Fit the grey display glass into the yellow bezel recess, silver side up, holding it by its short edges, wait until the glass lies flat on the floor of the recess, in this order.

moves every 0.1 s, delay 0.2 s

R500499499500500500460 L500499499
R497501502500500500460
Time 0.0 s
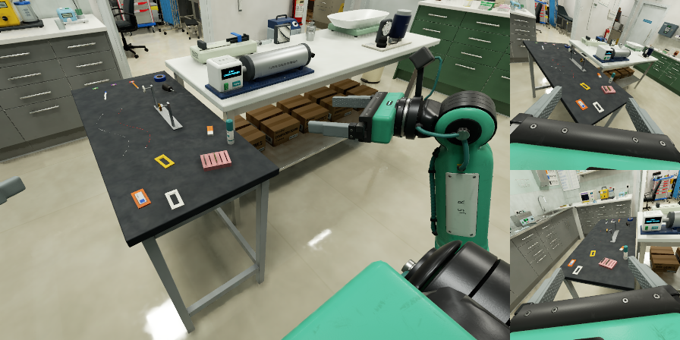C541 R535559364419523554555500583110e606631307 L408560315517523596598488485110e385632226

R491504506499500499460 L500499498
R482509513498501498473
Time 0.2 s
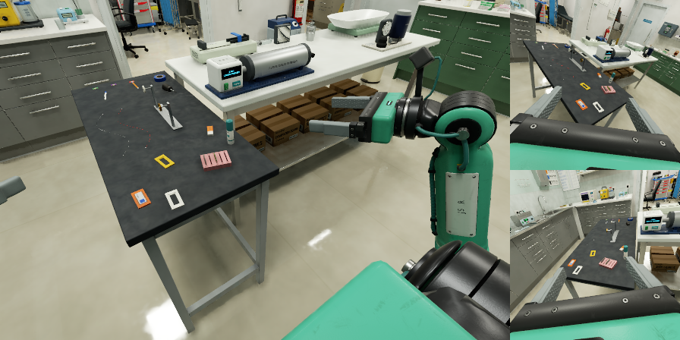C541 R534560365419523554555500583081e606631307 L408559315517523596598488485110e385632226

R474514520498502496500
R467517523497502496500
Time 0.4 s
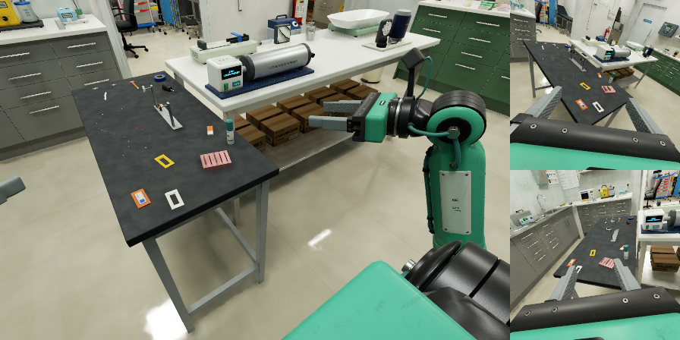C541 R530562368420525554556501583054e607630309 L408559315517523596598488485110e385632226

R461519524497501496500
R457520522497501495500
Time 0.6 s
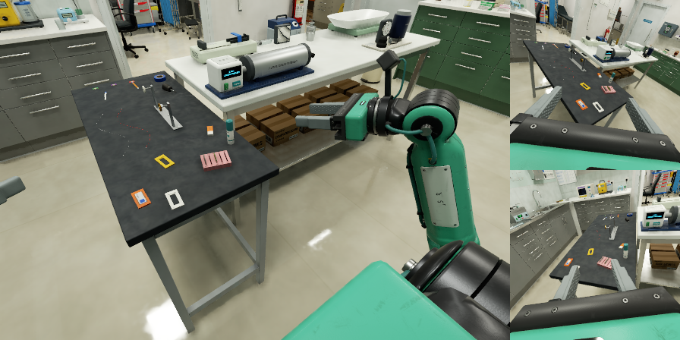C541 R525565372421528555557500582054e607629310 L408559315517523596598488485110e385632226

R455521519496502495500
R455520516496502495500
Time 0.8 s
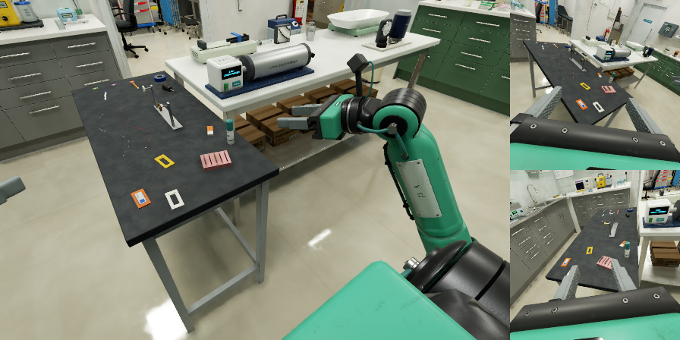C541 R514570379423533554558501582054e606624318 L408560315517523596598488485110e385632226

R454520513496502495500e474493532
R453520513496502495500e465498531
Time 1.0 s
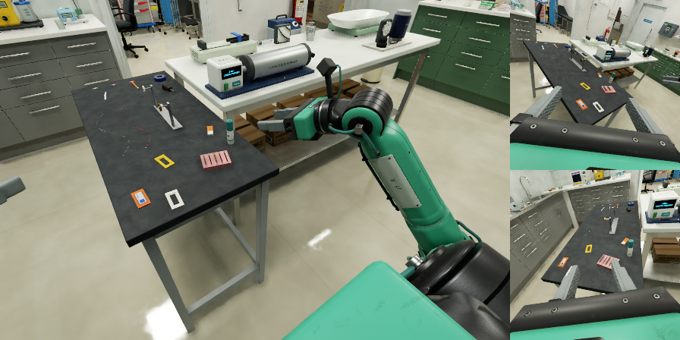C541 R504575383425538554559501581054e604621325 L408560315517523596598488485110e385632226

R453520514496502495500e459501528
R454520516496502495500e455502525
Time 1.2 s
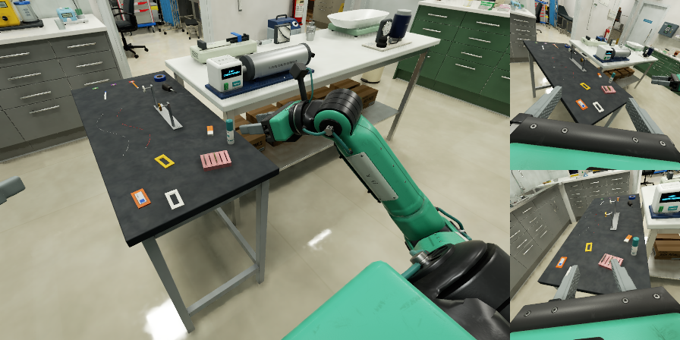C541 R493580386427543554560501580054e596620332 L408559315517523596598488485110e385632226

R455520518496502495500e453503521
R455519520496502495500
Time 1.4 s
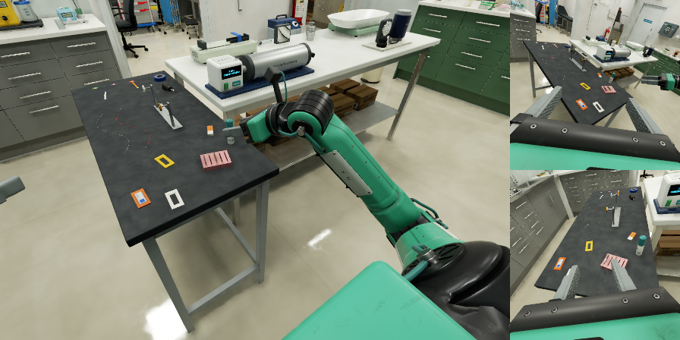C541 R484584390430547554562501579054e587621337 L408559315517523596598488485110e385631226

R455519520496502495500
R455520520496502495500
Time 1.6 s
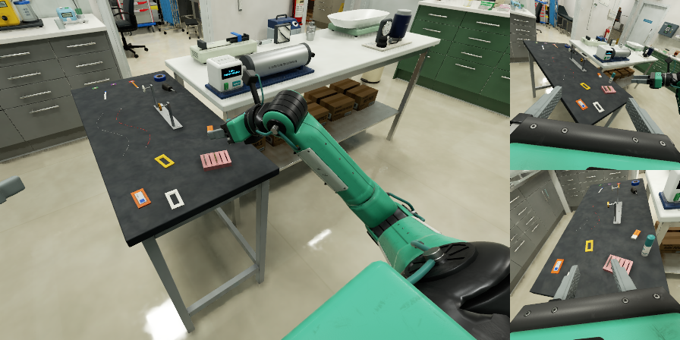C541 R474589395433552553563502578054e577621341 L408559315517523596598488485110e386632226

R456521520496502495500
R457522520497501495500
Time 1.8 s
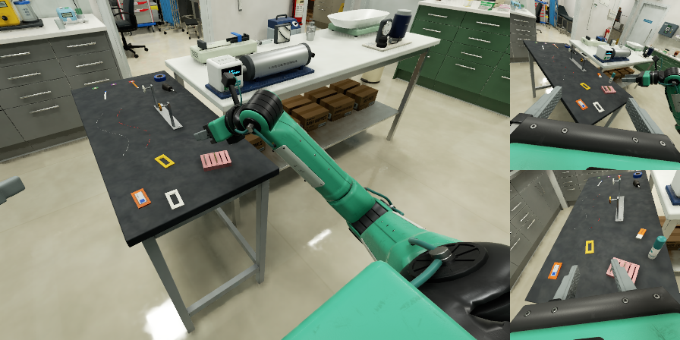C541 R464594399436556552564502577054e567621344 L408559315517523596598488485110e386632225

R458523520497501495500
R458525520496502495500
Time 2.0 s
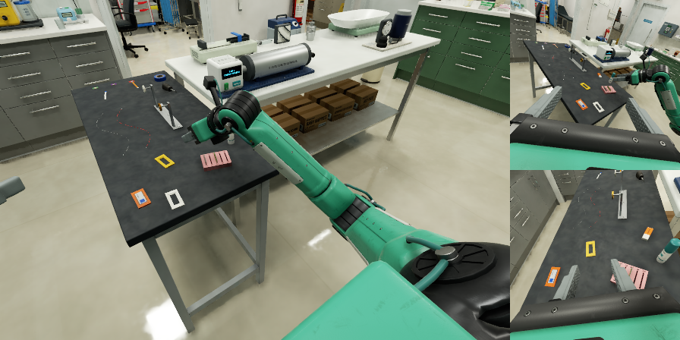C541 R455599404439560551565501576054e558620346 L408559315517523596598488485110e386632225

R459526519496502495500
R461529519496502495500
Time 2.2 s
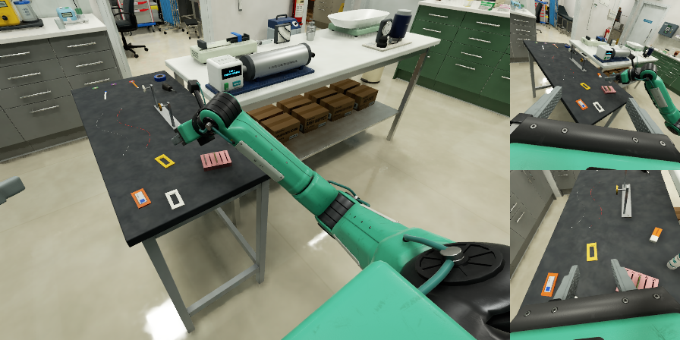C541 R445605409442564550566501575054e549619348 L408559315517523596598488485110e386632225

R464532518496502495500e459494498
R471532516497502496500
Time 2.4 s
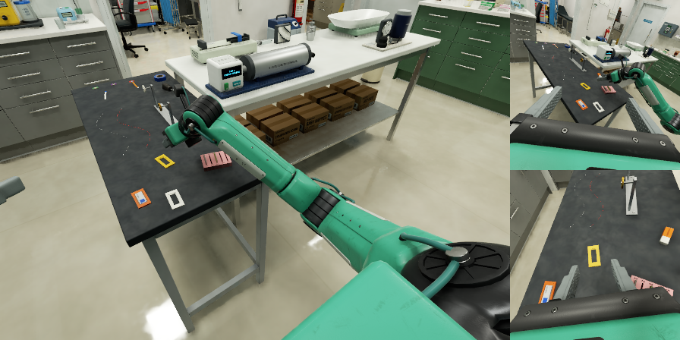C541 R437611414445568549567501574054e540617348 L408559315517523596598488485110e386632225

R478530512498502496500
R486524508498501497500e487490504
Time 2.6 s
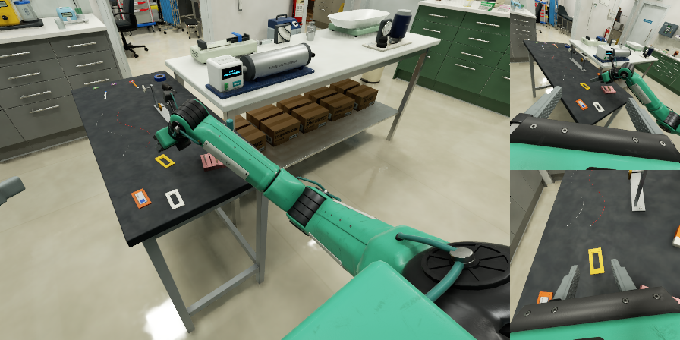C541 R430619417448571548568500573054e533616348 L408560315517523596598488485110e386632225

R492517505e495490506
R497509503499500499500
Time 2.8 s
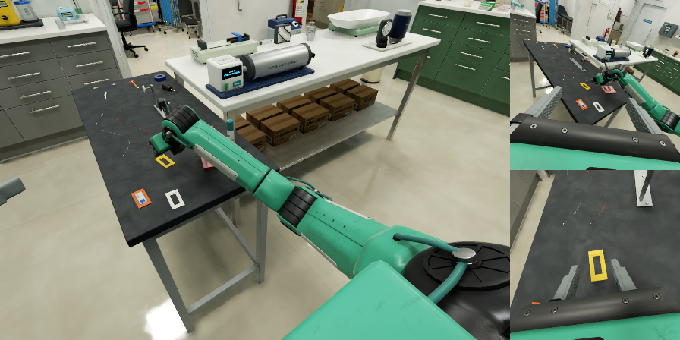C541 R426625419451573547569500573054e530615348 L408560315517523596598488485110e386632225

R500503500
hold
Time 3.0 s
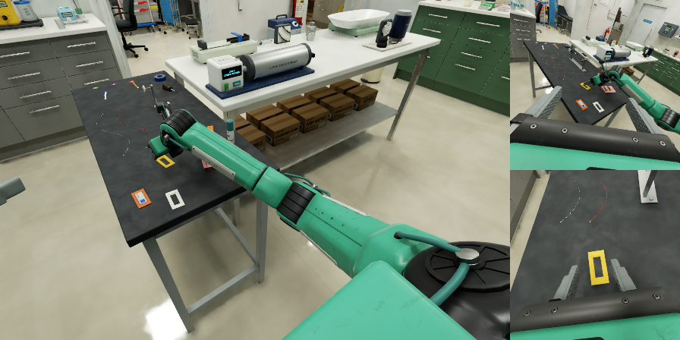C541 R425627420451574547569500573054e529613349 L408560314517523596598488485110e386632225

hold
hold
hold
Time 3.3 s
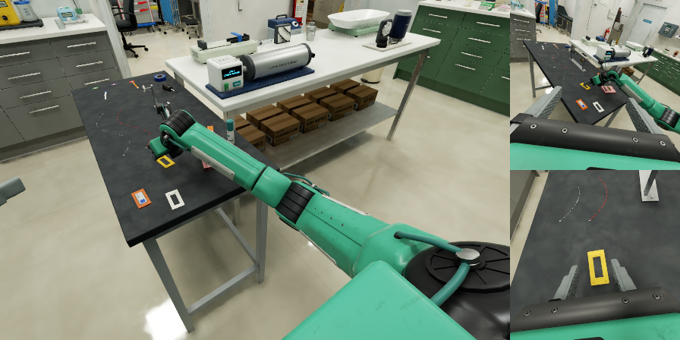C541 R425627420451574546569500573054e529613349 L408560315517523596598488485110e386632225

hold
R501498499
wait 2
R501499499
R500503501500501501500
R498509503
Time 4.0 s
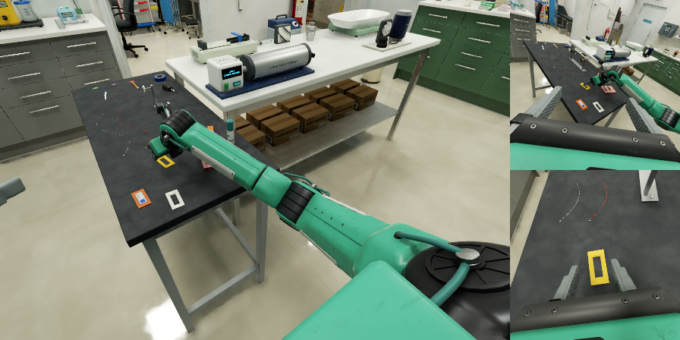C541 R426627420451574546569500573054e529613349 L408560315517523596598488485110e386632225

R497512504
R496513505
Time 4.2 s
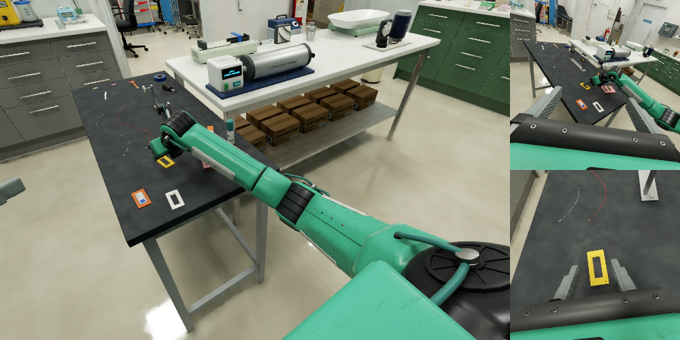C541 R425629421451574547569500572054e529614349 L408560315517523596598488485110e386632225

R497511504
R498508503
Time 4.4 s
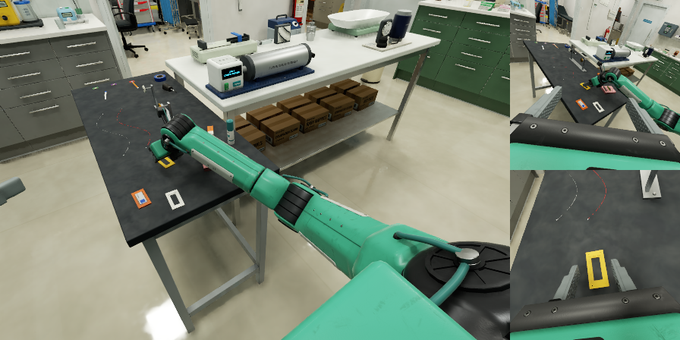C541 R424633423451574547569500572054e528614348 L408560315517523596598488485110e386632225

R499506501
R499503500
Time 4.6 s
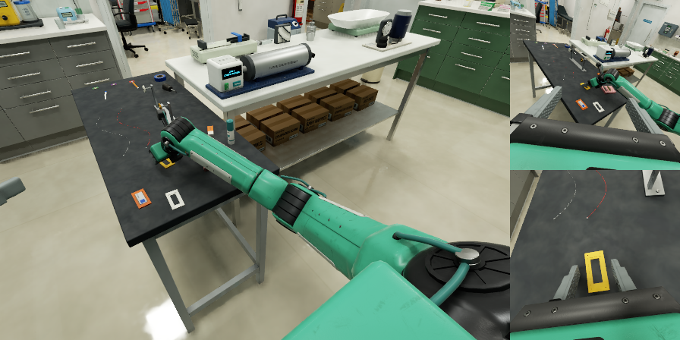C541 R423635423451574547569500572054e527614348 L408560315517523596598488485110e386632225

hold
hold
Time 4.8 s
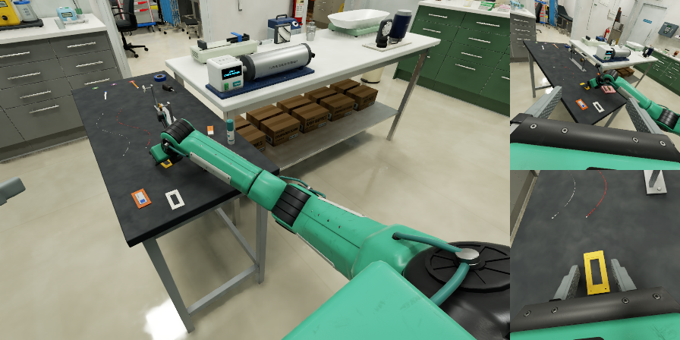C541 R423636424451574547569500572054e527614348 L408560315517523596598488485110e386632225

R501499500500500501477
hold
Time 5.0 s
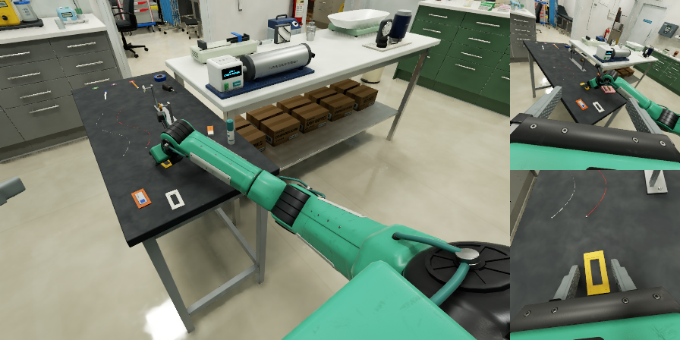C541 R423636424451574547569500572054e527614348 L408560315517523596598488485110e386632225

hold
hold
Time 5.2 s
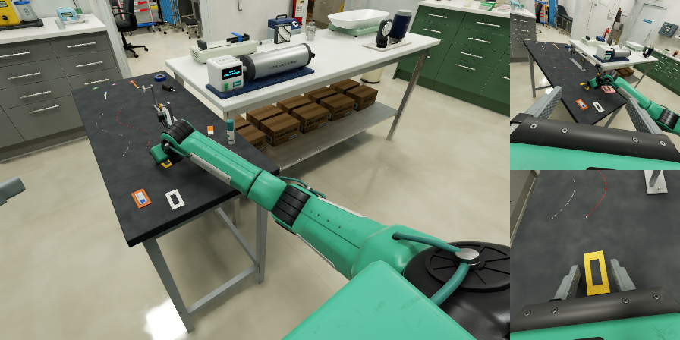C541 R423636424451573547569501572042e527614348 L408560315517523596598488485110e386632225

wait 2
R501497496500496500500
R501495492500491500500
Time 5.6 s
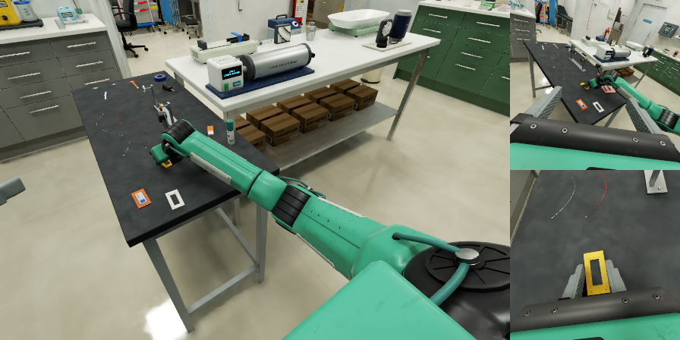C541 R423636424451573547569501572035e527614348 L408560315517523596598488485110e386632225

R503495488500487500500
R504496485500483500500
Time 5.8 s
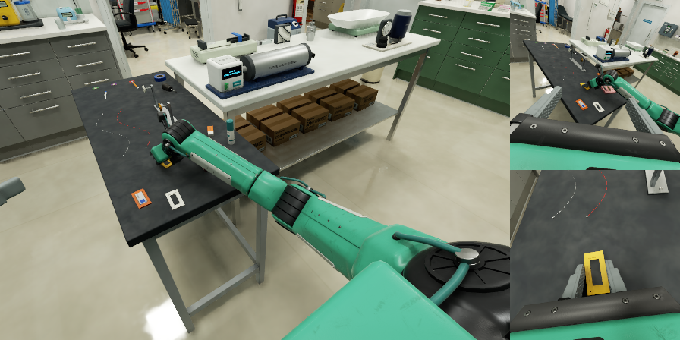C541 R423635423449573545566501575035e528614348 L408560315517523596598488485110e386632225

R504498484500483500500
R503499485500484500500
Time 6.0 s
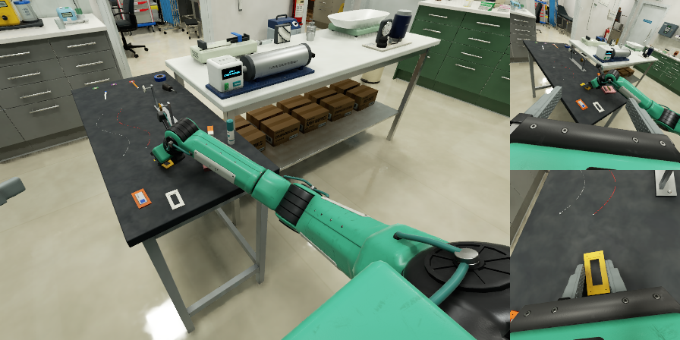C541 R424635420445574539558500582035e532614349 L408560315517523596598488485110e386632225

R503501488499487500500
R503502490499489500500
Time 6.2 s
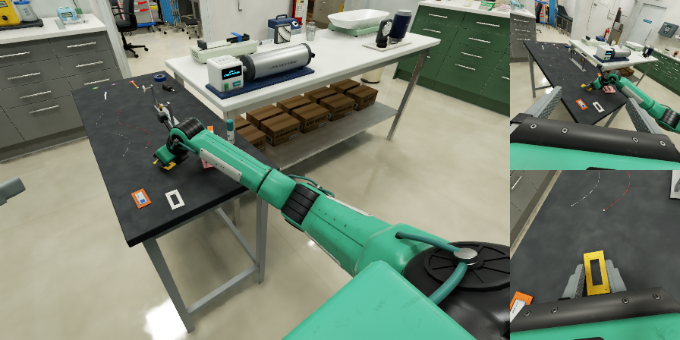C541 R424635418441573533549500587035e533615349 L408560315517523596598488485110e386632225

R502502493500493500500
R501501496500496500500
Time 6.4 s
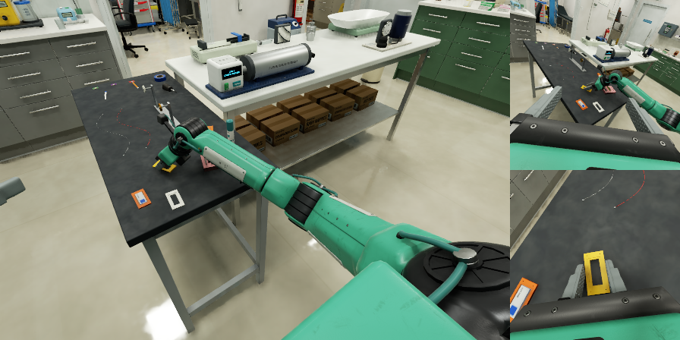C541 R425635415437574525538501592035e536615350 L408560315517523596598488485110e386632225

hold
hold
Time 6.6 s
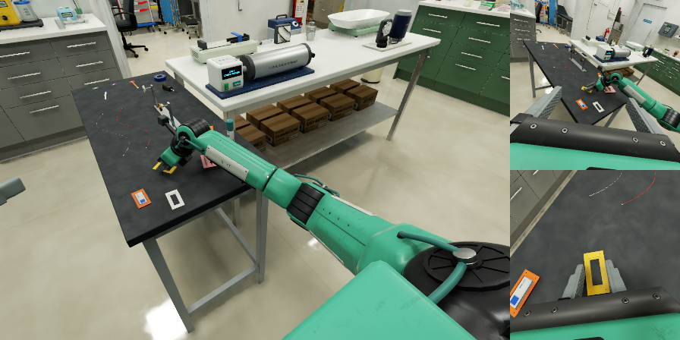C541 R425636413436574523534500594035e536615350 L408560315517523596598488485110e386632225

R500499500500500500518
hold
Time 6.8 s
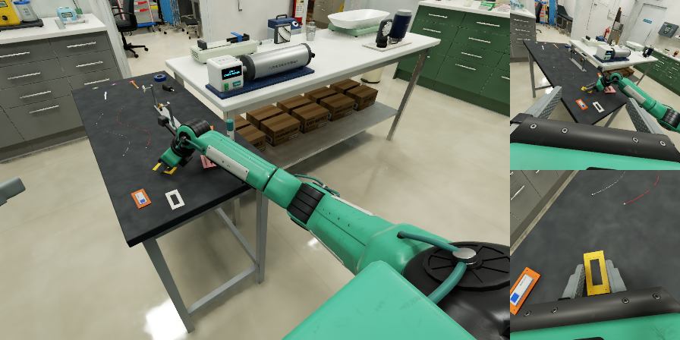C541 R425636413436574522533501594035e536615350 L408560315517523596598488485110e386632225

hold
R501499499
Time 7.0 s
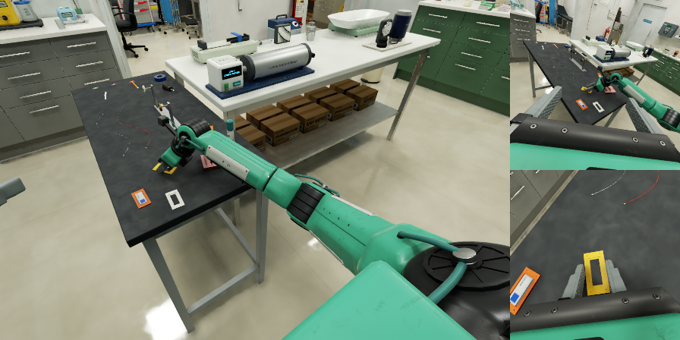C541 R425636413436574522533501594049e536614350 L408560315517523596598488485110e386632225

R501498499500500500514
R501494499
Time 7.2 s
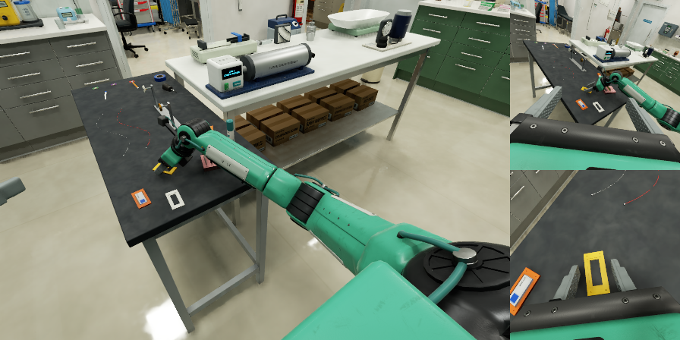C541 R425636413436574522533501594053e536614350 L408560315517523596598488485110e386632225

R502488499
R503483499495504501500
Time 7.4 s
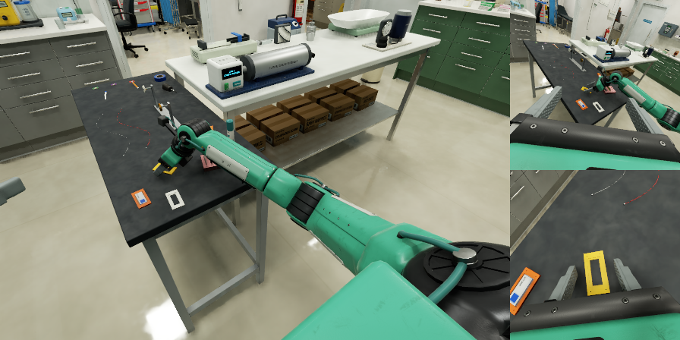C541 R425636413436574522533501594067e536614350 L408560315517523596598488485110e386632225

R504480499490509502500
R504483499488511501500e492497501
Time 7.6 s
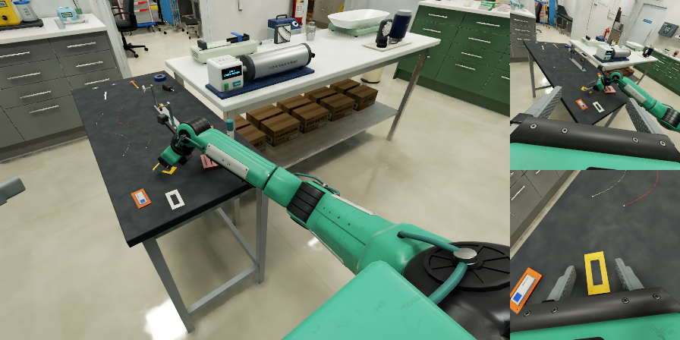C541 R426633413436574521534502594067e536613351 L408560315517523596598488485110e386632225

R505487500488512501500
R506490500487512501500
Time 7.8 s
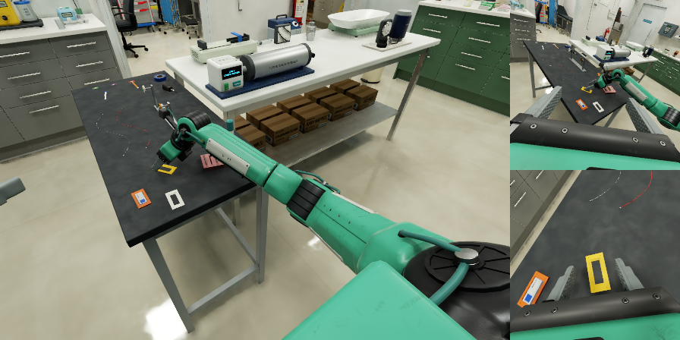C541 R426629413437575520541511591067e535612351 L408560315517523596598488485110e386632225

R507489500487513501500
R508490500487513501500
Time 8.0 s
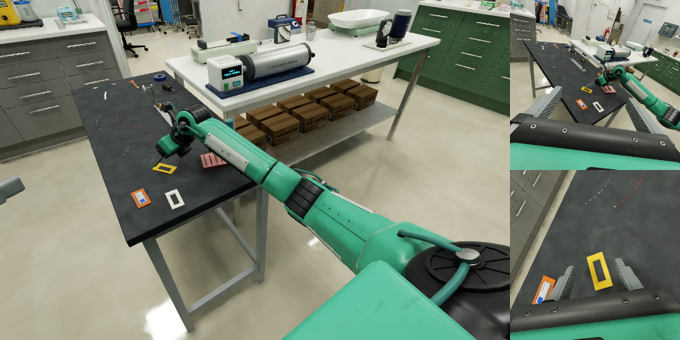C541 R427627413438576519547517587067e534612351 L408559315517523596598488485110e386631225

R509490501487513501500
R509492501488513500500
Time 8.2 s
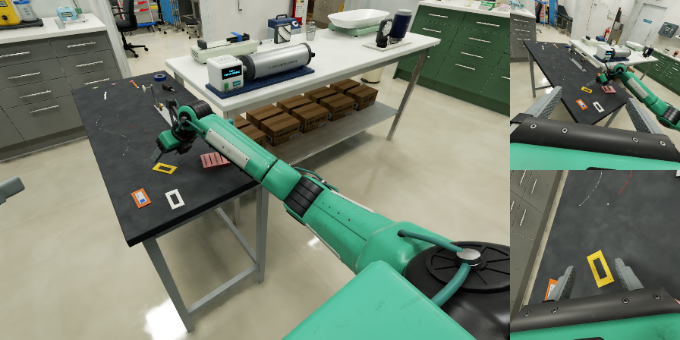C541 R429624414439577517557528577067e534611351 L408559315517523596598488485110e386631225

R510492501488513500500
R510492501488513500500
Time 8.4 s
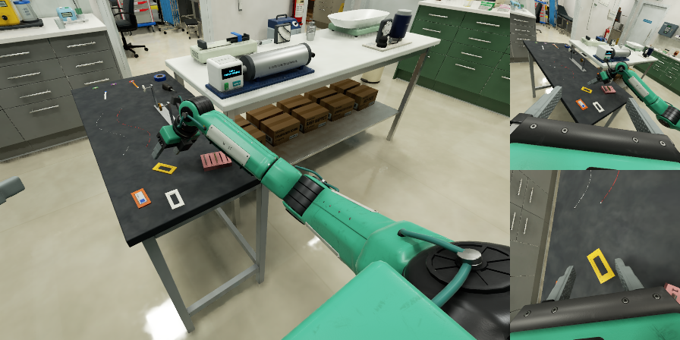C541 R431622414440579515564536568067e534610352 L408559315517523596598488485110e386631225

R510493501488513500500
R511494501488513500500
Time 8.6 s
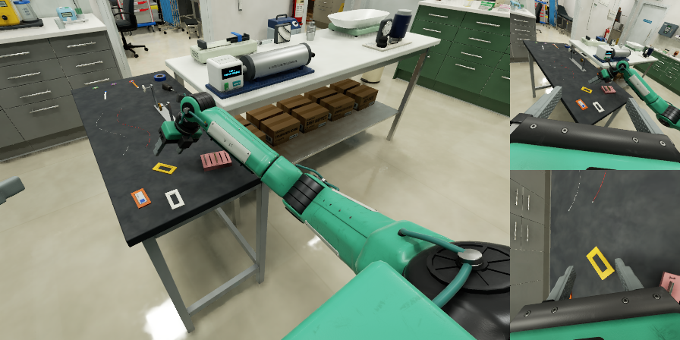C541 R433621414441580513570542558067e534610352 L408559315517523596598488485110e386632225

R511494500488513500500
R511494501488513500500
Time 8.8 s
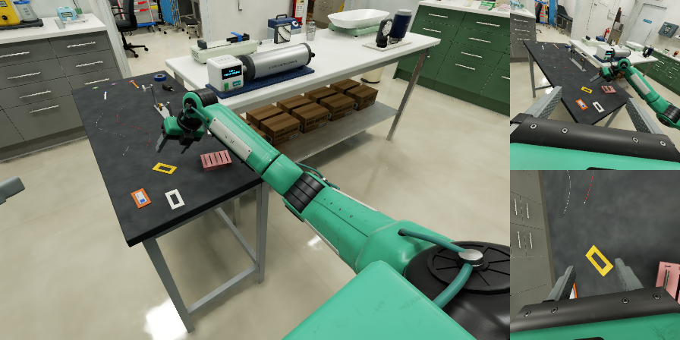C541 R435619415442581512575547546067e534609352 L408559315517523596598488485110e386632225

R511495501488513499500
R512496501488513499500e495498500
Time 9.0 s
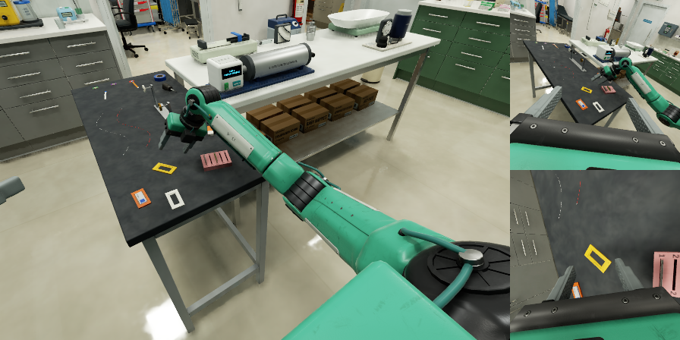C541 R437618415443582510579551533067e534609353 L408559315517523596598488485110e386632225

R512495501488514499500
R512496501488514499500
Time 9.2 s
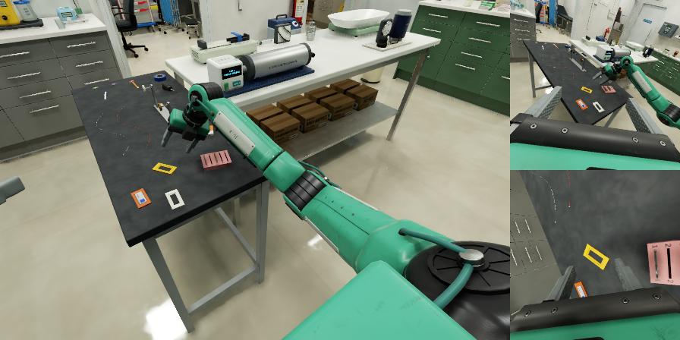C541 R440618415445583508582553520067e533609353 L408559315517523596598488485110e386631225

R512497501489514498500
R512497501489514498500
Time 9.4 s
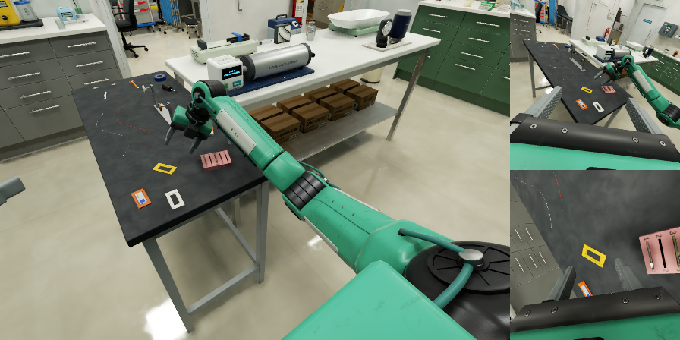C541 R442617416446584506584554506067e533609353 L408560315517523596598488485110e386632225

R512497501489514499500
R512497501489514498500
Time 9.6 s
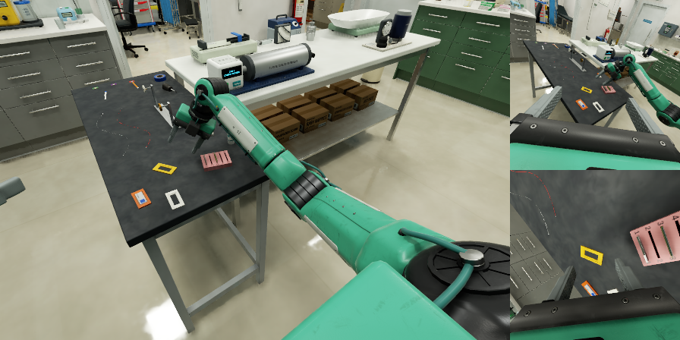C541 R445617416447585504585553493067e534609353 L408560315517523596598488485110e386632225

R512498501489514498500
R512498501489514498500
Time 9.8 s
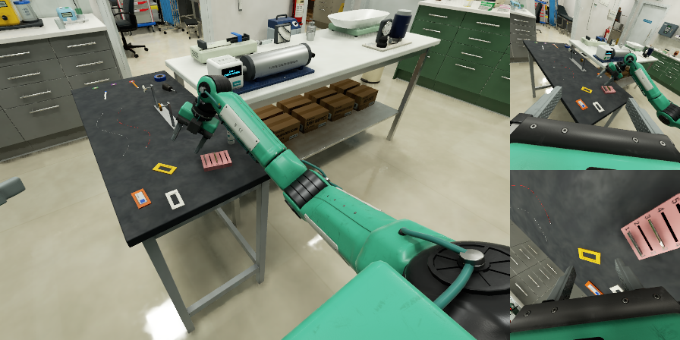C541 R448616417448586502583551479067e534608353 L408560315517523596598488485110e386632225

R512499501489514498500
R512498501489514497500
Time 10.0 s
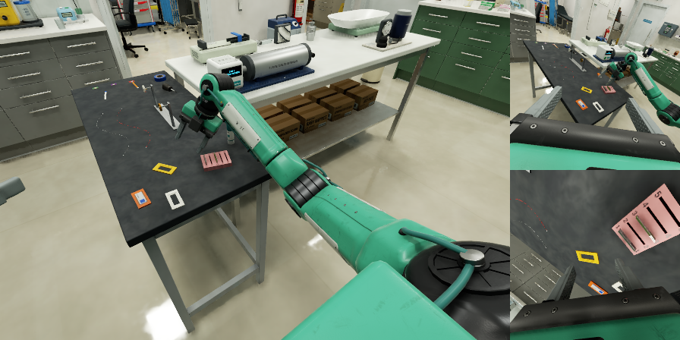C541 R450616417450586500581547465067e534608353 L408560315517523596598488485110e386632225

R513499501489514497500
R512500502490515497500e496500499
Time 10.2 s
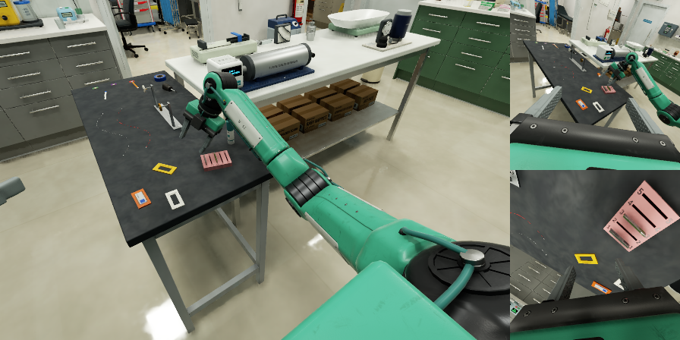C541 R453616417451587498577543453067e534608354 L408560315517523596598488485110e386632225

R512501501490515497500
R512501500490514497500
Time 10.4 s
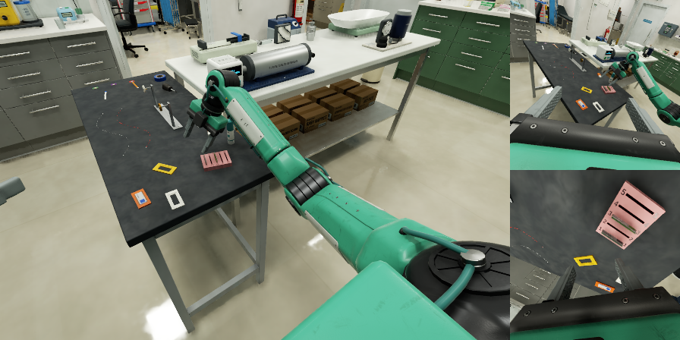C541 R456616418453588496572536441067e534608354 L408560315517523596598488485110e386632225

R512502501490514497500
R511504501490514496500e506494504
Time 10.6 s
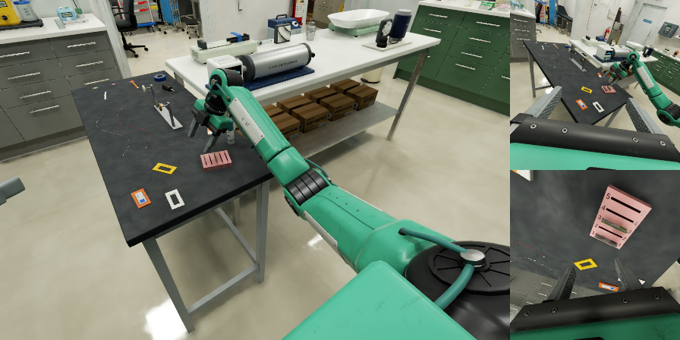C541 R457616418454588495567532433067e534608353 L408559315517523596598488485110e386632225

R510505501491515496500e508494505
R510506501491515496500
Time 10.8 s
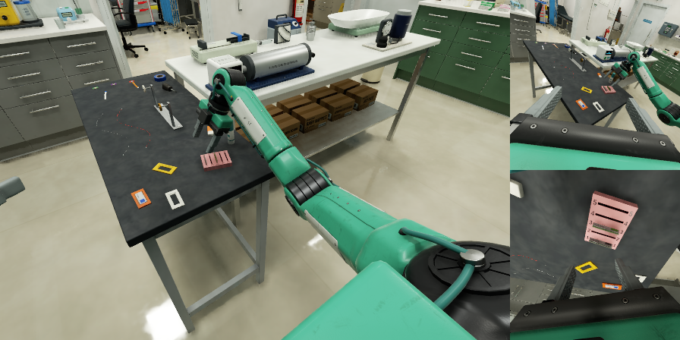C541 R460617419455589492558522422067e535607354 L408559315517523596598488485110e386632225

R508507499491514497500
R505507499492512497500
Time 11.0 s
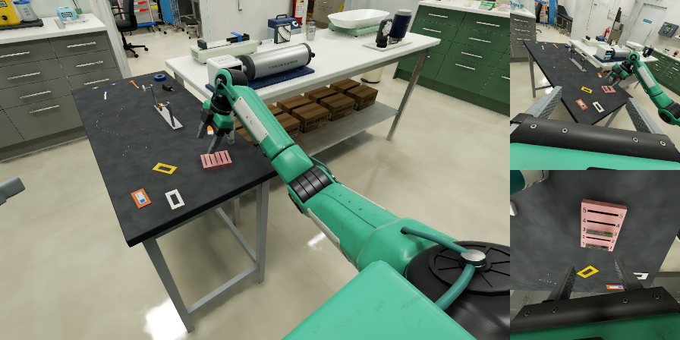C541 R463619419457590491549515414067e537607355 L408559315517523596598488485110e386632225

R502507499493510497500
R501504498495508498500
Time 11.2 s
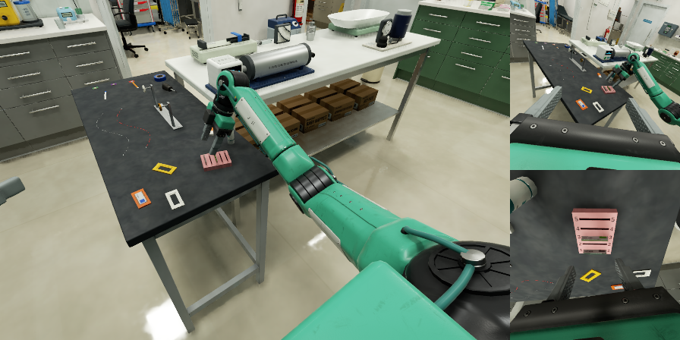C541 R464621419458590489540508409067e537607354 L408559315517523596598488485110e386632225

R500502498497505498500
R501501499
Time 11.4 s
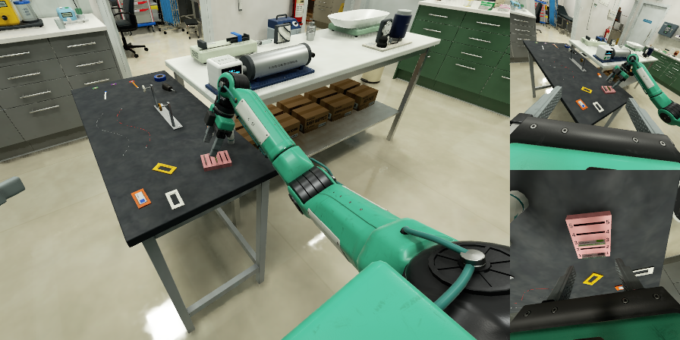C541 R464622419459590488534502406067e536607354 L408560315517523596598488485110e386632225

R500500499500501500500
hold
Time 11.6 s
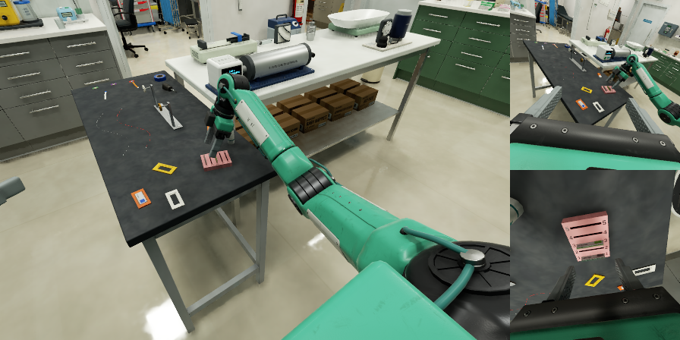C541 R464623419460591487531500405067e536607354 L408559315517523596598488485110e386632225

hold
R500503500
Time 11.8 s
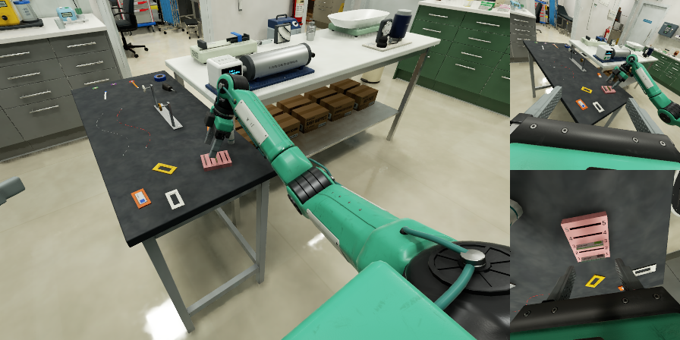C541 R464623419460591487530500405067e536607354 L408559315517523596598488485110e386632225

R498509500
R496513499
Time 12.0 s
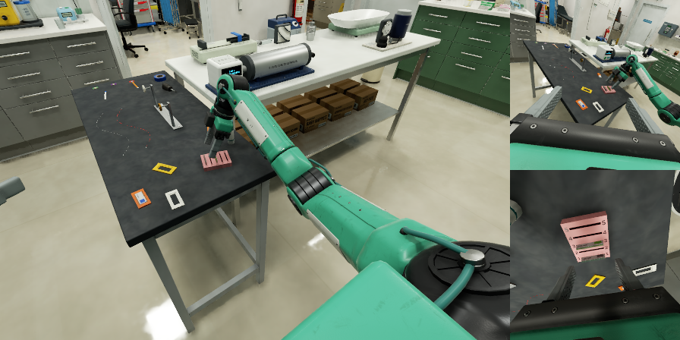C541 R464623419460591487530500405067e536608354 L408559315517523596598488485110e386632225

R496513499
R497511499
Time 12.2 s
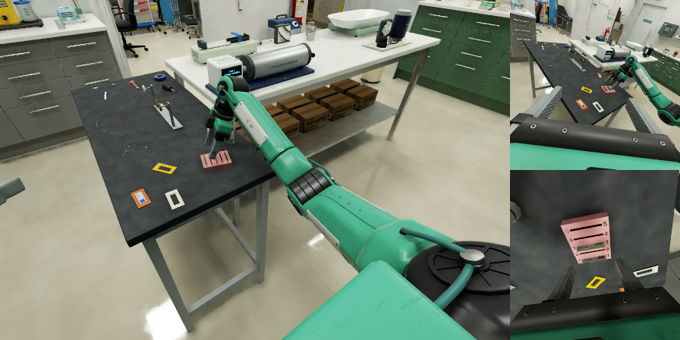C541 R464626419460591487530500405067e535608353 L408559315517523596598488485110e386632225

R497509499501501501500
R498506499
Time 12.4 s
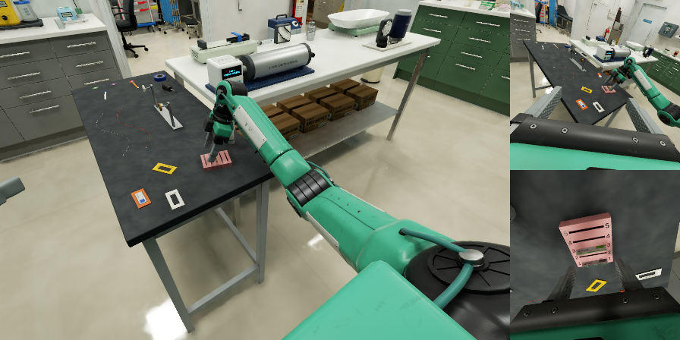C541 R463628419460591487530500405067e535609353 L408560315517523596598488485110e386632225

R499503499
hold
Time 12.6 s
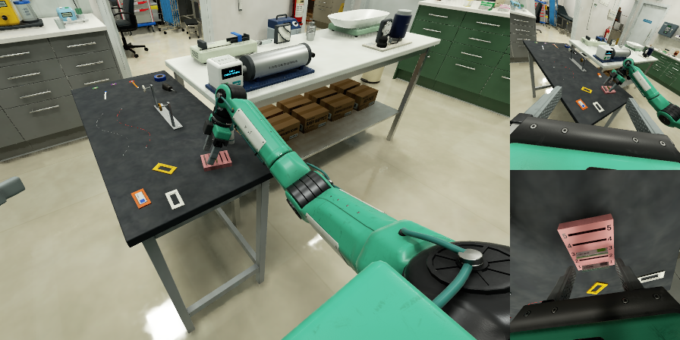C541 R462631420459590488529501404067e535610352 L408559315517523596598488485110e386632225

hold
hold
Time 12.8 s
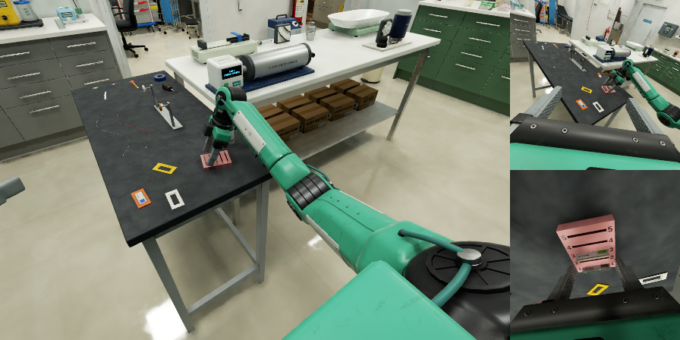C541 R462632420459590488529501404067e535610352 L408559315517523596598488485110e386632225

hold
R501500499500499500500
hold
R500500498
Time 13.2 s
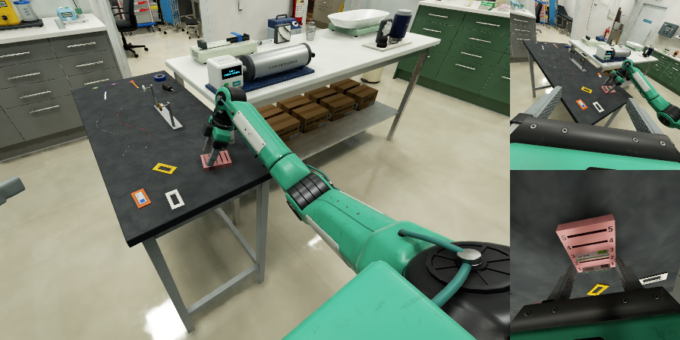C541 R462632420459590488530501404067e535610352 L408559315517523596598488485110e386632225

R500499498499500500500
hold
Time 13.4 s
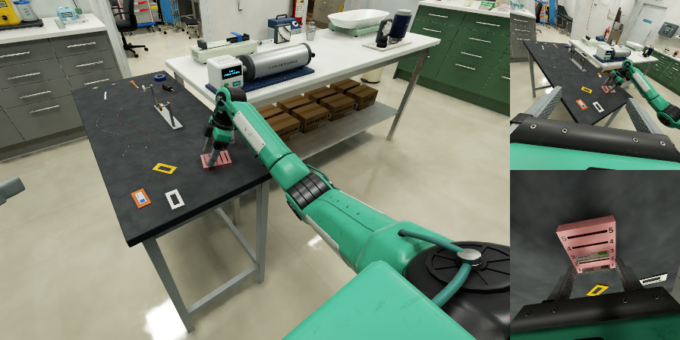C541 R462632420459590488530501405067e535610352 L408559315517523596598488485110e386632225

hold
hold
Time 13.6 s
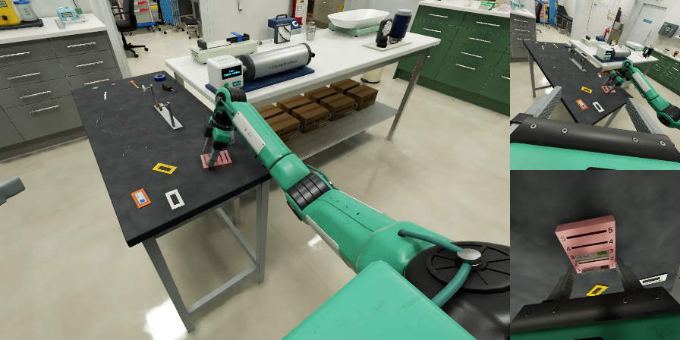C541 R462632419459590487530500405067e535610352 L408559315517523596598488485110e386632225

R500499499500500500478
hold
hold
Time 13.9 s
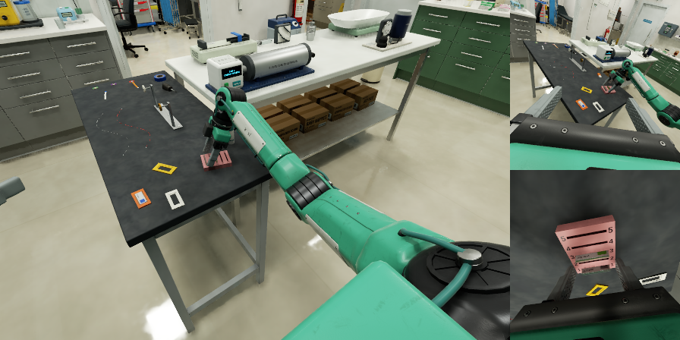C541 R462632419459590487530500405067e535610352 L408559315517523596598488485110e386632225

R501499499
hold
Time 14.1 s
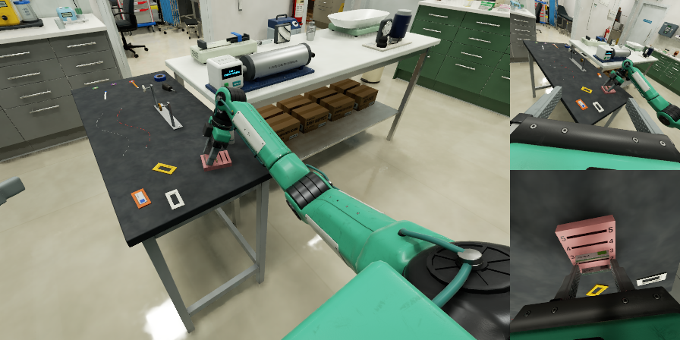C541 R462632419459590487530500405050e535610352 L408559315517523596598488485110e386632225

R501499499501500500495
hold
R500499499500500500500
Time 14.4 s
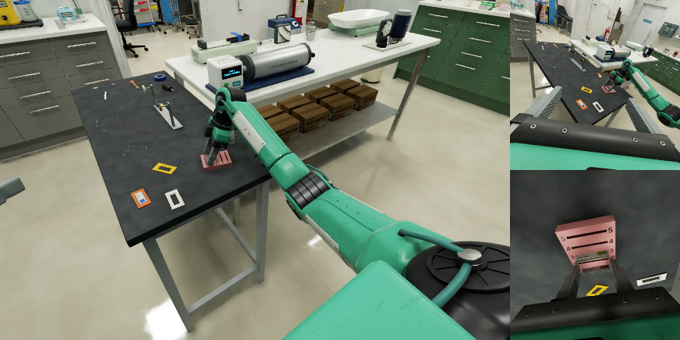C541 R462632419459590487530500405050e535610352 L408559315517523596598488485110e386632225

hold
hold
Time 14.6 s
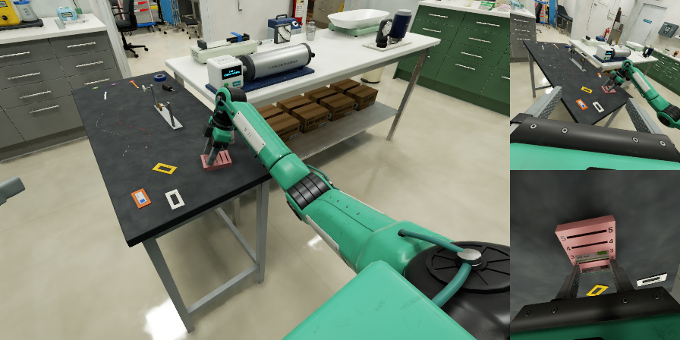C541 R462632419459590488530501405050e535610352 L408559315517523596598488485110e386632225

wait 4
R500495498
R500491499
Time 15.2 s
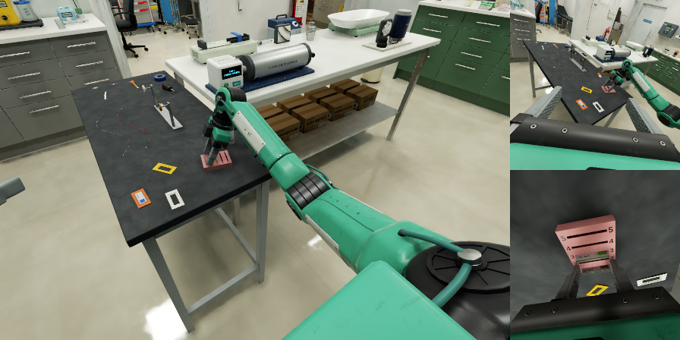C541 R462632419459590487530500405050e535610352 L408559315517523596598488485110e386632225

R500487499
R500484499
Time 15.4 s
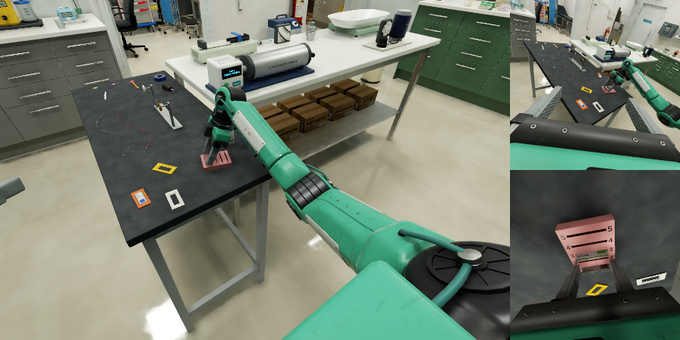C541 R462631419459590487530500405050e535609353 L408559315517523596598488485110e386632225

R498481498502498498500
R495480496505496495500
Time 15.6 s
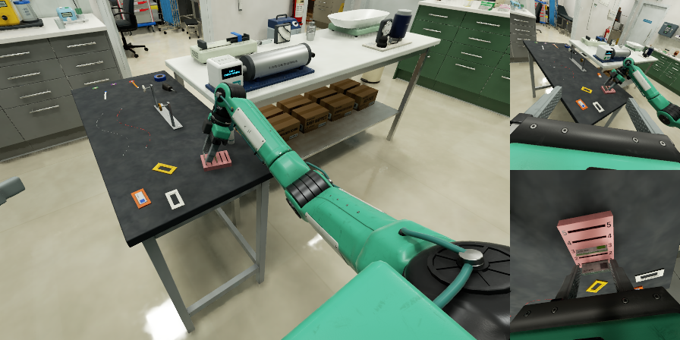C541 R462628419459590487530500405050e535608353 L408559315517523596598488485110e386632225

R491482494508494492500
R488486493510493489500e493484506
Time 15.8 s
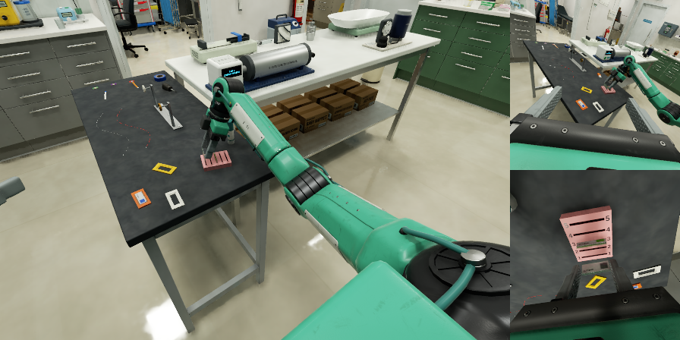C541 R461623419463592489533503406050e534606354 L408559315517523596598488485110e386632225

R487490492511492488500e496482508
R487493492511492489500e496483507
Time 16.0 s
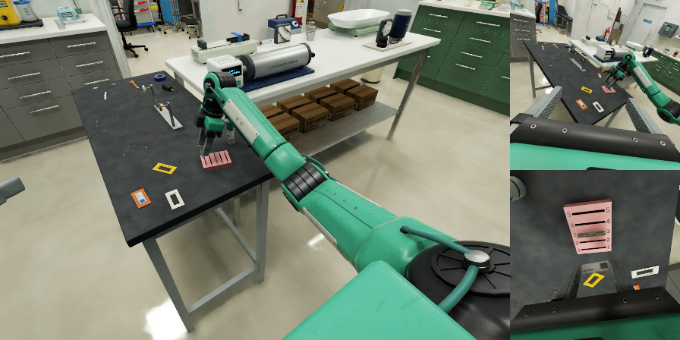C541 R458621417471596495539507408050e532603356 L408559315517523596598488485110e386632225

R486495492511492490500e493484506
R486496492511492489500e492483505
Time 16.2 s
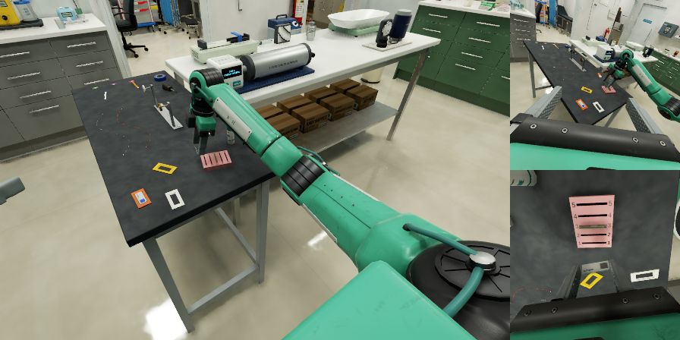C541 R455619416480598502545511411050e532599357 L408559315517523596598488485110e386632225

R485496492511492489500e489485503
R485497492511492489500e487485503
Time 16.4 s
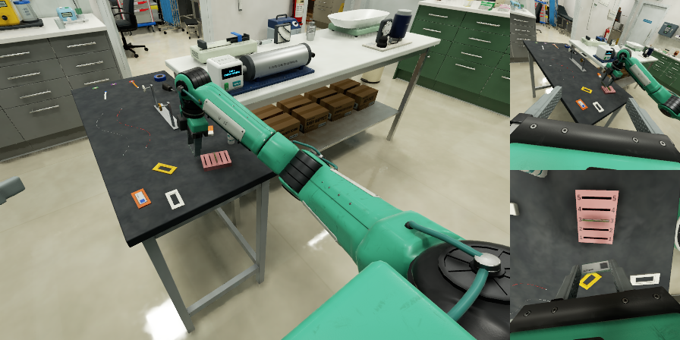C541 R451619414488599509551514415050e530596359 L408559315517523596598488485110e386632225

R485498492511492489500e487483503
R485498492511492489500e487482502
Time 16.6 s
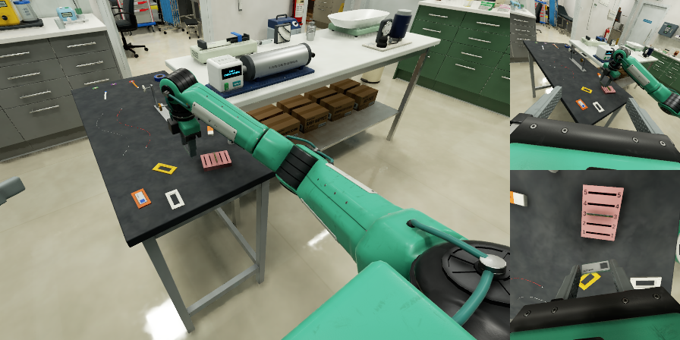C541 R448618413496598517558516420050e528592359 L408559315517523596598488485110e386632225

R485499492511492489500e484481502
R485500492511492489500e484484500
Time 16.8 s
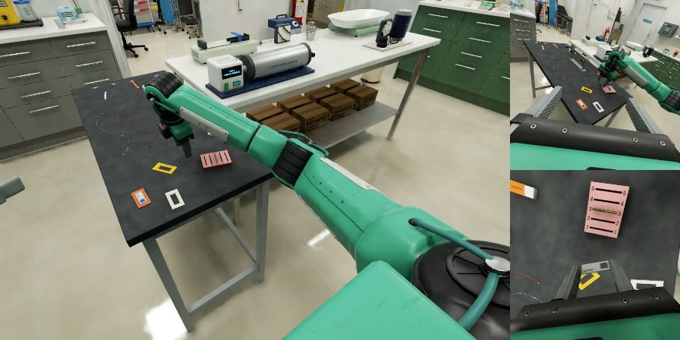C541 R445618411503597525564518425050e525589360 L408560315517523596598488485110e386632225

R485500492511492489500e483483499
R484501492511492489500e481482498
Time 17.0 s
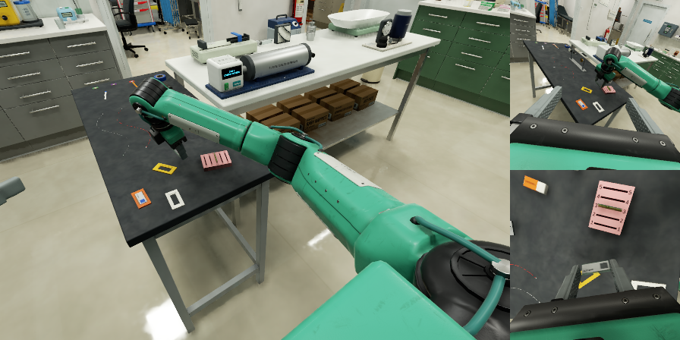C541 R441618410509594534570518431050e522585360 L408559315517523596598488485110e386632225

R485501492511492489500e480483497
R485502492511492489500e479486495
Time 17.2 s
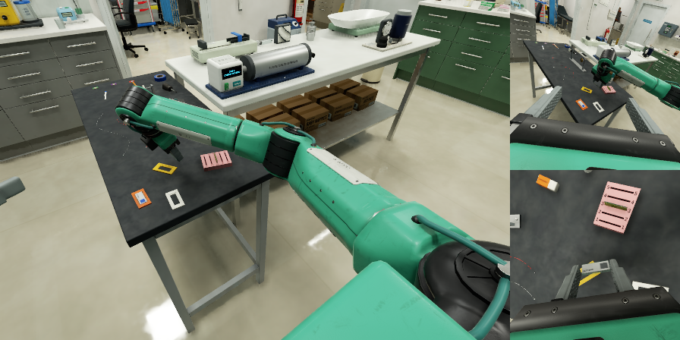C541 R438619408514591540574517435050e521583360 L408560315517523596598488485110e386632225

R485503493511492489500e477485494
R485504493511492489500e477490492
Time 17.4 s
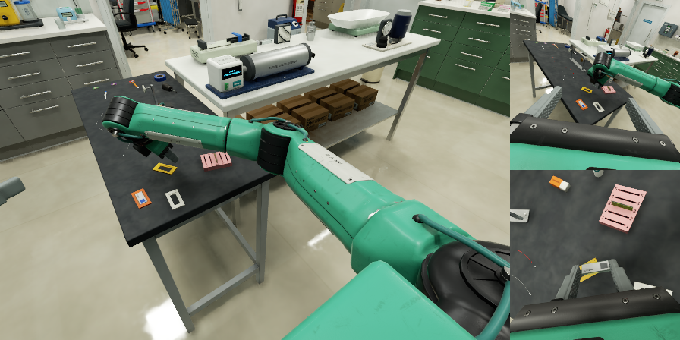C541 R434619407520584551581516443050e514578359 L408560315517523596598488485110e386632225

R486504493511492489500e477492491
R486506493511492489500e477493489
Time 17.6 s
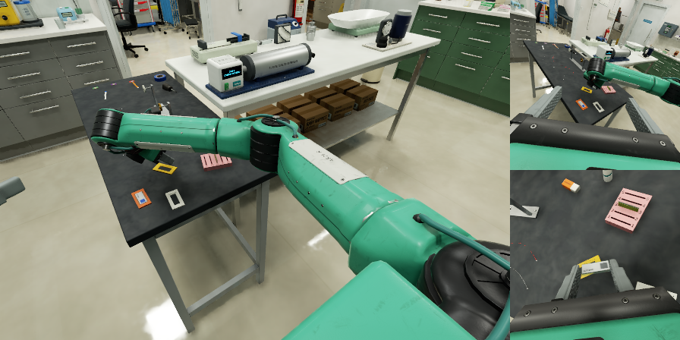C541 R431620405524577559585513449050e510575358 L408559315517523596598488485110e386631225

R487508494511492490500e477492489
R489510494511492490500e478493489
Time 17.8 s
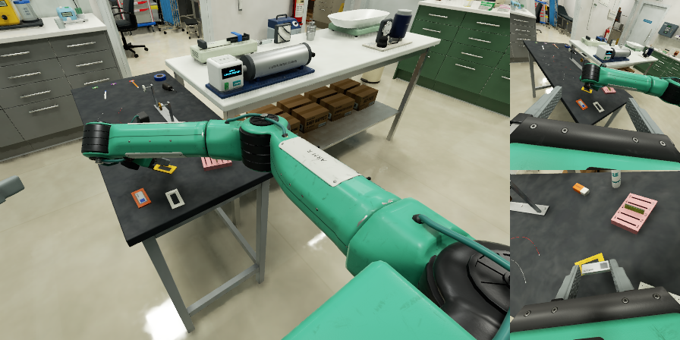C541 R427622404526570567589509455050e505573356 L408559315517523596598488485110e386631225

R493509496509493491500e481499490
R496508498507495493500e485500491
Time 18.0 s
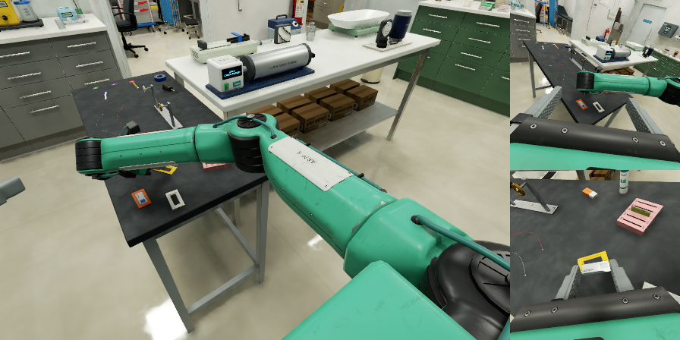C541 R424624403527562574592506461050e500571354 L408559314517523596598488485110e386632225

R499507499505496495500e490499494
R500505499503497497500e493499496
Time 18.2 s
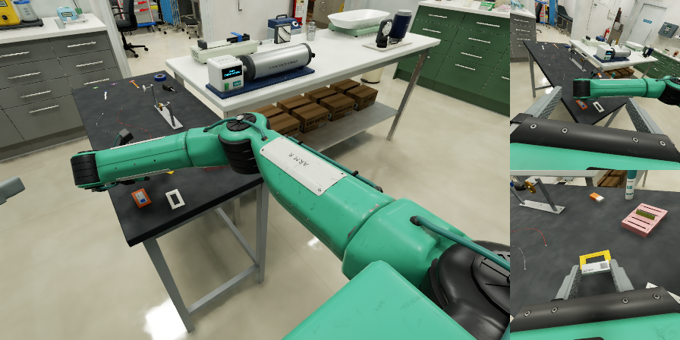C541 R423627403528556578594502465050e498571352 L408560315517523596598488485110e386632225

R501502500501499498500e496501497
Re496500497
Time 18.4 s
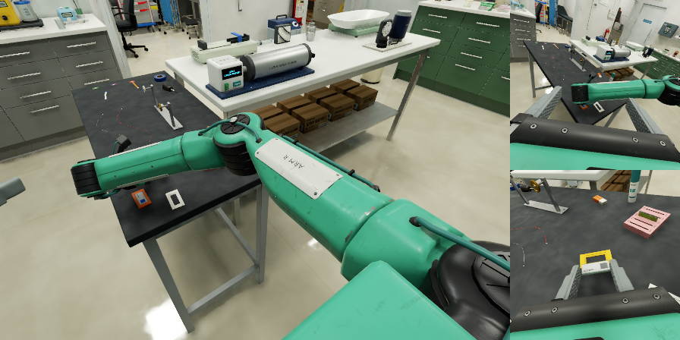C541 R423628403527553580595500468050e497570352 L408560314517523596598488485110e386632225

R502499499500500500500
hold
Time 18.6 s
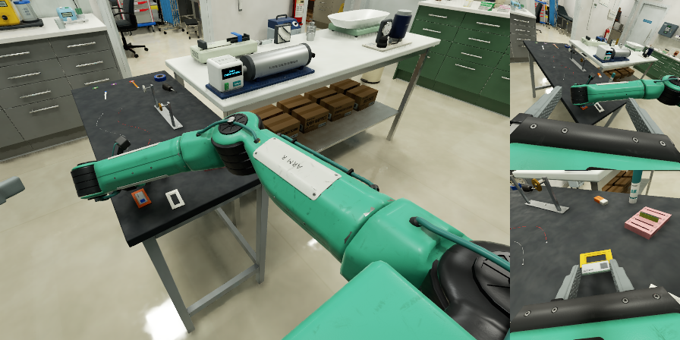C541 R423628403528552580595499468050e496570351 L408560314517523596598488485110e386632225

hold
R501499500
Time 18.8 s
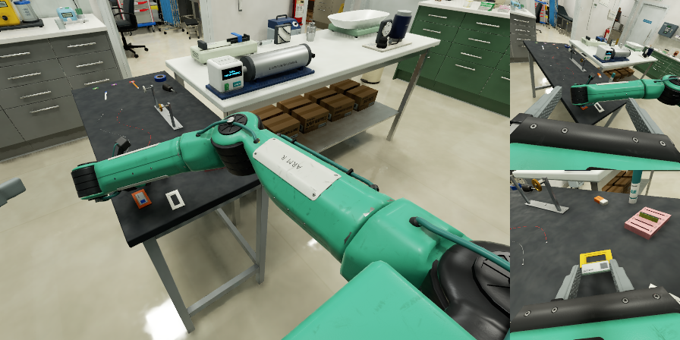C541 R423629403528552581595500468050e496570351 L408560315517523596598488485110e386632225

hold
R501499500
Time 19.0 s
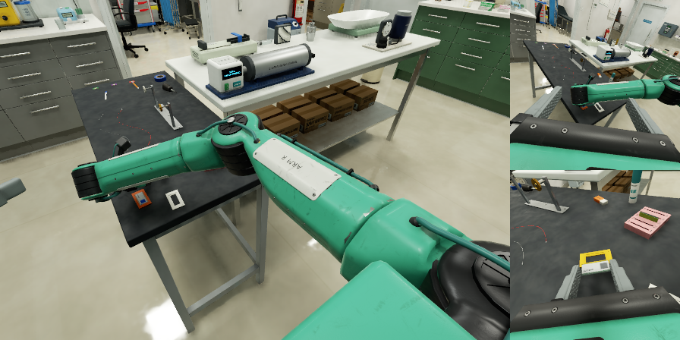C541 R423629403528552581595500468050e496570351 L408560314517523596598488485110e386632225

R502499501
hold
hold
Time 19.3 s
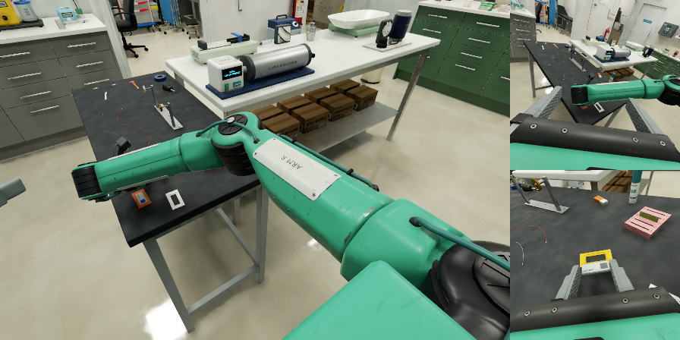C541 R423629403528552581595500468050e496570351 L408560315517523596598488485110e386632225

hold
R502501503501500501500
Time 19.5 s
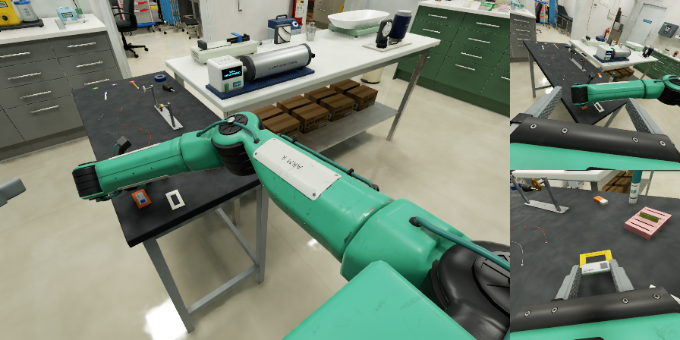C541 R423629403528552581595500468050e496570351 L408560315517523596598488485110e386632225

R504503508502500501500
R506505512503500501500
R506506514503501501500
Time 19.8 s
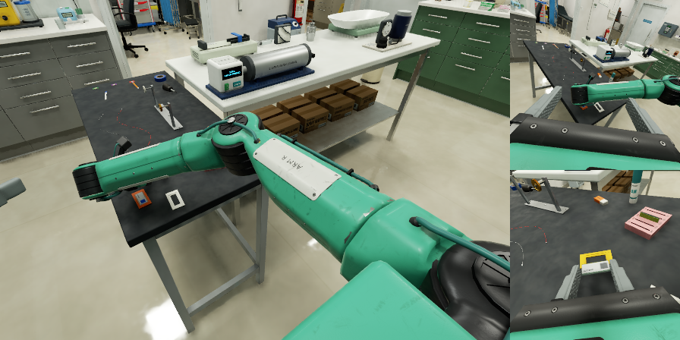C541 R424629404527552581595501468050e497571352 L408560315517523596598488485110e386632225

R505506512503501502500
R504506508
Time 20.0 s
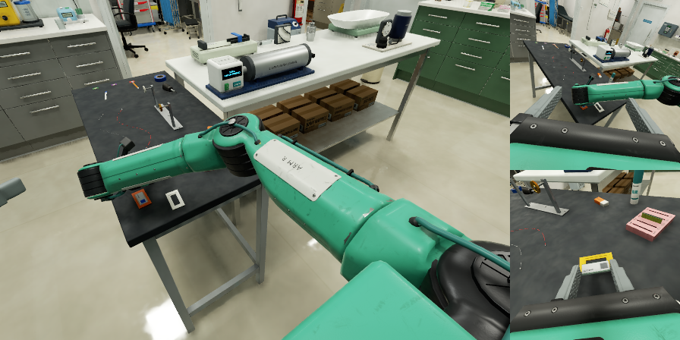C541 R425631407527550582595502467050e497572351 L408560315517523596598488485110e386632225

R503505504502500501500
R502503502
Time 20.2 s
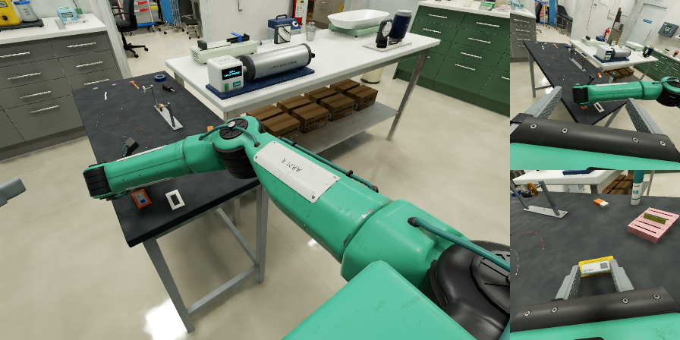C541 R425632410527549583594504467050e497573351 L408560315517523596598488485110e386632225

hold
hold
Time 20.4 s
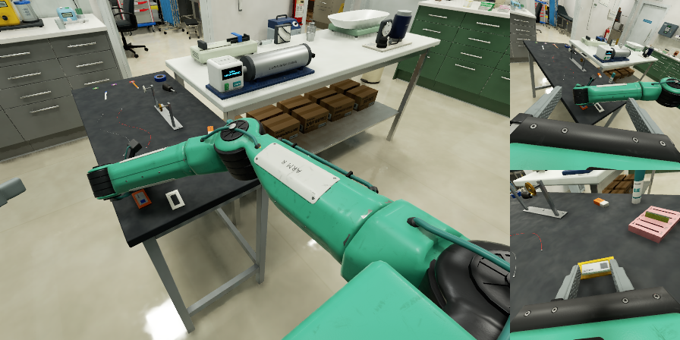C541 R426634411527548583594505467050e497574351 L408560314517523596598488485110e386632225

hold
R502499500
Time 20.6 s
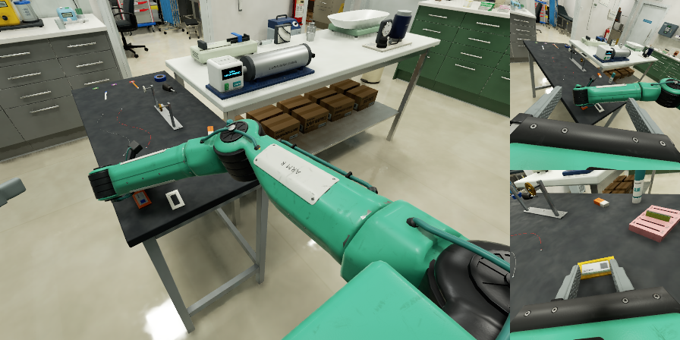C541 R426634411527548584594505467050e497574351 L408560314517523596598488485110e386632225

R502500501
hold
R501500500
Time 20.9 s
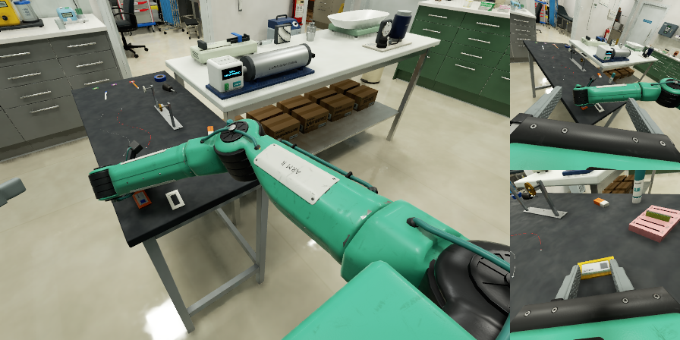C541 R426634411527548584594505467050e497574351 L408560314517523596598488485110e386632225

hold
R502500499
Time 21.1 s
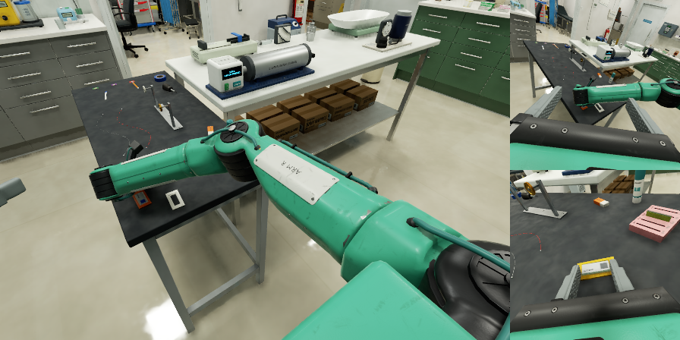C541 R426634411527548584594505467050e497574351 L408560315517523596598488485110e386632225

R502500500499500498500
R502500500499500496500
R501499500499500497500
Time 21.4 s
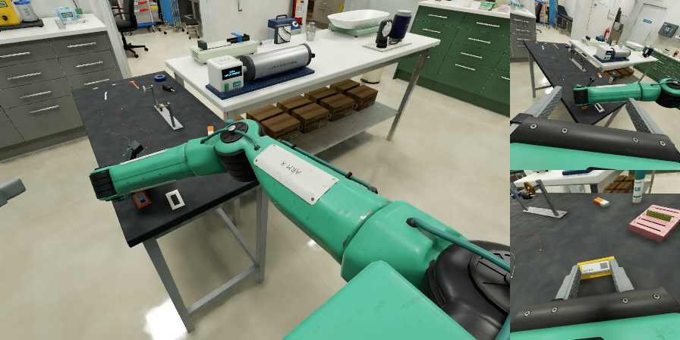C541 R426634411527548583594504467050e497575351 L408560315517523596598488485110e386632225

R501499501
hold
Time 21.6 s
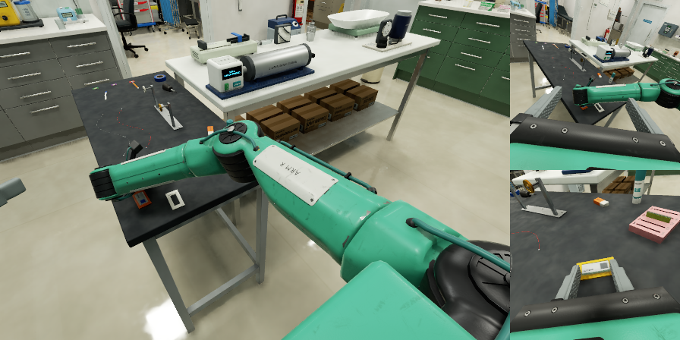C541 R426635411529548583594501467050e496575350 L408560314517523596598488485110e386632225

hold
R501499499500500500518
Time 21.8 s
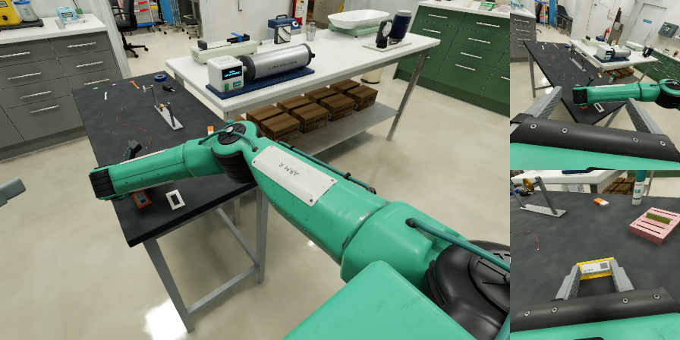C541 R426635412529548583594501467050e496575350 L408560314517523596598488485110e386632225

hold
hold
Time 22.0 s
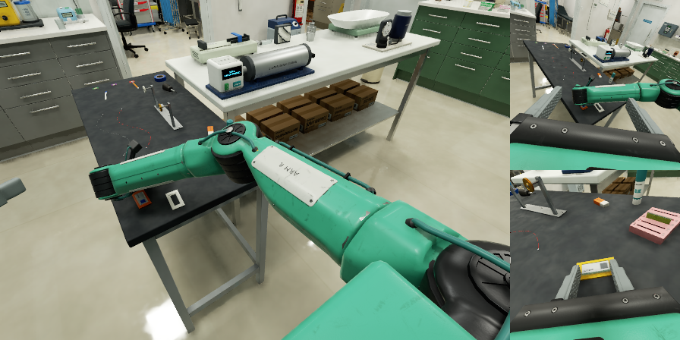C541 R426635412529548583594500467057e496575350 L408560314517523596598488485110e386632225

hold
R502498499
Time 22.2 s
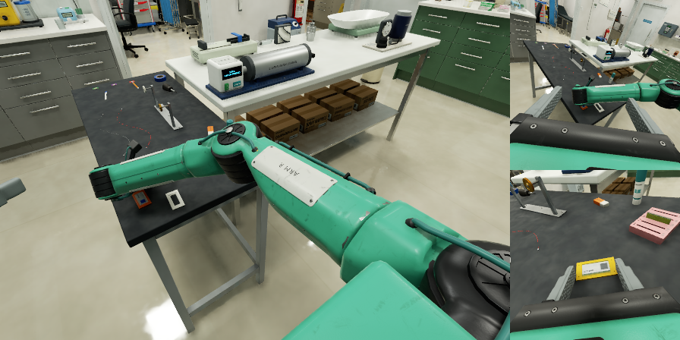C541 R426635412529548583594500467068e496575350 L408560314517523596598488485110e386632225

R501493499
R500485497
R498476491
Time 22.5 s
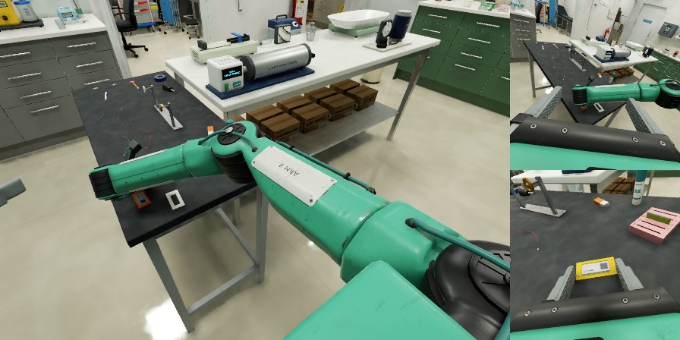C541 R426634412529548583594500467068e496574351 L408560314517523596598488485110e386632225

R496469484
R495469481
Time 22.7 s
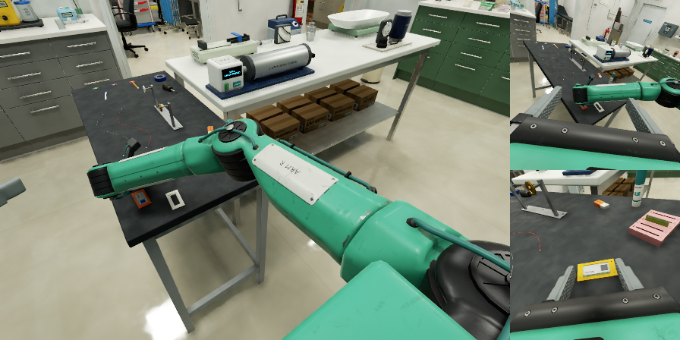C541 R426630411529548583594500467068e497571351 L408560314517523596598488485110e386632225

R495473481
R496480486
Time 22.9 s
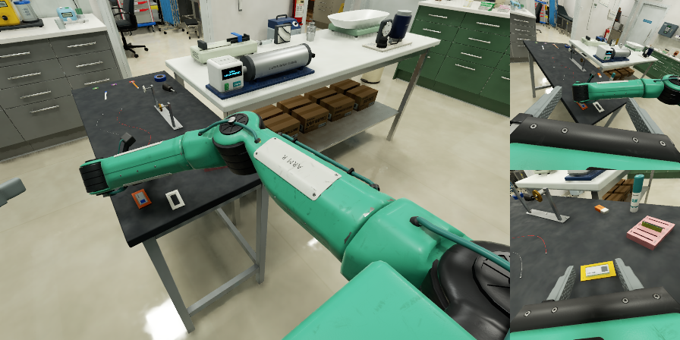C541 R425623407529548583594501467068e497567352 L408560314517523596598488485110e386632225

R498487492e494488497
R500493496e496493498
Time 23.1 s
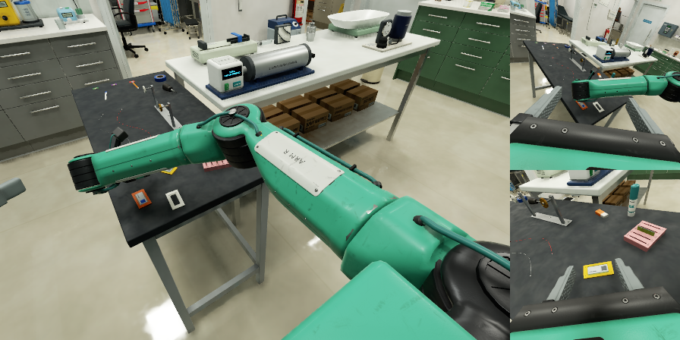C541 R423618403529548583594501467068e496565352 L408560315517523596598488485110e386632225

Re497499498 Le500501502
hold
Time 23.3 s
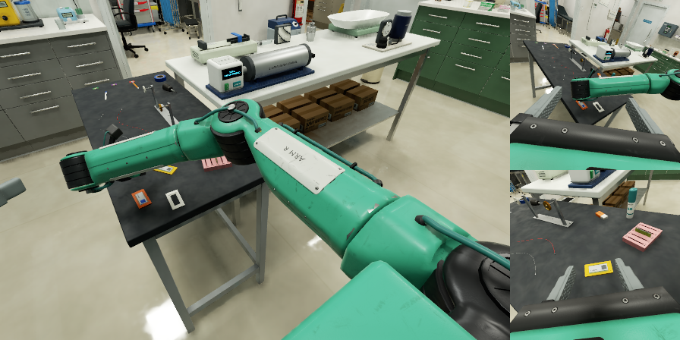C541 R423616402529548583594501467068e496562352 L408560315517523596598488485110e386632226

hold
hold
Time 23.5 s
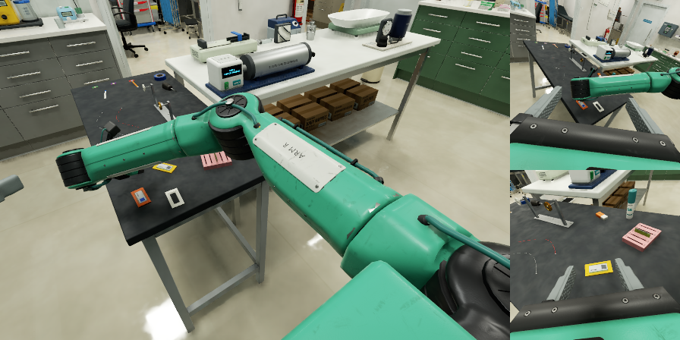C541 R423615401529548583594500467068e496561352 L408559315517523596598488485110e386631225

hold
hold
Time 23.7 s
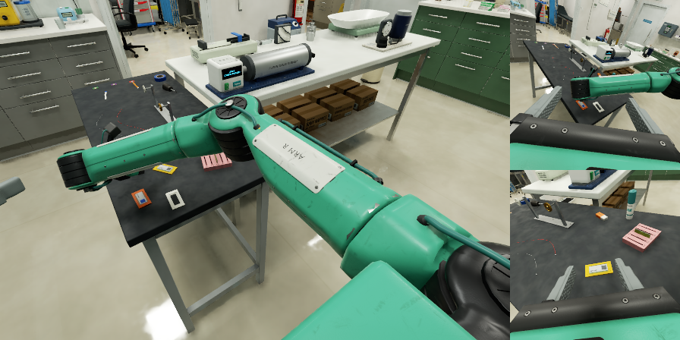C541 R423616402529548583594500467068e496562352 L408560314517523596598488485110e386632225

hold
hold
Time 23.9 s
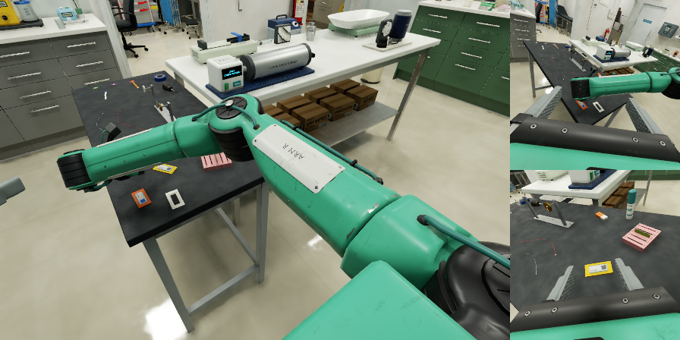C541 R423616402529548583594500467068e496562352 L408560315517523596598488485110e386632225

hold
hold
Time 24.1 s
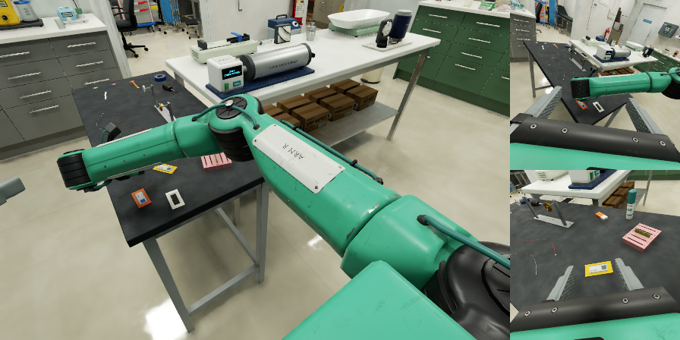C541 R423616402529548583594500467068e496562352 L408560315517523596598488485110e386632225

hold
hold
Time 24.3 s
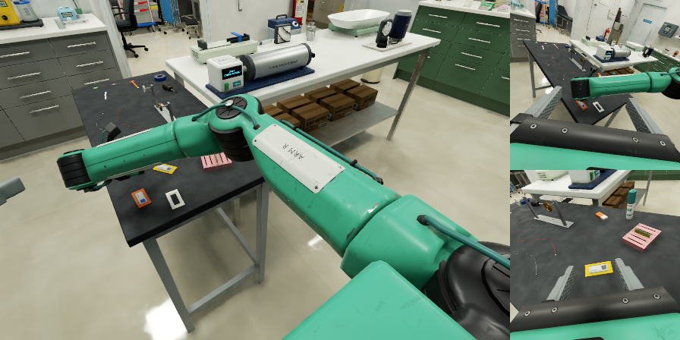C541 R423616402529548583594500467068e496562352 L408560315517523596598488485110e386632225

hold
hold
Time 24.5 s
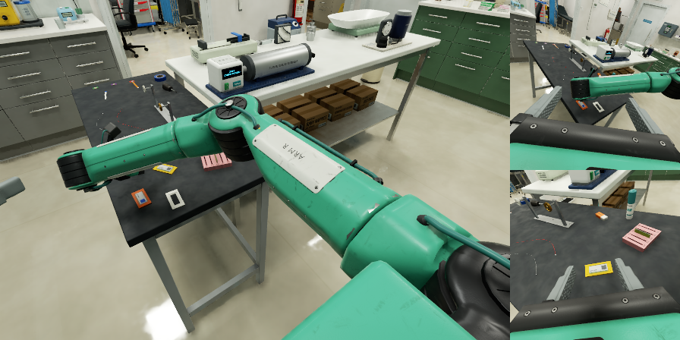C541 R423616402529548583594500467068e496562352 L408560315517523596598488485110e386632225

hold
hold
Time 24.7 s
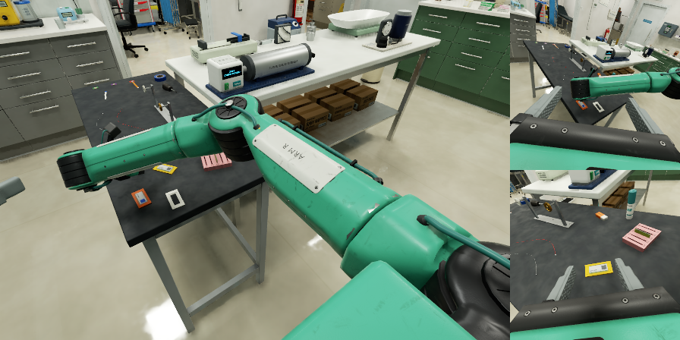C541 R423616402529548583594500467068e496562352 L408560315517523596598488485110e386632225

hold
hold
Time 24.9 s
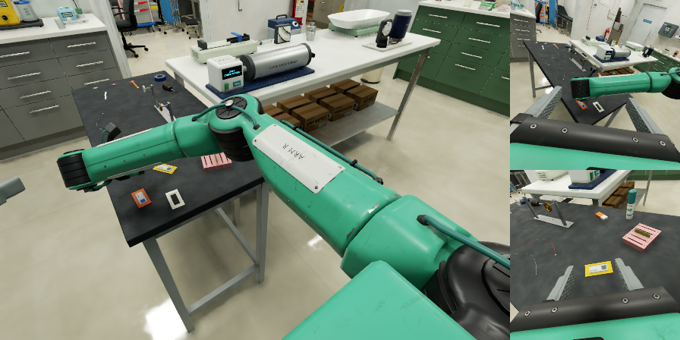C541 R423616402529548583594500467068e496562352 L408560315517523596598488485110e386632225

hold
hold
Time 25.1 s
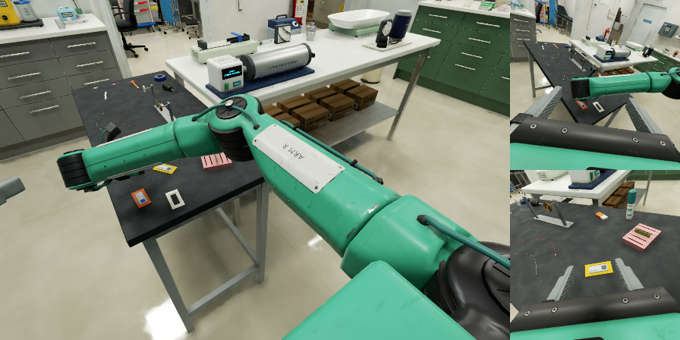C541 R423616402529548583594500467068e496562352 L408560315517523596598488485110e386632225

hold
hold
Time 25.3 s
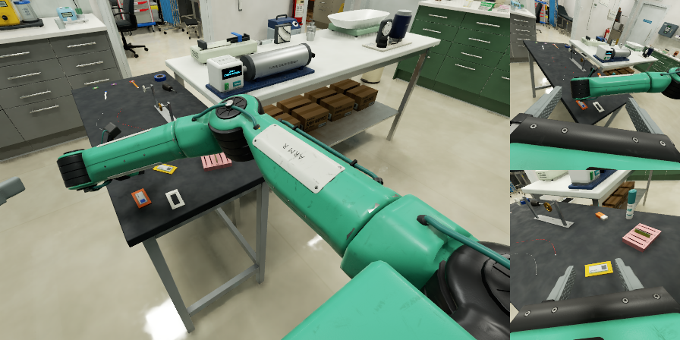C541 R423616402529548583594500467068e496562352 L408560315517523596598488485110e386632225

hold
hold
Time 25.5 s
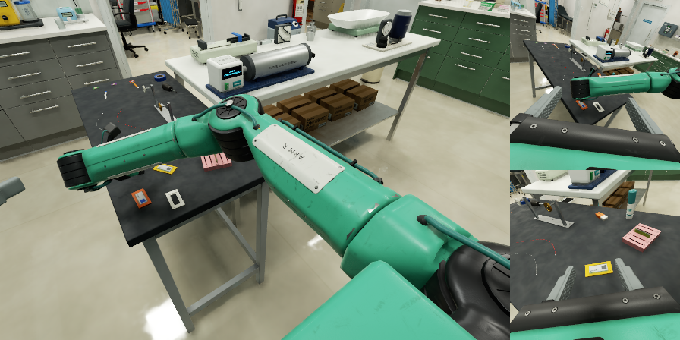C541 R423616402529548583594500467068e496562352 L408560315517523596598488485110e386632225

hold
hold
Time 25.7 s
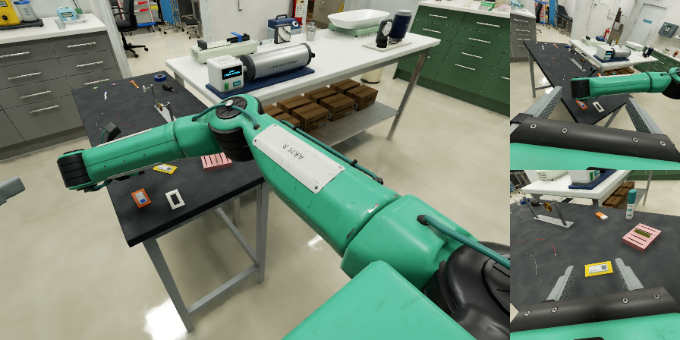C541 R423616402529548583594500467068e496562352 L408560315517523596598488485110e386632225

hold
hold
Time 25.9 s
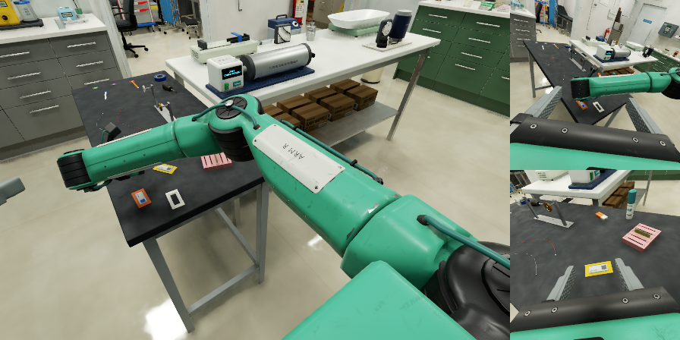C541 R423616402529548583594500467068e496562352 L408560315517523596598488485110e386632225

done
